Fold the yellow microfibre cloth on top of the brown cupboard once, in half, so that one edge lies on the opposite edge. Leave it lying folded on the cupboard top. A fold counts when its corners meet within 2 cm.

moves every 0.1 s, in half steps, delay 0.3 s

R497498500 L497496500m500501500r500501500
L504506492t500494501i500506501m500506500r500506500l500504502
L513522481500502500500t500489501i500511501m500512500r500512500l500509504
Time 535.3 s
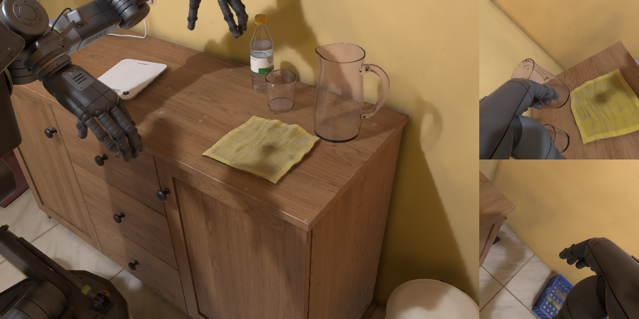C537 R436610414500600500590500456096t515488623i521606624m504606625r487607622l472604602e386575351 L478600503500600500410500544096t515512623i521394624m504394625r487393622l472396602e417603556

L527540470500504500500t500488501i500512501m500512500r500512500
L538556461501504502500t500487500i500512500m500512500r500512500
L545566454501504502500t500488500i500511500m500512500r500512500l501505503
L547572450500506500500t500488500i500511500m500512500r500512500l501510503
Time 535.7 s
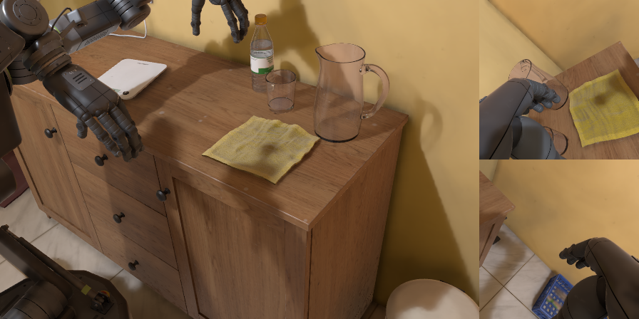C537 R436610414500600500590500456096t515488623i521606624m504606625r487607622l472604602e386575351 L481605499500600500411500545082t515502624i521405626m504405625r488404622l472403606e418604556

L549574449500506500500t500488500i500511500m500512500r500512500l500515503
L550574448500506500500t500489500i500511500m500512500r500512500l500515501
L550574448502506499500t500491500i500505500m500505500r500505500l500511500
L550574448502506499500t500498500i500505500m500504500r500504500l500504500
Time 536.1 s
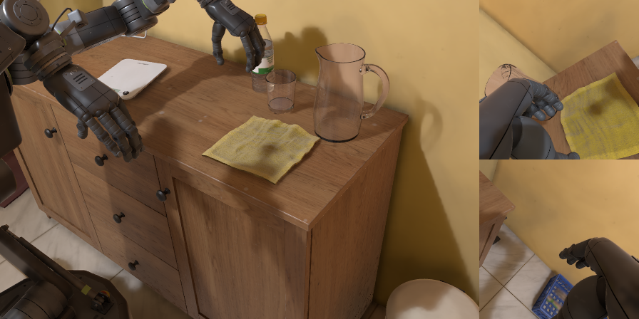C537 R436610414500600500590500456096t515488623i521606624m504606625r487607622l472604602e386575351 L491620489498600500413498549053t515487624i521420626m504420625r488420622l473415609e424609551

L549572449501506502500t500498500m500502500l500502500
L550574448501506502500t500498499i500504499
L549574449502506499500t501489498i500507499m500504499e531528453
L549574449502506499500t500499500i500499500m500501500
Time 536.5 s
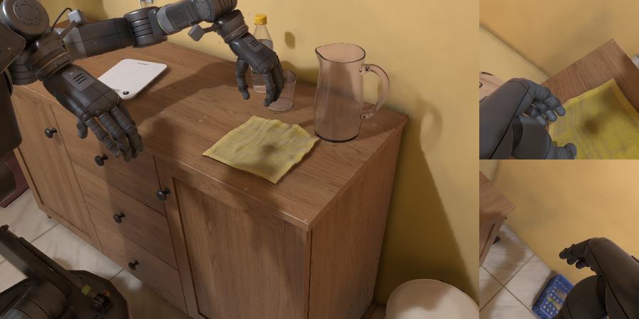C537 R436610414500600500590500456096t515488623i521606624m504606625r487607622l472604602e386575351 L502637478497600501415497553038t515480624i521427626m504427625r488427622l472424609e431616542

L545566454500506500500i500498500
L539560459
L528548468i500499500m500499500
L519532476500502497500
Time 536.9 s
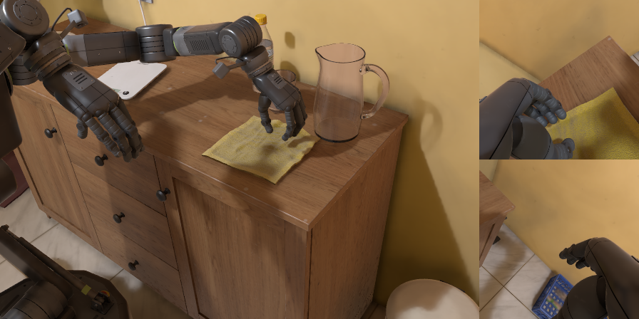C537 R436610414500600500590500456096t515488623i521606624m504606625r487607622l472604602e386575351 L513653468496600502418495557032t515476624i521429625m504429625r488427622l472425609e438622531

L510516487
hold
L497498500500500500500
L497496500
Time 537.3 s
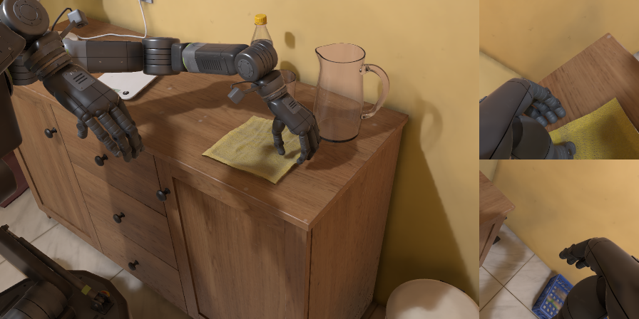C537 R436610414500600500590500456096t515488623i521606624m504606625r487607622l472604602e386575351 L518661463497600502418496558035t515478624i521428625m504428625r488427622l472425609e440625524

hold
hold
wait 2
L496494498
L496492498
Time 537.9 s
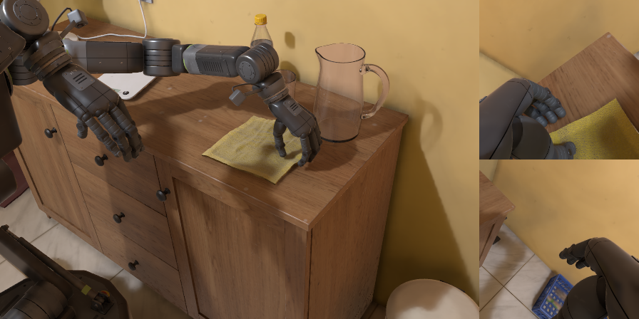C537 R436610414500600500590500456096t515488623i521606624m504606625r487607622l472604602e386575351 L518661463496600502418496558035t515478624i521428625m504428625r488427622l472425609e440625524

hold
L497496500
hold
L497498500
L497506500
L497514500
L497518500
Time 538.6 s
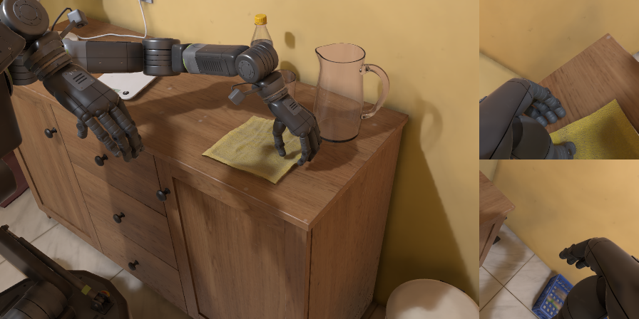C537 R436610414500600500590500456096t515488623i521606624m504606625r487607622l472604602e386575351 L518660462497600502418496558035t515478624i521428625m504428625r488427622l472425609e440625524

L499514498t500498500i500501500m500502500r500502500l500502500
L499506498499500498500t500496500i500504500m500505500r500505500l500505500
L497500500497500497500r500505500
L496500501498500494500t500495500i500504500m500505500r500505500l500505500
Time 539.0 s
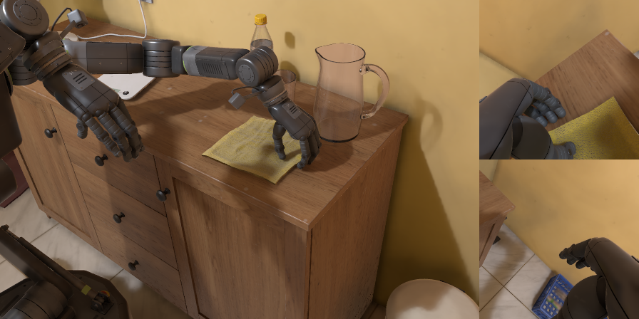C537 R436610414500600500590500456096t515488623i521606624m504606625r487607622l472604602e386575351 L518664463496600502418496558035t515478624i521428625m504428625r488427622l472425609e440627524

L497500500496500493500i500504500m500505500r500505500l500505500
L496498501493500488500t500495500i500504500m500505500r500505500l500505500
L496498501489500483500t500495500i500504500m500505500r500505500l500505500
L494500502487500482500t500495500i500504500m500505500r500505500l500506500
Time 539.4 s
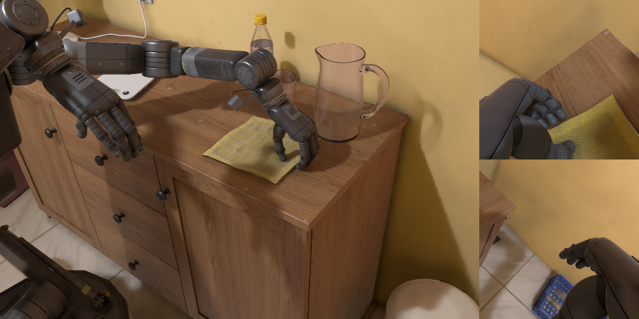C537 R436610414500600500590500456096t515488623i521606624m504606625r487607622l472604602e386575351 L518664463499600501418499558027t515475624i521433625m504434625r488434622l472431609e439627526

L494502502489500483500t500495500i500504500m500505500r500505500l500506500
L496502501488500486500t500494500i500504500m500505500r500505500l500506500
L497502500490500488500t500495500i500505500m500505500r500505500l500506500
L497502500494500492500t500495500i500505500m500505500r500505500l501506500
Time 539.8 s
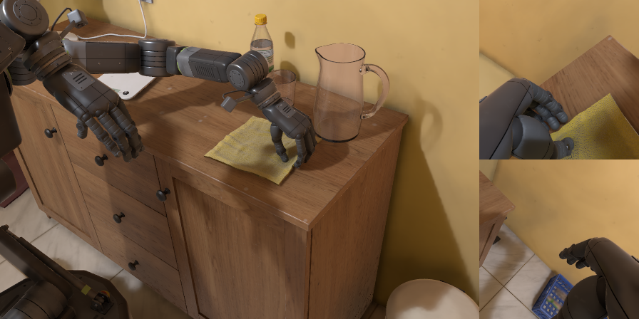C537 R436610414500600500590500456096t515488623i521606624m504606625r487607622l472604602e386575351 L518663463510599493419512557017t515470625i521438625m504441625r488440622l472438609e435629532

L497500500t500495500i500505500m500505500r500506500l501506500
L497498500t500495500i500505500m500506500r500506500l500506500
L497496500t500494500i500505500m500506500r500506500
L485488507t500493499i500506499m500506499
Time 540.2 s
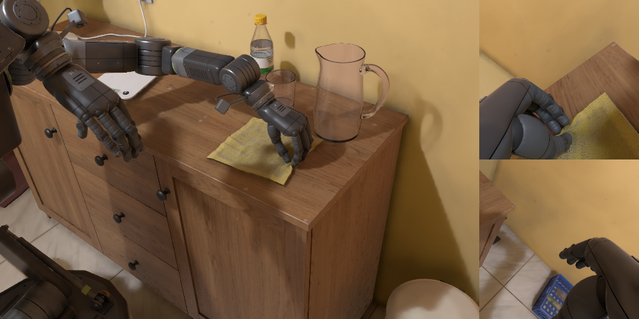C537 R436610414500600500590500456096t515488623i521606624m504606625r487607622l472604602e386575351 L518663463517598488420521556005t515464625i521443625m504446626r488446622l472446610e433629535

L472480516t500491499i500507499
L459476526500500497500t500494498i500503499m500503498
L452476530t501489496i499505498m500505497
L449486532t502487495i499506498m501504498
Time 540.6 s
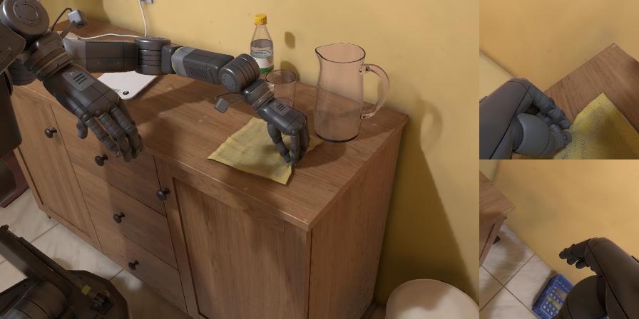C537 R436610413500600500590500456096t515488623i521606624m504606625r487607622l472604602e386575351 L516662464517598488420521557000t515463626i521447626m504450627r487453622l472451610e431628538

R497498497 L450492531t502486495i499507497m501504498
L458496527
L467498520
L481498511t501492498i500504499m500501499r500498500l500499500
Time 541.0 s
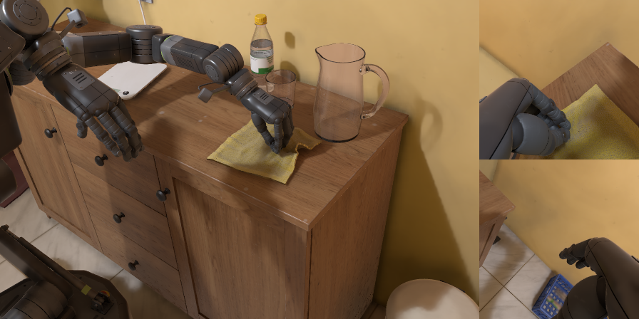C537 R436610414500600500590500456096t515488623i521606624m504606625r487607622l472604602e386575351 L507659470519597488421522556000t515458624i521449626m504453625r488453622l472451610e424622548

Li500505499m500499499r500496500l501496500
Lt501493498i500505498
Lt500498499i500503499m500499500
Lt500499499i500501499l500499500
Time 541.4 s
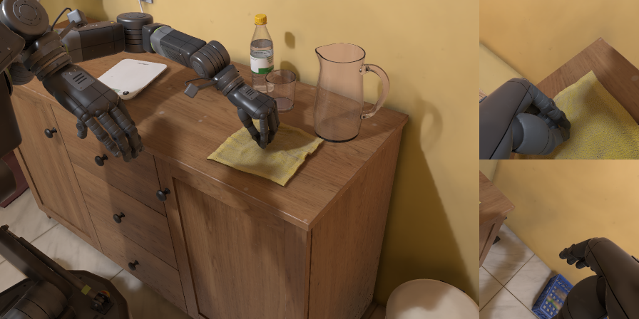C537 R436610413500600500590500456096t515488623i521606624m504606625r487607622l472604602e386575351 L501659474518598488420522556000t515457624i521448626m504452625r488452622l472450609e420619552

L497496500499500498500
hold
hold
hold
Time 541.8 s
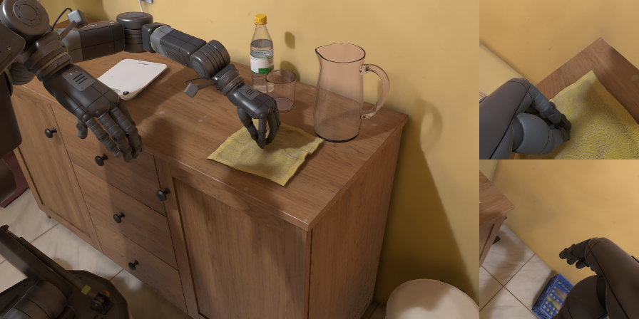C537 R436610413500600500590500456096t515488623i521606624m504606625r487607622l472604602e386575351 L501658474518597487421522556000t514460625i521451625m504450625r488449622l473447609e420619552

hold
hold
hold
hold
hold
hold
Li500498500
Lt500497499
hold
hold
Lt501496499
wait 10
Lt500497498
hold
hold
Lt501494499i501499500
L503496495501500502500t501496499i501498500m500499499r500499500l499499500
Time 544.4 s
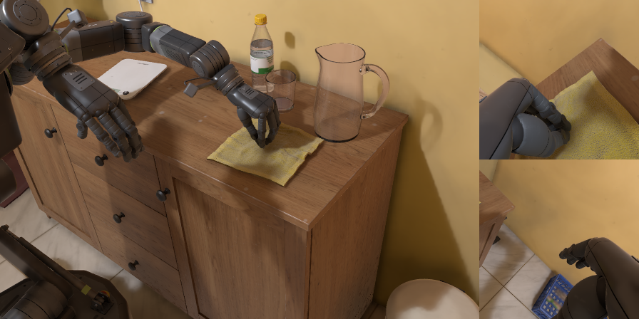C537 R436610413500600500590500456096t515488623i521606624m504606625r487607622l472604602e386575351 L501658474519597487421523556000t514460624i521451625m504450625r488449622l473447609e420619552

L520490483504500507500t501504500i501490502m500492500r500492500l499494500e526510475
L538484471507498512500t500515500i501481502m500485501r500487500l499484500e550524448
L556482461513496518500t500520500i501479501m500481500r500484500l500481500
L561490454515496521500t500515500i500483499m500486500r500490499
L558502454514498520500r500491500l501493499
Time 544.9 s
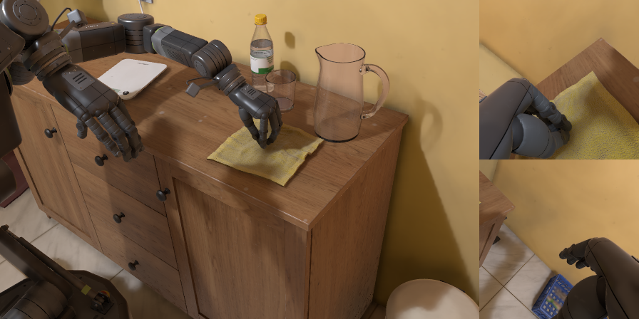C537 R436610414500600500590500456096t515488623i521606624m504606625r487607622l472604602e386575351 L504658472515598489420519557000t514462624i522448626m504446625r487445622l472443609e426622547

L549514462513498515500t501502500i499496499m500497500
L532520476509498511500t501500500
L517516486505498506500i499500499
L506508495
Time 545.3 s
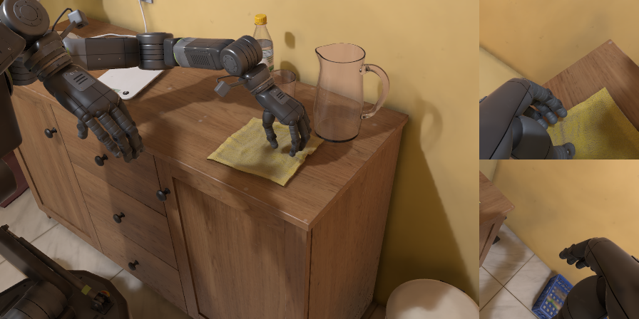C537 R436610413500600500590500456096t515488623i521606624m504606625r487607622l472604602e386575351 L518658463499600500417499556037t514479624i522427626m504429625r487429622l472426609e439626526

Lt500499500i500501500
L497498500i500501500
hold
hold
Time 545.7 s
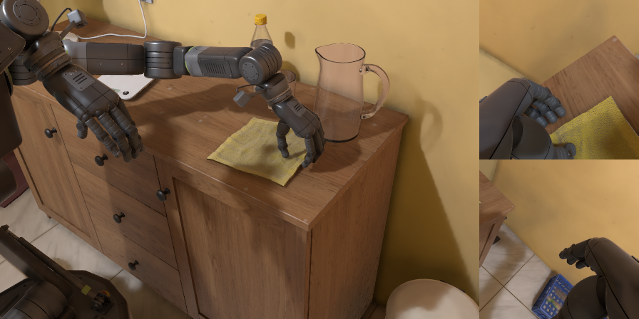C537 R436610414500600500590500456096t515488623i521606624m504606625r487607622l472604602e386575351 L520661461496600502417496555036t515479624i521427625m504428625r487428622l472426609e442626521

L497506500
L497514500
L496516498
L496512498t500498500i500502500m500503500r500503500l500504500
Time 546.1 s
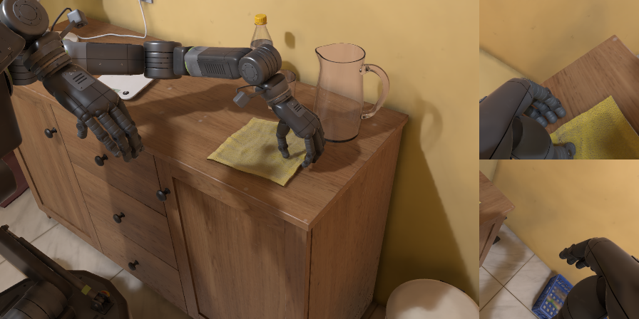C537 R436610413500600500590500456096t515488623i521606624m504606625r487607622l472604602e386575351 L520661461496600502417496555036t515478624i521428625m504428625r487428622l472426609e441626522

L496506498t500496500i500505500m500505500r500506500l500506500
L497502500499500496500
L497502500498500494500t501496500i500505500m500505500r500506500l500505500
L496500501496500493500t501496500i500505500m500505500r500506500l500505500
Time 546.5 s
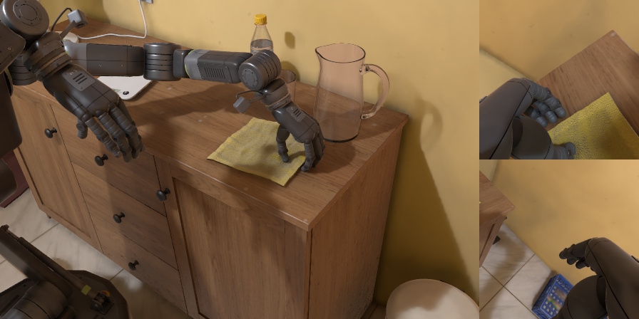C537 R436610413500600500590500456096t515488623i521606624m504606625r487607622l472604602e386575351 L520664461497600502417496555033t514477624i521429625m504431625r487431622l472429609e441627522

L496500501493502488500i500505500m500505500r500506500
L496500501489502483500t500495500i500505500m500505500r500506500l500504500
L494502502487500482500t500495500i500505500m500505500r500506500l500504500
L494502502487500482500t500495500i500505500m500505500r500506500l500504500
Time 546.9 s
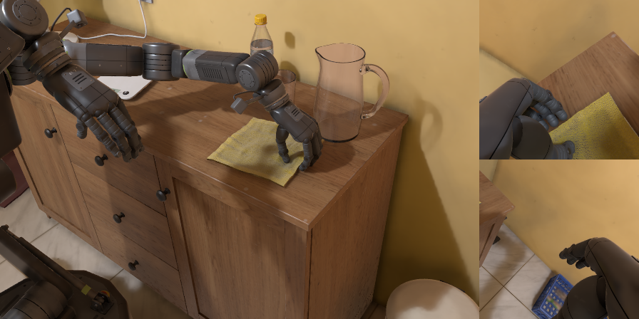C537 R436610413500600500590500456096t515488623i521606624m504606625r487607622l472604602e386575351 L520664461503600499417503555024t515475624i521436625m504437625r487438622l472435609e439628525

L496504501490500485500t501495500i500505500m500505500r500506500l500504500
L497504500493500488500t501495500i500505500m500505500r500506499l500504500
L497504500495500491500t501495500i500506500m500505500r500506499l500504500
L497502500497500497500t500495500i500506500m500505500r500505500l500504500
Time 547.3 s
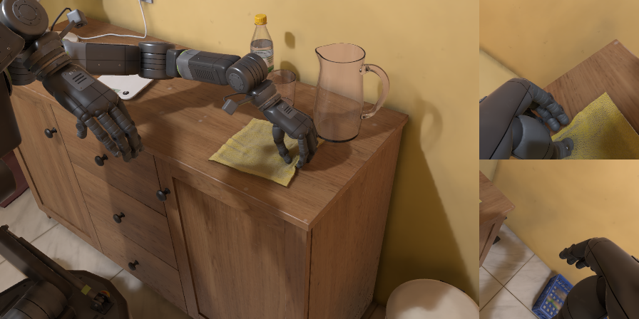C537 R436610413500600500590500456096t515488623i521606624m504606625r487607622l472604602e386575351 L519663461514599491418516555014t514471624i521441626m504442625r487445622l472439609e435630531

L497500500t500495500i500506499m500505500l501504500
L496498501t500495500i500507498m500506500l501505500
L485488507t500493500l500505500
L472478516t500492499l500504500
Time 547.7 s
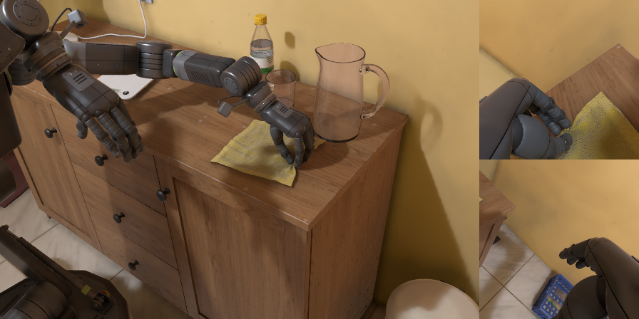C537 R436610413500600500590500456096t515488623i521606624m504606625r487607622l472604602e386575351 L520663461518598488419522554003t515466625i521447626m504448626r487452622l472445609e434631533

L458474525t501492498i499503499m500503498
L452478530499500498500t501487496i499506498m500505497e469472550
L449486532t502483494i499508497m501506497l500501500
L450492531
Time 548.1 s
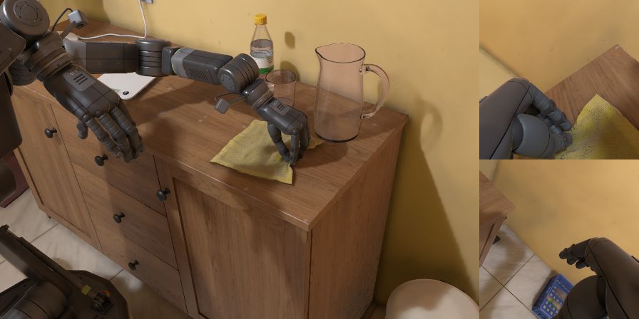C537 R436610413500600500590500456096t515488623i521606624m504606625r487607622l472604602e386575351 L516660464518598488419522554000t514465626i522450625m504451627r487453622l472450609e431628538

L455498524
L466498518500500500500i498508497
L482498510
hold
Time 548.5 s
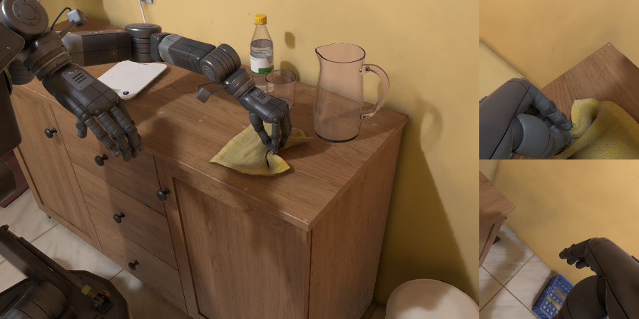C537 R436610414500600500590500456096t515488623i521606624m504606625r487607622l472604602e386575351 L506658470519597488419523554000t515463625i522450626m504451627r487453622l472451609e424622548

hold
hold
hold
L500498497
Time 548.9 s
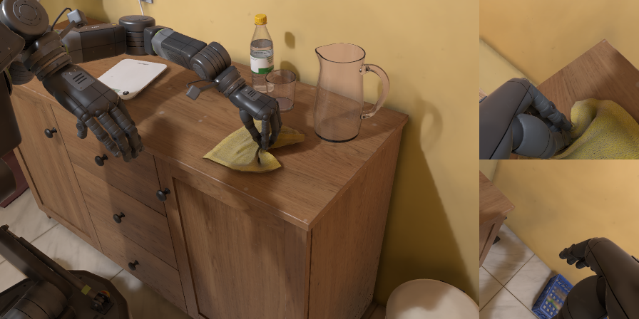C537 R436610413500600500590500456096t515488623i521606624m504606625r487607622l472604602e386575351 L503658472519597488419523554000t515462625i521450625m504451627r487453622l472451609e422621550

L514500486
L532504473
L546506461
L552508459
L553506458
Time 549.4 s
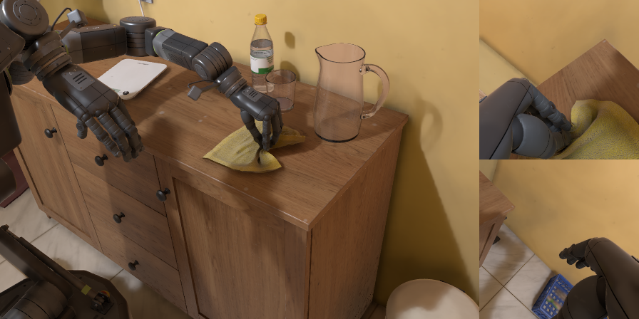C537 R436610414500600500590500456096t515488623i521606624m504606625r487607622l472604602e386575351 L505659471519597487419522554000t515462625i521450625m504451627r487453622l472451609e425624546

L550506460
L540504467
L528504477
L514500488
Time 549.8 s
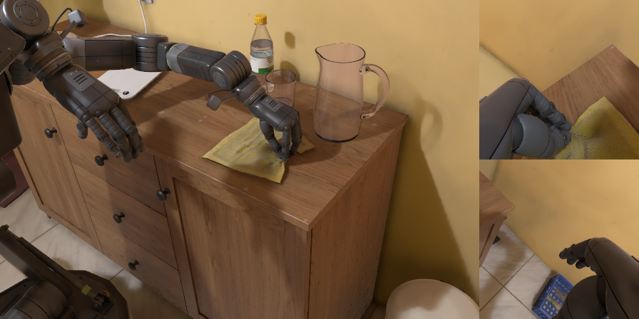C537 R436610413500600500590500456096t515488623i521606624m504606625r487607622l472604602e386575351 L517661462518598488419522554000t515462625i521450625m504451627r487453622l472451609e433630534

hold
hold
R497498500
L499498498t502486495
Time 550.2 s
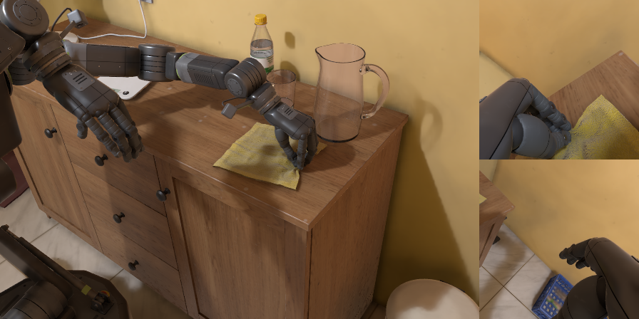C537 R436610413500600500590500456096t515488623i521606624m504606625r487607622l472604602e386575351 L522662458519597488419522554000t515462625i521450625m504451627r487453622l472451609e436631529

L500496500503498503500t501493497i500500499m500499498r499494501l498494501
L503494500505498509500t501507499i500487501m499489500r499485501l498483502
L503494500506498510500t500516500i500478500m500480500r499477500l500477501
L504494502506498510500t500518501i500480500m500479500r500484499l501483499
L504492502508496509500i500486499r502492499
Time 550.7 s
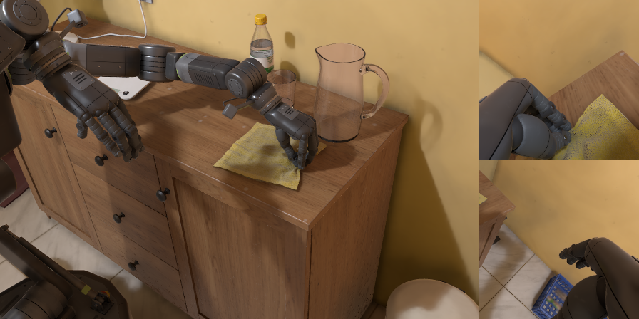C537 R436610414500600500590500456096t515488623i521606624m504606625r487607622l472604602e386575351 L522662458517598489418520554000t515462624i521450626m504450626r487449622l471448610e437631527

L504490502508496509500m500494499r501494499l501494499
L503492500506498510500
L504492502506498510500
L503494500506498510500
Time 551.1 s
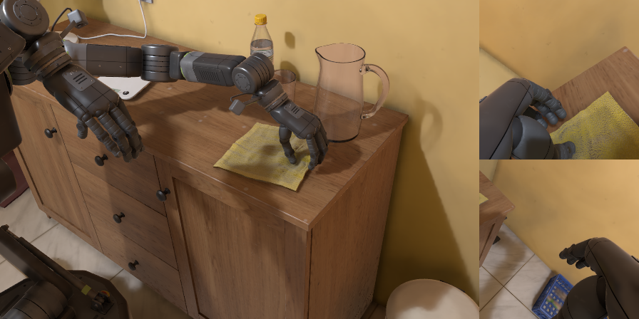C537 R436610414500600500590500456096t515488623i521606624m504606625r487607622l472604602e386575351 L524661459510599494416511553037t515479625i521428626m504428626r487430622l471428609e440629523

L504494502508498509500
L504492502508496509500
L504492502505496509500
L501494502502498506500
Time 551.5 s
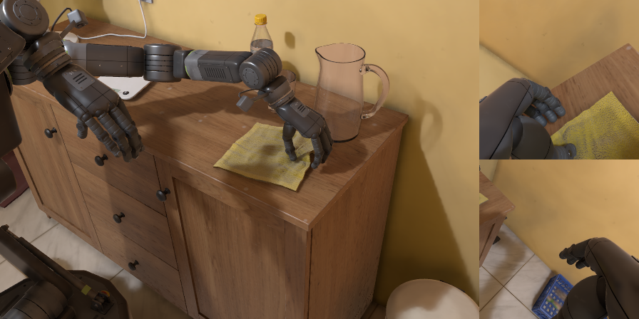C537 R436610414500600500590500456096t515488623i521606624m504606625r487607622l472604602e386575351 L524661459502600499414502552039t515480625i521426625m504427625r487426621l472424609e442627519

hold
hold
hold
L498506507
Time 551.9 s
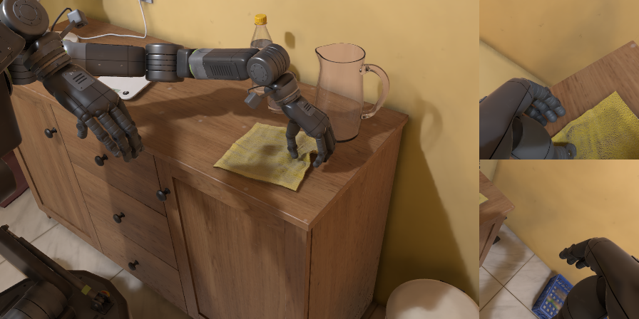C537 R436610413500600500590500456096t515488623i521606624m504606625r487607622l472604602e386575351 L525660460496600502414496550039t515480625i521426625m504427625r487426621l472424609e444625516

L499516514502502499500
L499520511
L497516505t500494500i500503500m500503500r500502500l500503500
L496508501t500492500i500505500m500505500r500504500l500505500
Lm500505500r500504500l500505500
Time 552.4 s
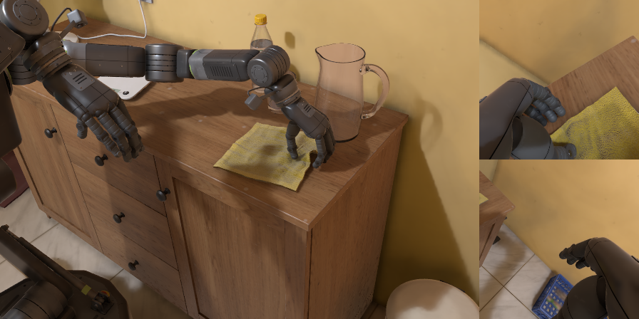C537 R436610414500600500590500456096t515488623i521606624m504606625r487607622l472604602e386575351 L525663462497600502414496551039t515480625i521426625m504427625r487426621l472424609e443627517

L497502500499500498500t500493499i500505500m500505500r500504500l500505500
L499500498497500497500t500494499i500505500m500505500r500504500l500505500
L497500500496500493500t500494500i500505500m500505500r500504500l500505500
L496500501493500488500i500505500m500505500r500504500l501505500
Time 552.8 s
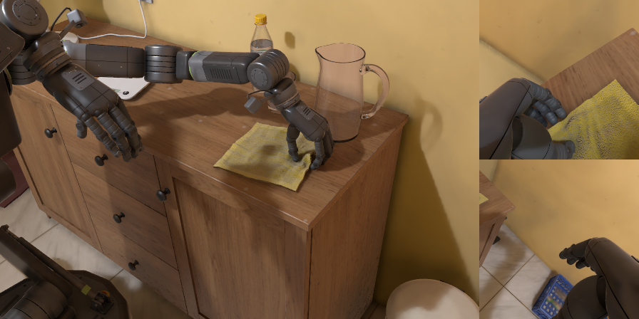C537 R436610414500600500590500456096t515488623i521606624m504606625r487607622l472604602e386575351 L525664462497600502414496551028t515474625i521431625m504432625r487430621l472429609e443627518

L494498502490500485500t501496500i500505500m500505500r500504500l501506500e484508534
L496500501489500481500t501494500i500505500m500505500r500504500l500505500
L494500499488500479500t501494500i500505500m500505500r500504500l500505500
L494502499488500479500t500494500i500506500m500505500r500504500l500505500
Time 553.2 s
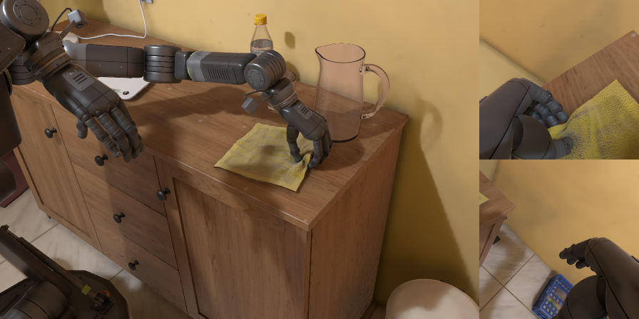C537 R436610414500600500590500456096t515488623i521606624m504606625r487607622l472604602e386575351 L525664462504600497414505551016t514469625i521438625m504439625r487436621l473436609e440628522

L494502499492500484500t500493499i500506500m500505500r500504500l500505500
L496502501493500488500t500493499i500507499m500506499r500504500l500505500
L497500500t500493499i500508499m500506499r500504500l500505500
Lt500498499i500508498m500506499r500504500l500506500
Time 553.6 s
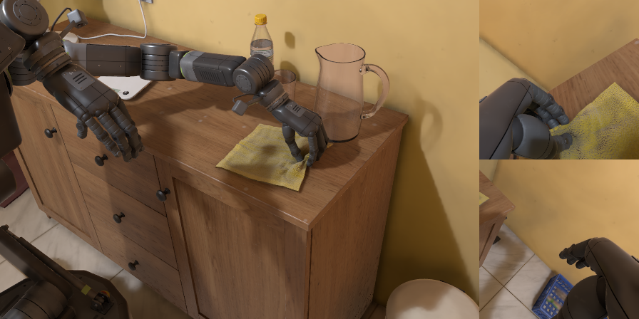C537 R436610414500600500590500456096t515488623i521606624m504606625r487607622l472604602e386575351 L525663462518598490416521550006t515464625i521443626m504444626r487441621l472443609e436631529

L499498498i499503499m500507499r500505500l500505500
L494496499t500494499i499505499m500502499r500506500
L484490506t501488497i499507498m500502498r500507500
L475482513t502484496i499510497m501503498
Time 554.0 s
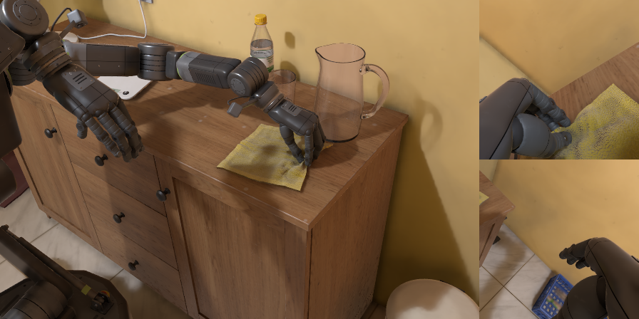C537 R436610413500600500590500456096t515488623i521606624m504606625r487607622l472604602e386575351 L525663462521597488416524549004t515465625i522446626m504448627r487446621l472450610e435631530

L466476518t502482494i499511496m501505497
L458476522
L454480523
L457486523
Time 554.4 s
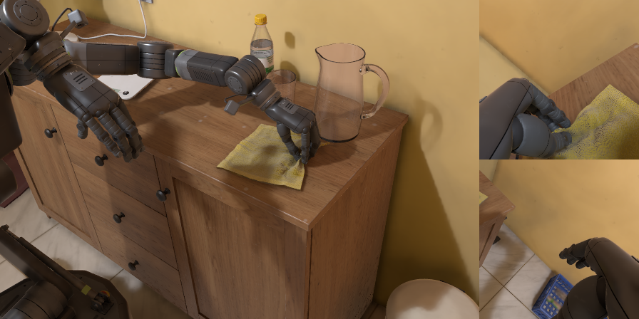C537 R436610414500600500590500456096t515488623i521606624m504606625r487607622l472604602e386575351 L521660465521597488416524549002t515463626i521446627m504447626r487452621l472451609e433629535

L464492517
L473496512
L485496507
hold
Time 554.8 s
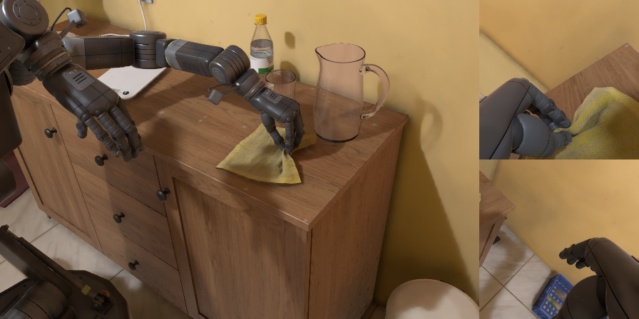C537 R436610414500600500590500456096t515488623i521606624m504606625r487607622l472604602e386575351 L513658470521597488416524549002t515463625i521446627m504447626r487453621l472451609e428626543

hold
hold
hold
L478498502502502499500
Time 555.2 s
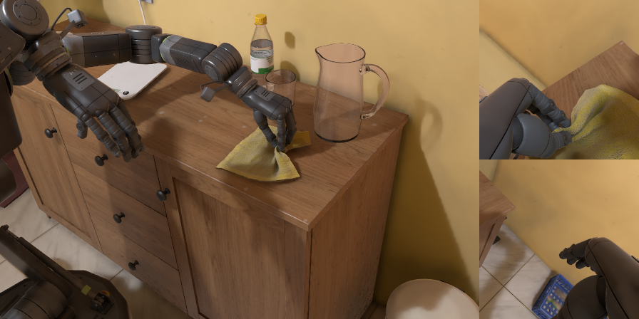C537 R436610413500600500590500456096t515488623i521606624m504606625r487607622l472604602e386575351 L511658471521597487416524549002t515463625i521446627m504447626r487453621l472451609e426625545

L458500509
L446500516500504500500
L441502520
L444504523
L451504523500502500500
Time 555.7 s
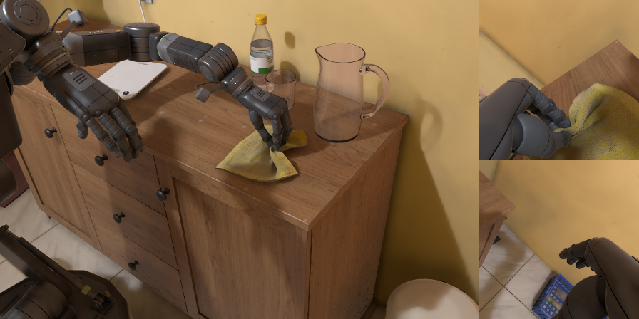C537 R436610413500600500590500456096t515488623i521606624m504606625r487607622l472604602e386575351 L506658472521597488417524550002t515463625i521446627m504447626r487453621l472451609e422622550

L463504521
L473504517
L485502510
hold
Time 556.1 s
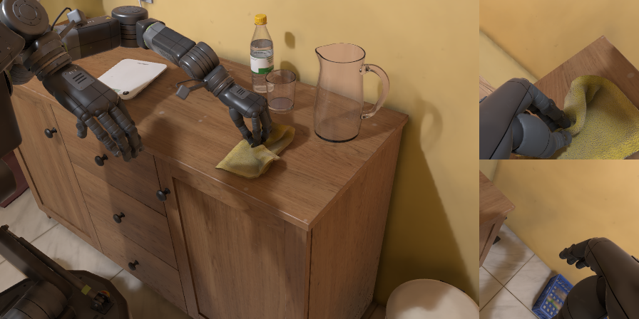C537 R436610414500600500590500456096t515488623i521606624m504606625r487607622l472604602e386575351 L495659478521597487418525552002t515463625i521446627m504447626r487453621l472451609e415614557

hold
hold
hold
L498494510
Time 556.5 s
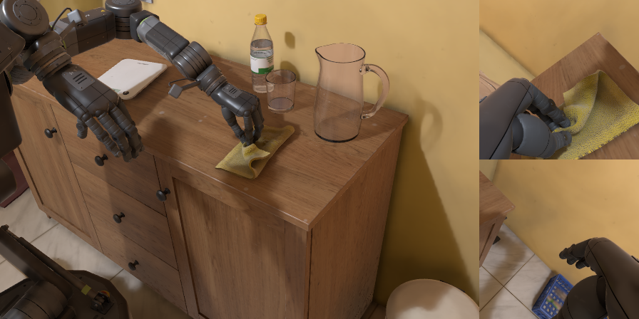C537 R436610413500600500590500456096t515488623i521606624m504606625r487607622l472604602e386575351 L493660479520597487418524552002t515463625i521446627m504447626r487453621l472451609e413611558

L501492520500502500500
L501496523500504500500
L500500518500506500500
L499500511
hold
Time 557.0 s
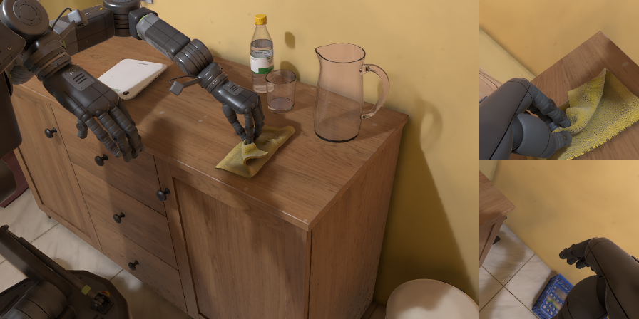C537 R436610414500600500590500456096t515488623i521606624m504606625r487607622l472604602e386575351 L493660483520597487419524553002t515463625i521446627m504447626r487453621l472451609e412609559

hold
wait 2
L494496499t501487495i499507497m500503498r500497501l499497500
L493492504t501500498i500494500m500492499r499489501l498489501
L492478509t500513499i500484499m500486499r500479501l499477501
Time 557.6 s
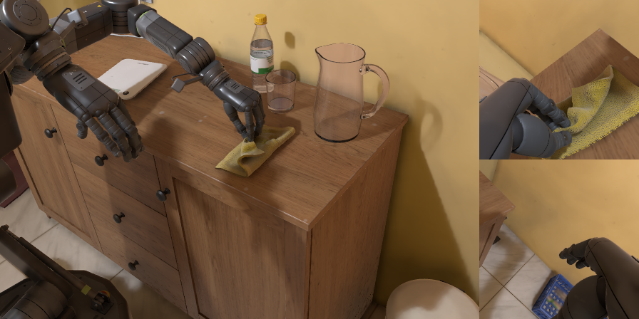C537 R436610414500600500590500456096t515488623i521606624m504606625r487607622l472604602e386575351 L494660484520597486420524554002t515463625i521446627m504447626r487453621l472451609e411608560

L494468518t500517500i500482499m500482500r500478500l500479500
L503466529504498505500t500516500i500486499m500486500r501485499l502486499
L510474536506496508500t500508500r501492499l502493499
L514482535506496510500t500502500i500498500
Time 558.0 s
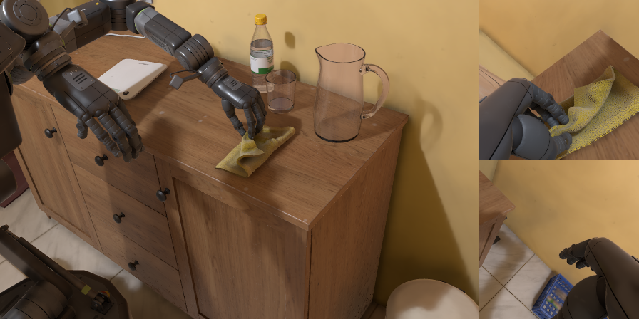C537 R436610414500600500590500456096t515488623i521606624m504606625r487607622l472604602e386575351 L493656486520597486420524554025t515473624i521432626m504433625r487433623l471431610e409604561

L512490527505496509500
L506494513
hold
hold
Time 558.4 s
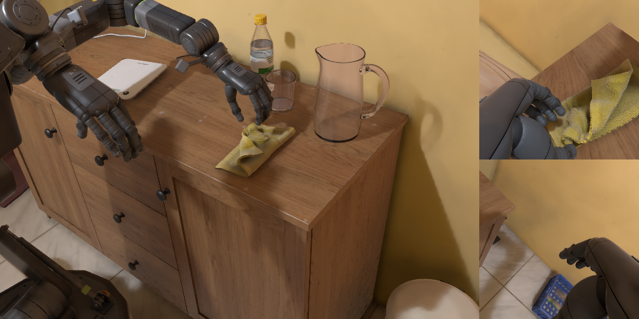C537 R436610414500600500590500456096t515488623i521606624m504606625r487607622l472604602e386575351 L496653494513599491417516553040t515480625i521426626m504426625r488426622l472424610e409604561

hold
L499494477503494503500i500501500m500501500r500501500
L504492455504486505500
L508492431504480507500e555566459
L510494419504474507500
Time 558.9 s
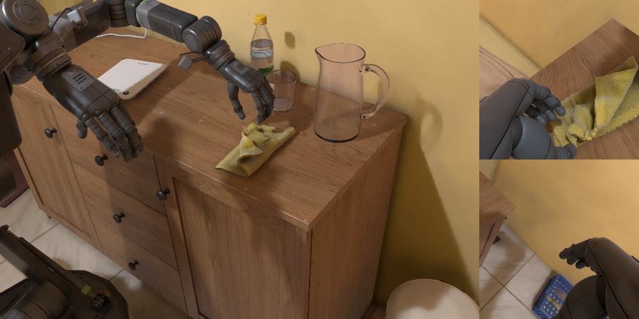C537 R436610414500600500590500456096t515488623i521606624m504606625r487607622l472604602e386575351 L496653494513599492416516552040t515480625i521426626m504426625r488426622l472424610e410606560

L510500416504474507500
L508510423504478507500
L507510442504482505500
L502508462503488503500
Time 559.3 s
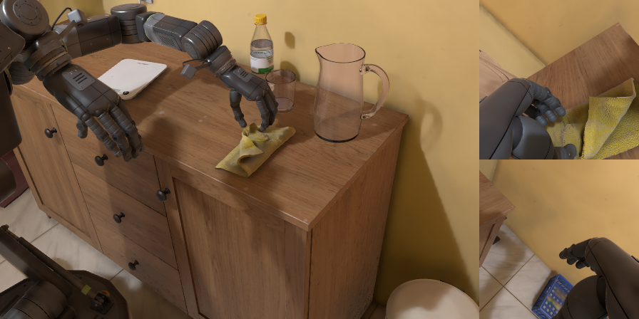C537 R436610413500600500590500456096t515488623i521606624m504606625r487607622l472604602e386575351 L497652479509600496408510539039t515480625i521427626m504427625r488426622l472424610e423620549

L499502480501494502500
hold
hold
hold
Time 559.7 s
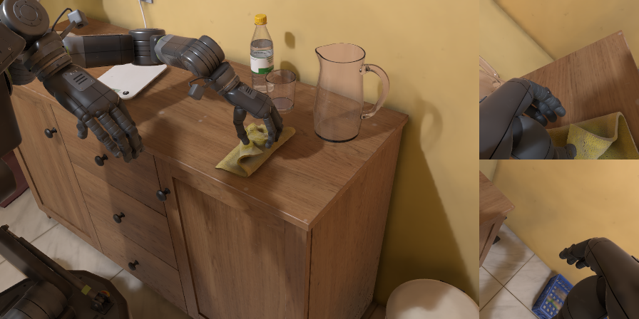C537 R436610413500600500590500456096t515488623i521606624m504606625r487607622l472604602e386575351 L499654468505600498404505528039t515480625i521427626m504427625r488426622l472424610e430626540

hold
L497498500
L498500501
hold
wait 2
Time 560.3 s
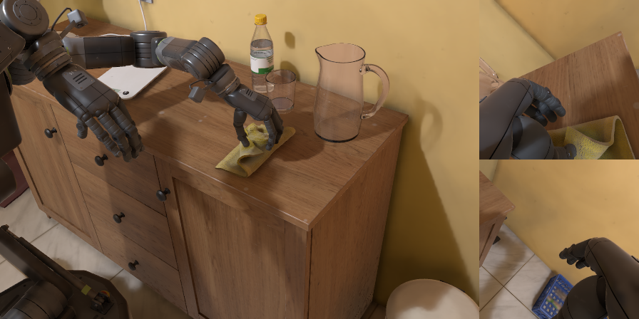C537 R436610414500600500590500456096t515488623i521606624m504606625r487607622l472604602e386575351 L499655468505600499404505528039t515480625i521427626m504427625r488426622l472424610e430626540

L496510498
L496522498
L497526500
L497522500t500497500i500503500m500502500r500503500l500502500
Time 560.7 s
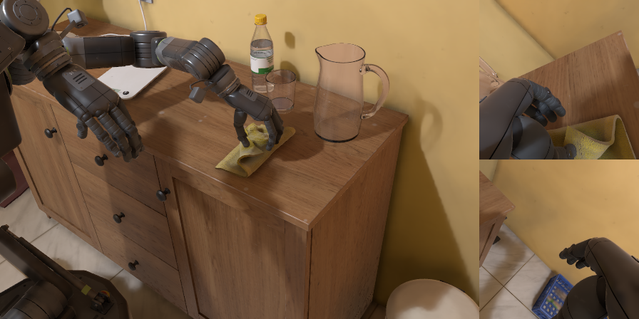C537 R436610413500600500590500456096t515488623i521606624m504606625r487607622l472604602e386575351 L499656468505600499404505528039t515480625i521427626m504427625r488426622l472424610e430627540

L497514500t500494500i500505500m500505500r500505500l500504500
L499502498500500497500i500506500
L497496500499500496500t500495500i500506500m500505500r500505500l500504500
L494494499498500491500t500495500i500506500m500505500r500505500l500504500
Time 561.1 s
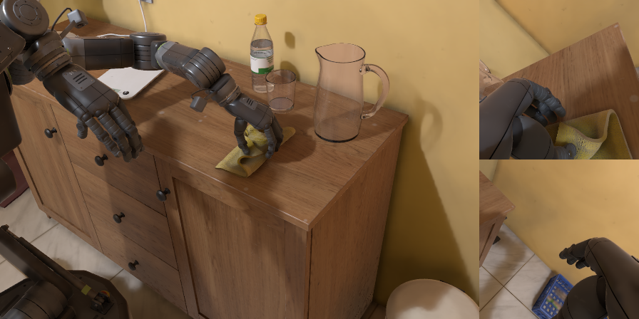C537 R436610414500600500590500456096t515488623i521606624m504606625r487607622l472604602e386575351 L499661468505600499404505528032t515476625i521430626m504430625r488430622l472427610e429628540

L496494501497500487500t500495500i500506500m500505500r500505500l500505500
L496494501494500484500t500495500i500506500m500505500r500505500l500505500
L493494501493500482500t500495500i500506500m500505500r500505500l500506500
L492492499495500481500t500495500i500506500m500505500r500505500l500506500
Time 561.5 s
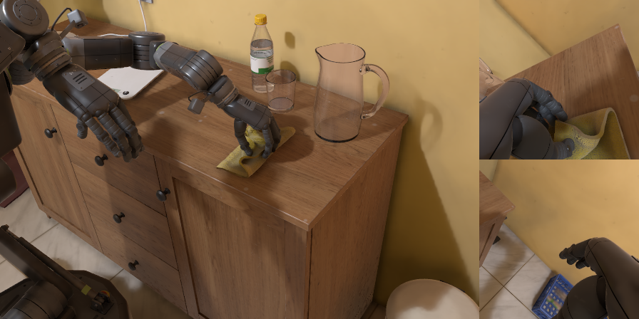C537 R436610414500600500590500456096t515488623i521606624m504606625r487607622l472604602e386575351 L499660468511599497405511528021t515471625i521437626m504435625r488435622l472431610e427628542

L492492499496500483500t500495500i500506500m500505500r500505500l500506500
L494494499497500484500t500495500i500506500m500505500r500505500l500506500
L496496501498500488500t500495500i500507499m500505500r500505500l500506500
L496498498498500491500t500494500i500507499m500505500r500505500l500506500
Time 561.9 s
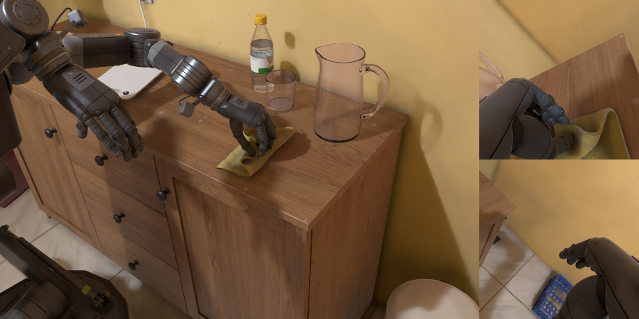C537 R436610414500600500590500456096t515488623i521606624m504606625r487607622l472604602e386575351 L498659468525597493407526527007t515465625i521445626m504442625r488442622l472440610e424627546

Lt500494499i500506498m500505500r500505500l501506500
L496496498t500492499m500505500r500505500l501506500
L489490499t500495499i499503499m500506500r500505500l500505499
L482484497t500492498i499504499m500501499
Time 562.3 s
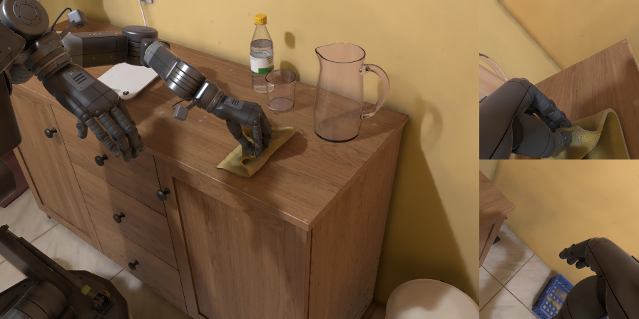C537 R436610414500600500590500456096t515488623i521606624m504606625r487607622l472604602e386575351 L498659468530595492409531527000t515463626i522449626m504447626r488448622l472446610e422627548

L478482495t501487496i499507497m500502498
L481484495t501483495i499509497m500503498
L487488497t501483494i499511496
hold
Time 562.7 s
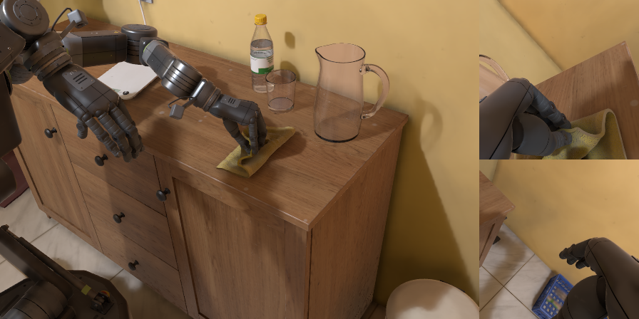C537 R436610414500600500590500456096t515488623i521606624m504606625r487607622l472604602e386575351 L495657468530595492409531526000t515463626i521449626m504449626r488453622l472451609e422626548

Lm501504498
hold
L496498498
L481498493499494498500
L463500487499490498500
L453502484500486497500
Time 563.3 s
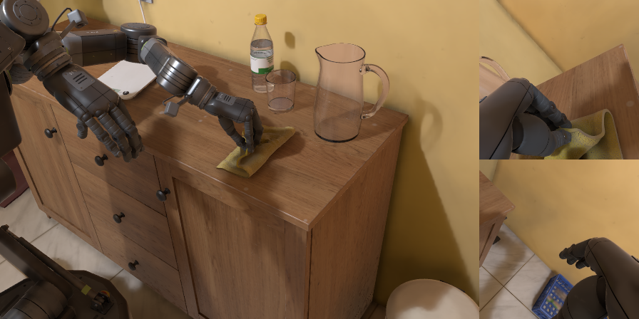C537 R436610414500600500590500456096t515488623i521606624m504606625r487607622l472604602e386575351 L494656468530595492409531526000t515462625i522450626m504449626r488453622l472451609e422626549

L452504486500486497500e505512491
L454508486500486497500
L458510488500488497500
L461512488499490498500
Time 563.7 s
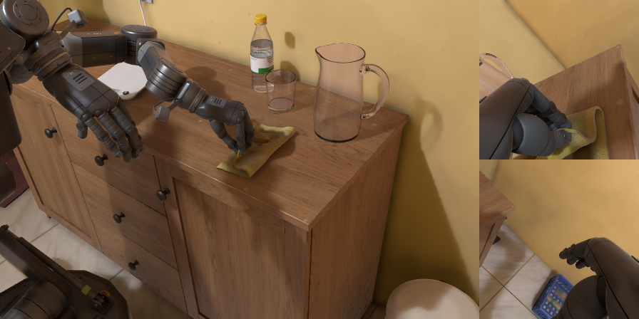C537 R436610414500600500590500456096t515488623i521606624m504606625r487607622l472604602e386575351 L487657465532595493407532519000t515462625i522450626m504449626r488453622l472451609e422628547

L471510490499492498500
L482506494
hold
hold
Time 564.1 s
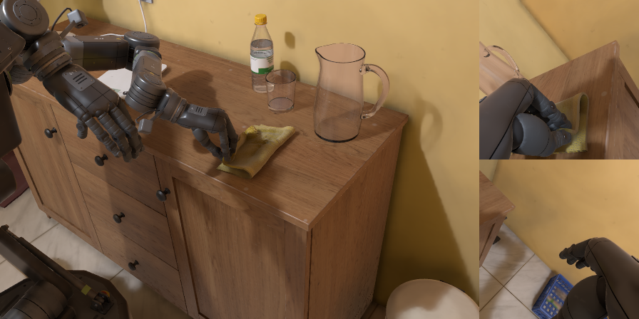C537 R436610414500600500590500456096t515488623i521606624m504606625r487607622l472604602e386575351 L479659463534594495407534511000t515462625i522450626m504449626r488453622l472451609e423632545

hold
L502498499501500504500
L505500496502500509500
L508500494503500513500
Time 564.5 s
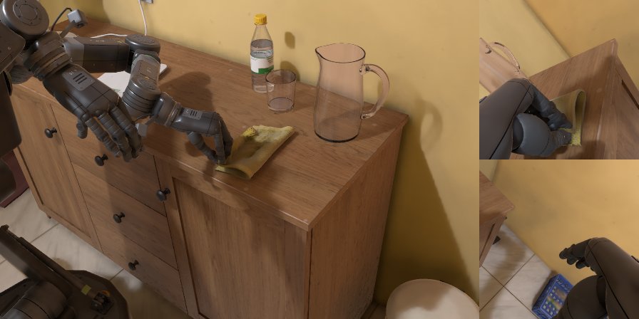C537 R436610414500600500590500456096t515488623i521606624m504606625r487607622l472604602e386575351 L477660463534594496407534510000t515462625i522450626m504449626r488453622l472451609e423633545

L508500494502500514500
L506500495502500512500
L502498496501500507500i498509497m500503498
L497498497501500507500t501491497i499502499m500498499r499494501l499494501
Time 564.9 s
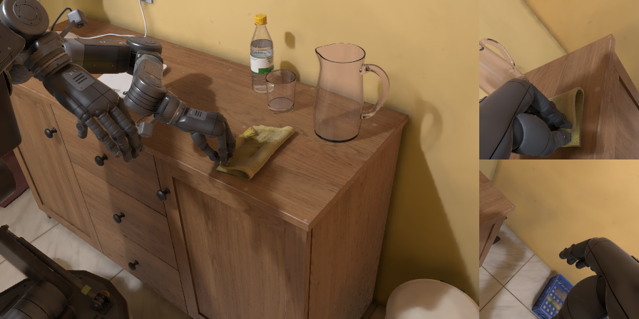C537 R436610413500600500590500456096t515488623i521606624m504606625r487607622l472604602e386575351 L479661462526597497404526510000t515462625i522450626m504449626r488453622l472451609e425633542

L492500499501500507500t501505499i500489501m500489500r499484501l499485502
L489500499501500507500t501515499i500481501m500485500r499477500l500479501
L487498500499500506500t501516499i499480500m500482500r500482500
L487498500501500507500i500485499m500489500r501490499l501493499
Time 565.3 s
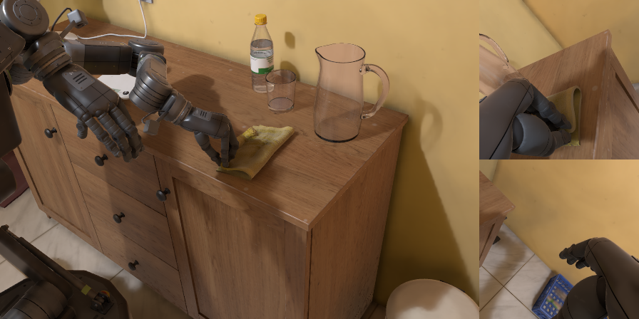C537 R436610414500600500590500456096t515488623i521606624m504606625r487607622l472604602e386575351 L478662462520598498403520511005t514464625i521445626m504443625r487442623l471441610e426634541

L490498501501500507500i500495499l501495499
L492498499501500507500t500501500
L494496499501500507500
L493496501501500507500
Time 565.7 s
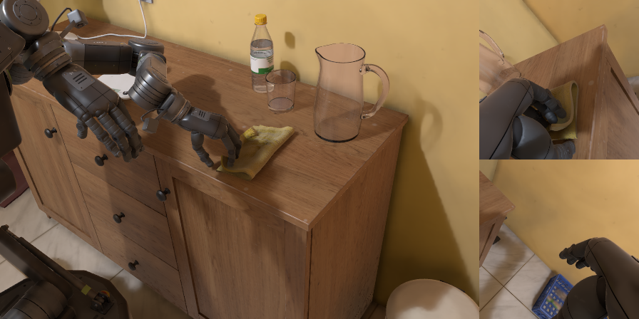C537 R436610414500600500590500456096t515488623i521606624m504606625r487607622l472604602e386575351 L476662462515599498402515511035t515478624i521428626m504429625r488429622l472429610e426633541

L493496501501500507500
L492496499502500506500
L493496498501500504500
L493492501500500503500
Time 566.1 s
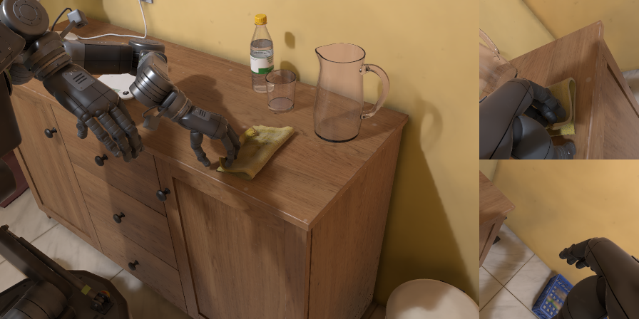C537 R436610414500600500590500456096t515488623i521606624m504606625r487607622l472604602e386575351 L475661462509600499401509511034t515478624i521429625m504429625r488428622l472426609e427633540

L493486501
L494482499
L496484498
L496490498
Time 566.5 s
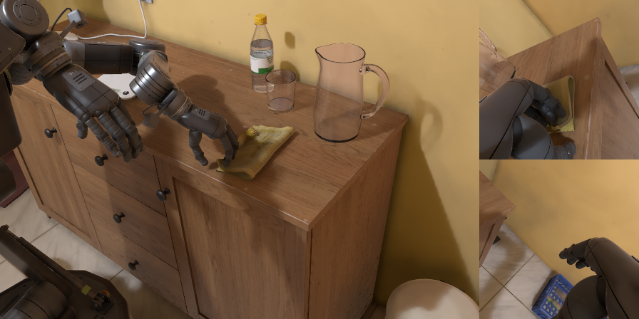C537 R436610414500600500590500456096t515488623i521606624m504606625r487607622l472604602e386575351 L474660462507600499401507511034t515478624i521429625m504429625r488428622l472426609e427633540

L497494500
hold
hold
hold
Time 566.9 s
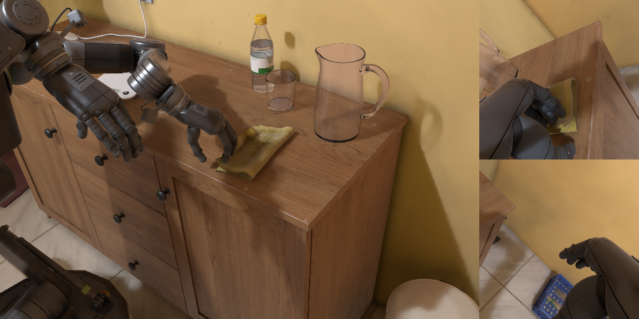C537 R436610413500600500590500456096t515488623i521606624m504606625r487607622l472604602e386575351 L474658462507600499401507511034t515478624i521429625m504429625r488428622l472426609e428632540

L493496501501504504500
L487494503502508509500
L487494506502510509500
L487498506501510507500
L487506506499510506500
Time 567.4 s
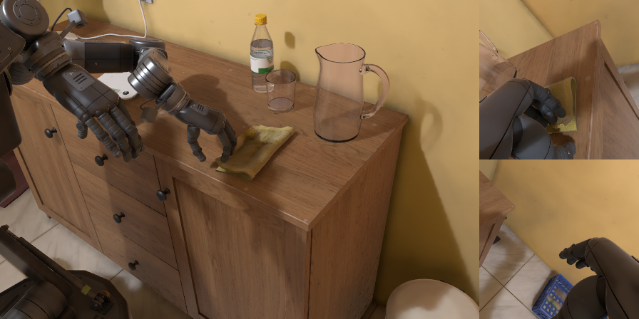C537 R436610413500600500590500456096t515488623i521606624m504606625r487607622l472604602e386575351 L473658463504600500401504514034t515478624i521429625m504429625r488428622l472426609e427631541

L488512505500508503500
L490514503500508500500
L491514502500510500500
L496510501
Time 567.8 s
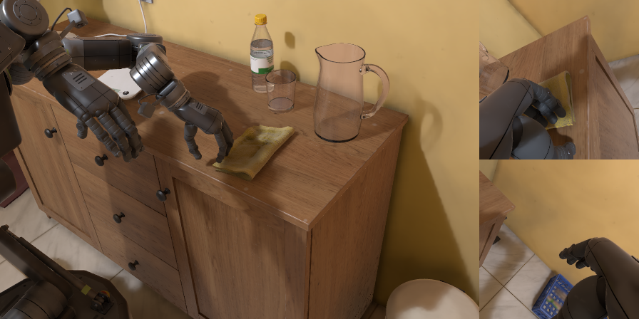C537 R436610414500600500590500456096t515488623i521606624m504606625r487607622l472604602e386575351 L470660464500600500402500520034t515478624i521429625m504429625r488428622l472426609e425629544

L497506500
hold
hold
hold
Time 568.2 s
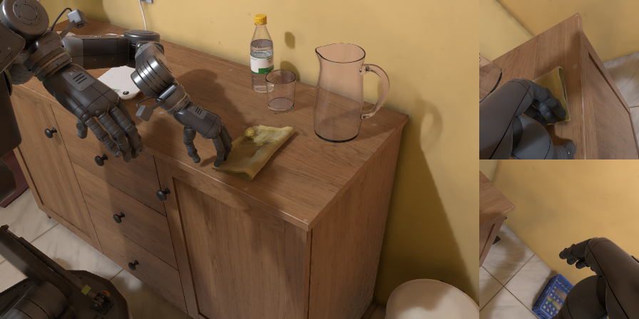C537 R436610414500600500590500456096t515488623i521606624m504606625r487607622l472604602e386575351 L470662465500600500403500525034t515478624i521429625m504429625r488428622l472426609e424629546

L499496498
L499492498
L499484498
L497474500500502500500
L497466503500504500500
L498462504502504499500
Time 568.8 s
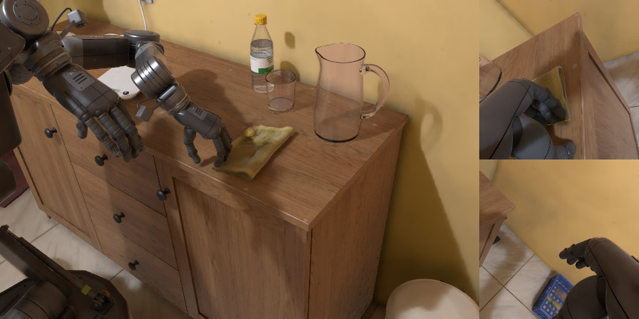C537 R436610414500600500590500456096t515488623i521606624m504606625r487607622l472604602e386575351 L470661465500600500403500525034t515478624i521429625m504429625r488428622l472426609e424629545

L499466506502504499500
L500478503
hold
hold
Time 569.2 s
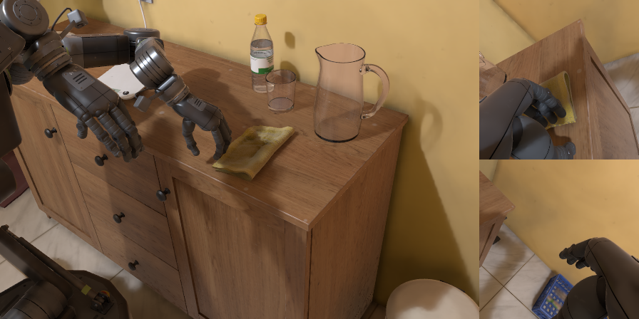C537 R436610414500600500590500456096t515488623i521606624m504606625r487607622l472604602e386575351 L470655465500600500404500527034t515478624i521429625m504429625r488428622l472426609e425626546

L509496514499506498500t500501500i500499500m500498500r500498500l500498500
L522494529499512498500
L537492547497520497500
L546492558498524494500i500499500
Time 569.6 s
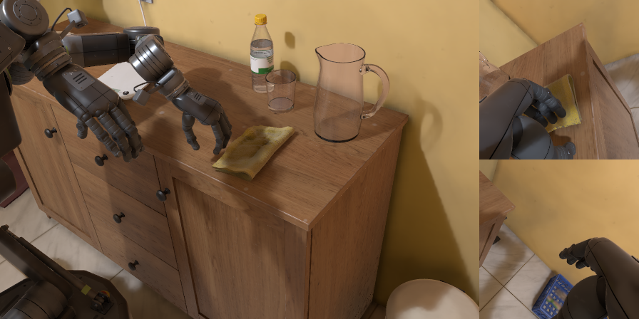C537 R436610413500600500590500456096t515488623i521606624m504606625r487607622l472604602e386575351 L470654466500600500404500528034t515478624i521429625m504429625r488428622l472426609e424625547

L551492564498526494500
L552496566498526494500
L552500566496526493500
L550502563496524493500
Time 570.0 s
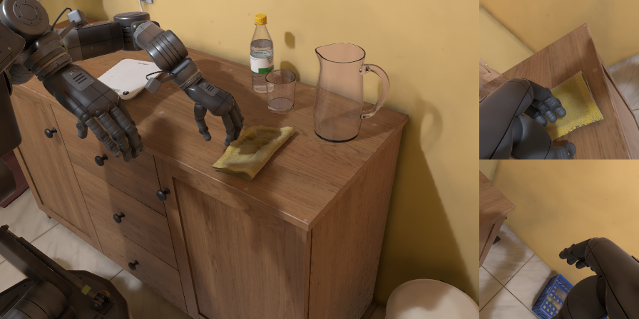C537 R436610414500600500590500456096t515488623i521606624m504606625r487607622l472604602e386575351 L480653478503600498410503544037t515479624i521427625m504427625r488426622l472425609e416615556

L546504558496522495500
L542506553496520495500
L532506541499514496500
L520504527499510496500
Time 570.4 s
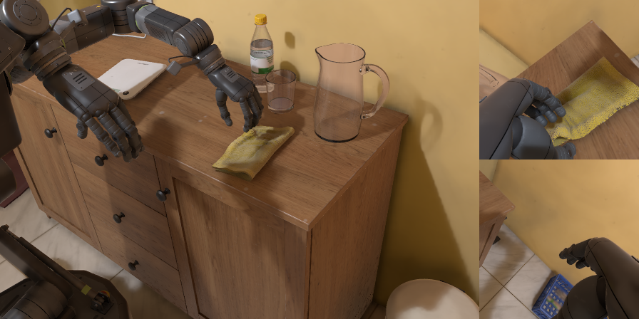C537 R436610414500600500590500456096t515488623i521606624m504606625r487607622l472604602e386575351 L490653490506600495419508558037t515479624i521427625m504427625r488426622l472425609e411607560

L507500512
hold
hold
hold
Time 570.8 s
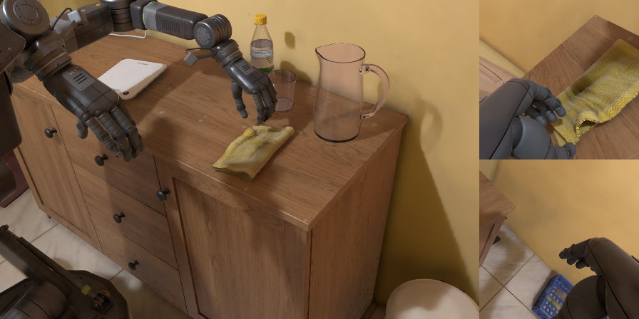C537 R436610414500600500590500456096t515488623i521606624m504606625r487607622l472604602e386575351 L497655497508599493425511565037t515479624i521427625m504427625r488426622l472425609e411607560

hold
L494504484497500497500
L490510469496500495500
L489518468496500495500
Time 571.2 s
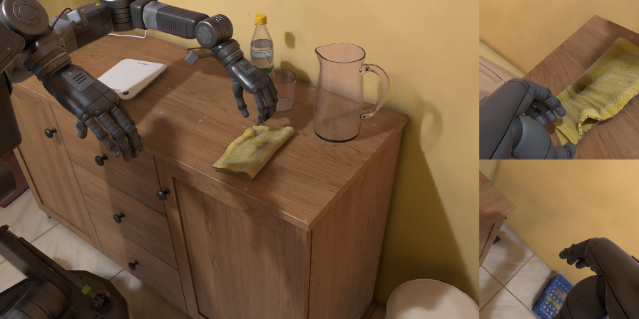C537 R436610414500600500590500456096t515488623i521606624m504606625r487607622l472604602e386575351 L497655497508599493425511565037t515479624i521427625m504427625r488426622l472425609e411607560

L489522475496500495500
L493524485
L495522494t500498500i500503500m500503500r500503500l500503500
L499512498t500496500i500505500m500505500r500505500l500505500
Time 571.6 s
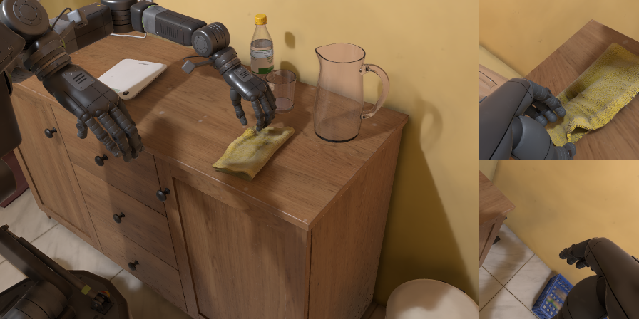C537 R436610413500600500590500456096t515488623i521606624m504606625r487607622l472604602e386575351 L495660491512599490426515565037t515479624i521427625m504427625r488426622l472425609e411608560

L501500502t500496500i500505500m500505500r500505500l500505500
L500494503t500496500i500505500m500505500r500505500l500505500
L500494503t500497500i500505500m500505500r500505500l500505500
L501496504t500497500i500505500m500505500r500505500l500505500
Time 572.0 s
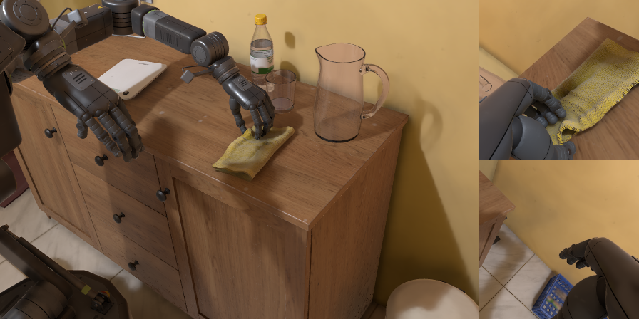C537 R436610414500600500590500456096t515488623i521606624m504606625r487607622l472604602e386575351 L495662491511599490426515565029t515475624i521431625m504431625r488431622l472429609e411609560

L501494504t500496500i500505500m500505500r500505500l500505500
L501494504t500496500i500506500m500505500r500505500l500506500
L502494506t500496500i500506500m500505500r500505500l500506500
L502494506t500496500i500506500m500505500r500505500l501506500
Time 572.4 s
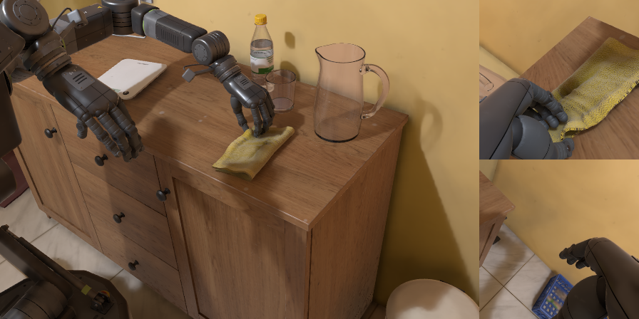C537 R436610414500600500590500456096t515488623i521606624m504606625r487607622l472604602e386575351 L496662492512599490426516565018t515471624i521438626m504438625r488438622l472436609e411609560

L502494506t500496500i500506500m500505500r500505500l501506500
L502494506t500496500i500506500m500505500r500505500l500506500
L502494506t500496500i500506499m500505500r500505500l500505500
Lt500496500i500507498m500506500r500505500l500506500
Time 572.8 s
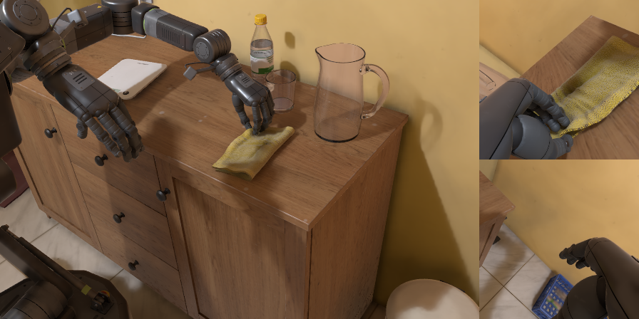C537 R436610414500600500590500456096t515488623i521606624m504606625r487607622l472604602e386575351 L497661494512599490426516565006t515466624i521446626m504445626r488444622l473444609e411608560

L498496501t500495500m500506500r500505500
L500492503t500494500m500505500r500505500
L499488506
L500488503t500492498i499504499m500503498
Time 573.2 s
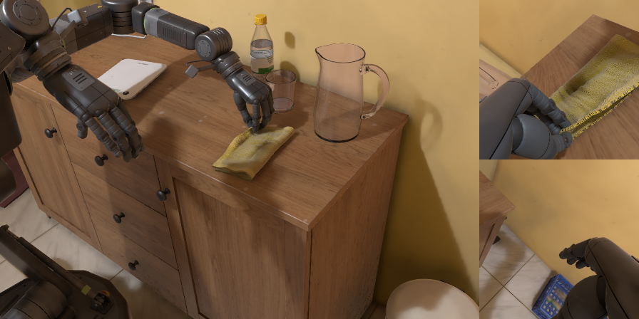C537 R436610414500600500590500456096t515488623i521606624m504606625r487607622l472604602e386575351 L498661495512599490426516565000t515464625i522449626m504450626r488449622l472450610e411608560

Lt500487496i499507498m501505498
Lt501484494i498509496m501505497
L497498500
Li499509497
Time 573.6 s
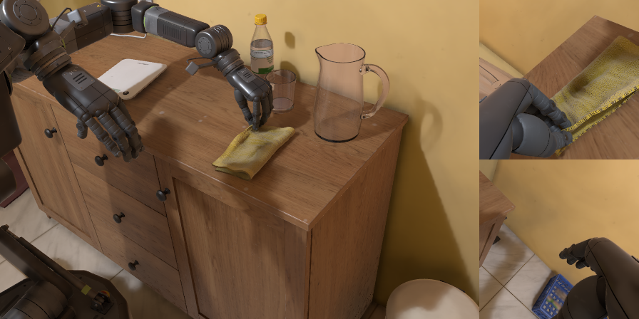C537 R436610414500600500590500456096t515488623i521606624m504606625r487607622l472604602e386575351 L498659495512599490426516565000t515463625i522449626m504452626r488453622l472451609e411608560

Lt501485495
hold
L496500498500498500500
L496504495501496502500
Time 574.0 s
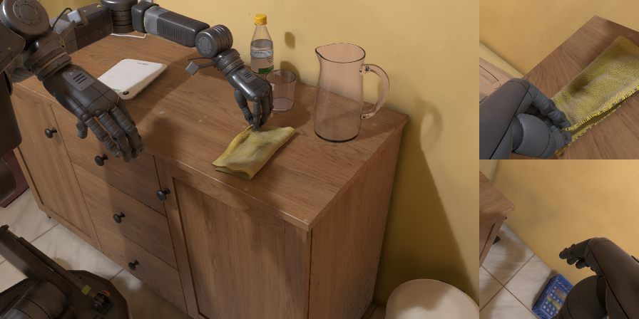C537 R436610414500600500590500456096t515488623i521606624m504606625r487607622l472604602e386575351 L498660495512599490426516565000t515463625i522449626m504452626r488453622l472451609e411608560

L495504494501496502500
L493502495501496502500t501485495
L493500498504496502500t500492497i499502499m500498499r499494501l499494501
L490500501505494503500t500505499i499489500m500489500r499483502l498487501
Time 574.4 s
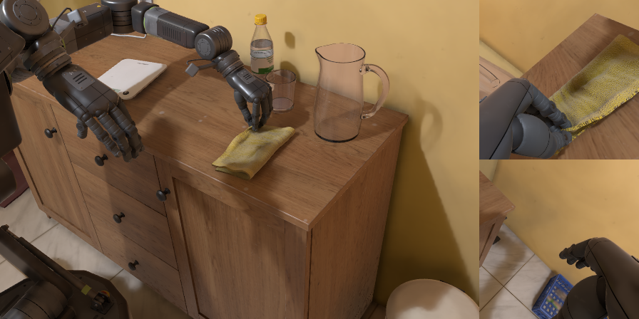C537 R436610414500600500590500456096t515488623i521606624m504606625r487607622l472604602e386575351 L498661495511599490424515563000t515463625i522449626m504452626r488453622l472451609e411608560

L490498503503494503500t500514499i499483500m500479500r500482500l499480500
L488498505504496505500t500516500i500480500m500482500r501483499l501482499
L490496503504496505500i500487499m500487499l501489499
L491494502504496505500t500504500i500495499r500494499l501495499
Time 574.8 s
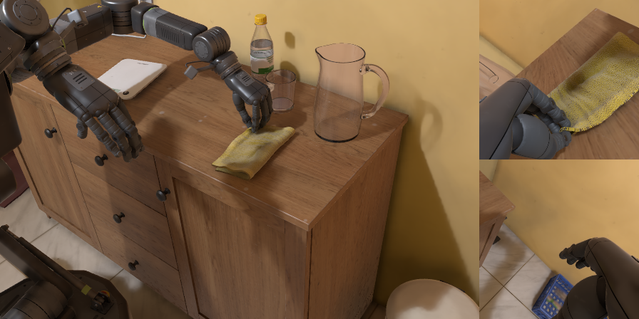C537 R436610413500600500590500456096t515488623i521606624m504606625r487607622l472604602e386575351 L496661496509599493421511561019t515470624i521437626m504437626r487436623l471435610e411608560

L493492504504496505500i500499500m500498500
L493490501503496503500
L493490501503494503500
L491488502504494505500
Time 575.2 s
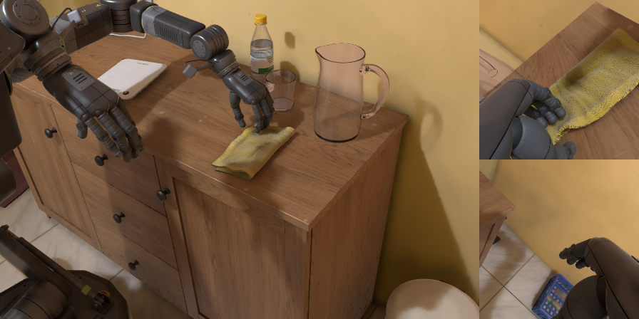C537 R436610414500600500590500456096t515488623i521606624m504606625r487607622l472604602e386575351 L495661496506600496419507559035t515478624i521428625m504428625r488428621l472427609e411607560

L488488505504494507500
L487490506504492507500
L488498507
L491506505
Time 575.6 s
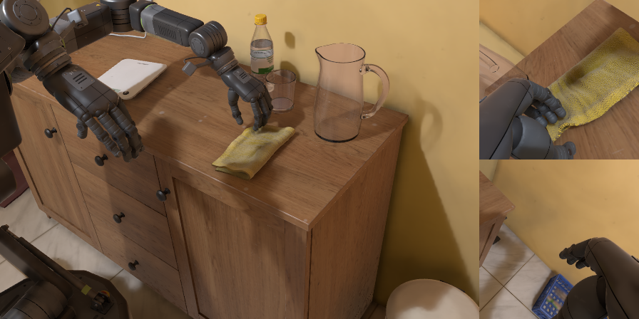C537 R436610414500600500590500456096t515488623i521606624m504606625r487607622l472604602e386575351 L493659497502600499417503555035t515478624i521428626m504429625r487428621l472427609e411607560

L494512502
L496512501
L497510500
L497506500
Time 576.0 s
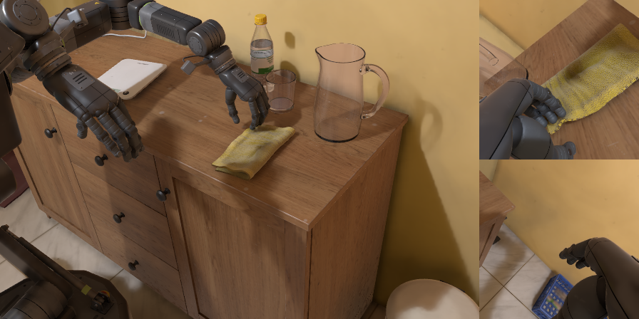C537 R436610414500600500590500456096t515488623i521606624m504606625r487607622l472604602e386575351 L491661499500600500415500553034t515478624i521428626m504429625r487428621l472427609e410606561

hold
hold
L496492498
L496484498
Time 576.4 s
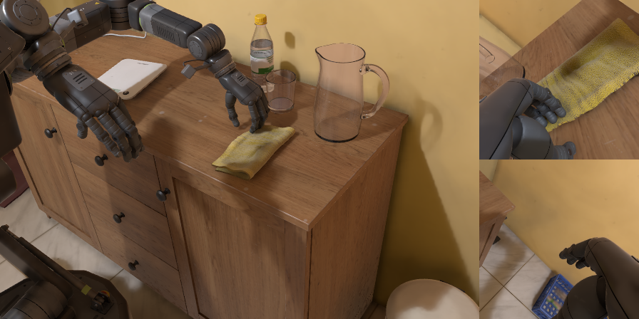C537 R436610414500600500590500456096t515488623i521606624m504606625r487607622l472604602e386575351 L491662499500600500415501553034t515478624i521428626m504429625r487428621l472427609e410606561

L497472500
L497464500
L494458499
L493454501
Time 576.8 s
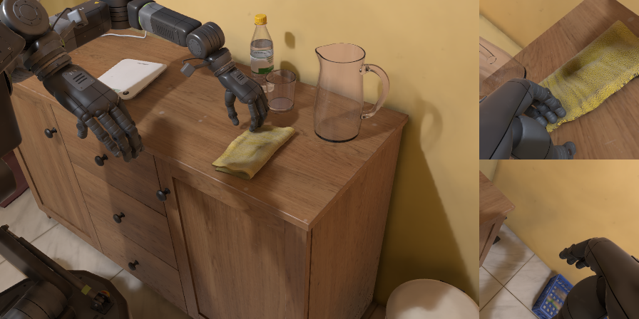C537 R436610414500600500590500456096t515488623i521606624m504606625r487607622l472604602e386575351 L491659499500600500415500553034t515478624i521428626m504429625r487428621l472427609e410605561

L493458501
L493468501
L496480501
hold
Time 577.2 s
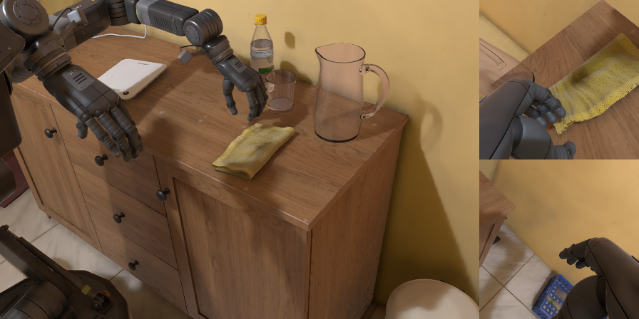C537 R436610414500600500590500456096t515488623i521606624m504606625r487607622l472604602e386575351 L490652499500600500415501553034t515478624i521428626m504429625r487428621l472427609e409602561

L499496498
hold
L496496498t500503500i500498500m500497500r500497500l500497500
L493484498t500508500i500492500m500492500r500492500l501493500
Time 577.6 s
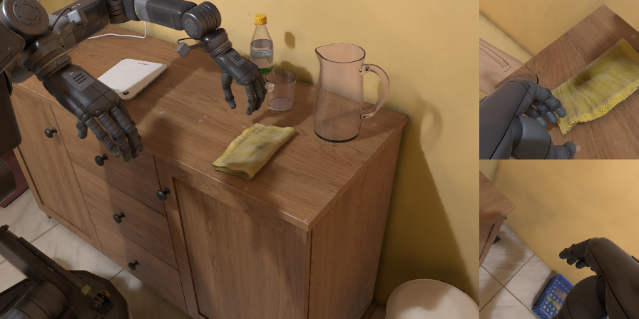C537 R436610414500600500590500456096t515488623i521606624m504606625r487607622l472604602e386575351 L490649499500600500415500553034t515478624i521428626m504429625r487428621l472427609e408602562

L487468497499498496500t500514500i500487500m500487500r500487500l500487500
L481450495498496494500t500517500i500484500m500484500r500485500l501487500e479474510
L475440495496496493500t500518500i500483500m500483500r500484500l500487498
L475438495495498494500t500515501i500483500m500483500r500482500l500488496
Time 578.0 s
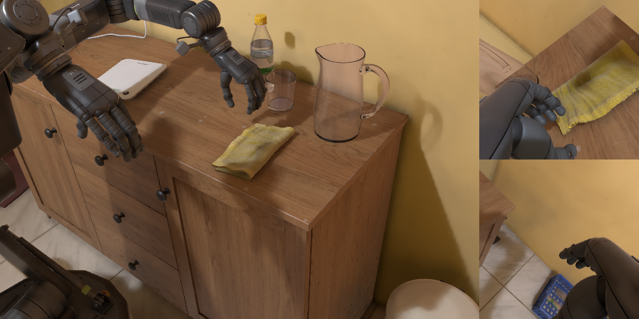C537 R436610414500600500590500456096t515488623i521606624m504606625r487607622l472604602e386575351 L489645499502600499415502553055t515488624i521418626m504418625r487418621l472416609e407600562

L478446495496498495500t500516499i500485499m500484500r500484500l499487494
L483458496496498495500
L487472497i500496499r500495500l500494497
L492484499
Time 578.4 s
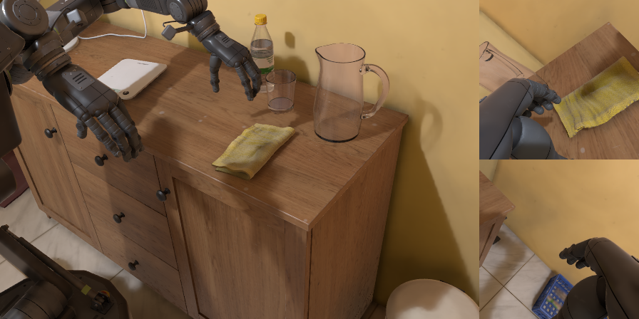C537 R436610413500600500590500456096t515488623i521606624m504606625r487607622l472604602e386575351 L484634498506600496414507551096t515508624i521397625m504396626r487396622l472399604e402594564

L496492498
hold
hold
hold
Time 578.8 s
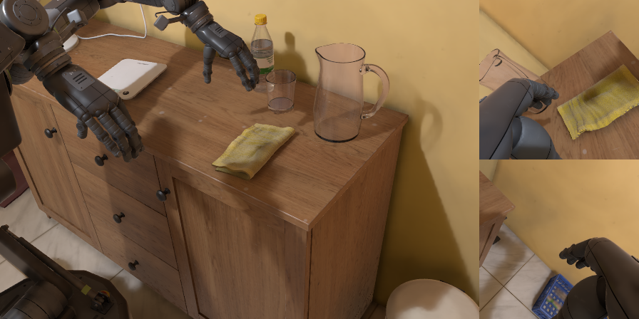C537 R436610414500600500590500456096t515488623i521606624m504606625r487607622l472604602e386575351 L483631498507600496414508550096t515512623i521394624m504394626r487393622l472396602e401592564

hold
hold
hold
hold
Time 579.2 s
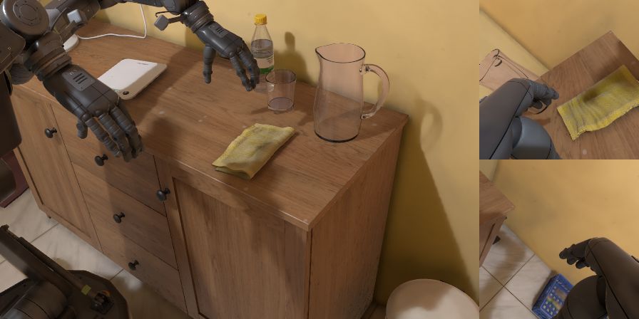C537 R436610414500600500590500456096t515488623i521606624m504606625r487607622l472604602e386575351 L483631498507600495414508550096t515512623i521394624m504394626r487393622l472396602e401592564

hold
hold
hold
hold
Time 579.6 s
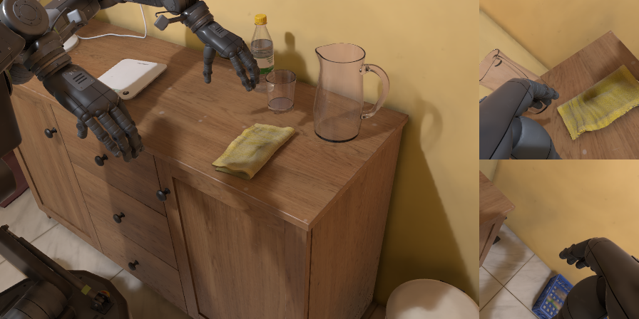C537 R436610414500600500590500456096t515488623i521606624m504606625r487607622l472604602e386575351 L483631498507600495414508550096t515512623i521394624m504394626r487393622l472396602e401592564

hold
hold
hold
hold
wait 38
done
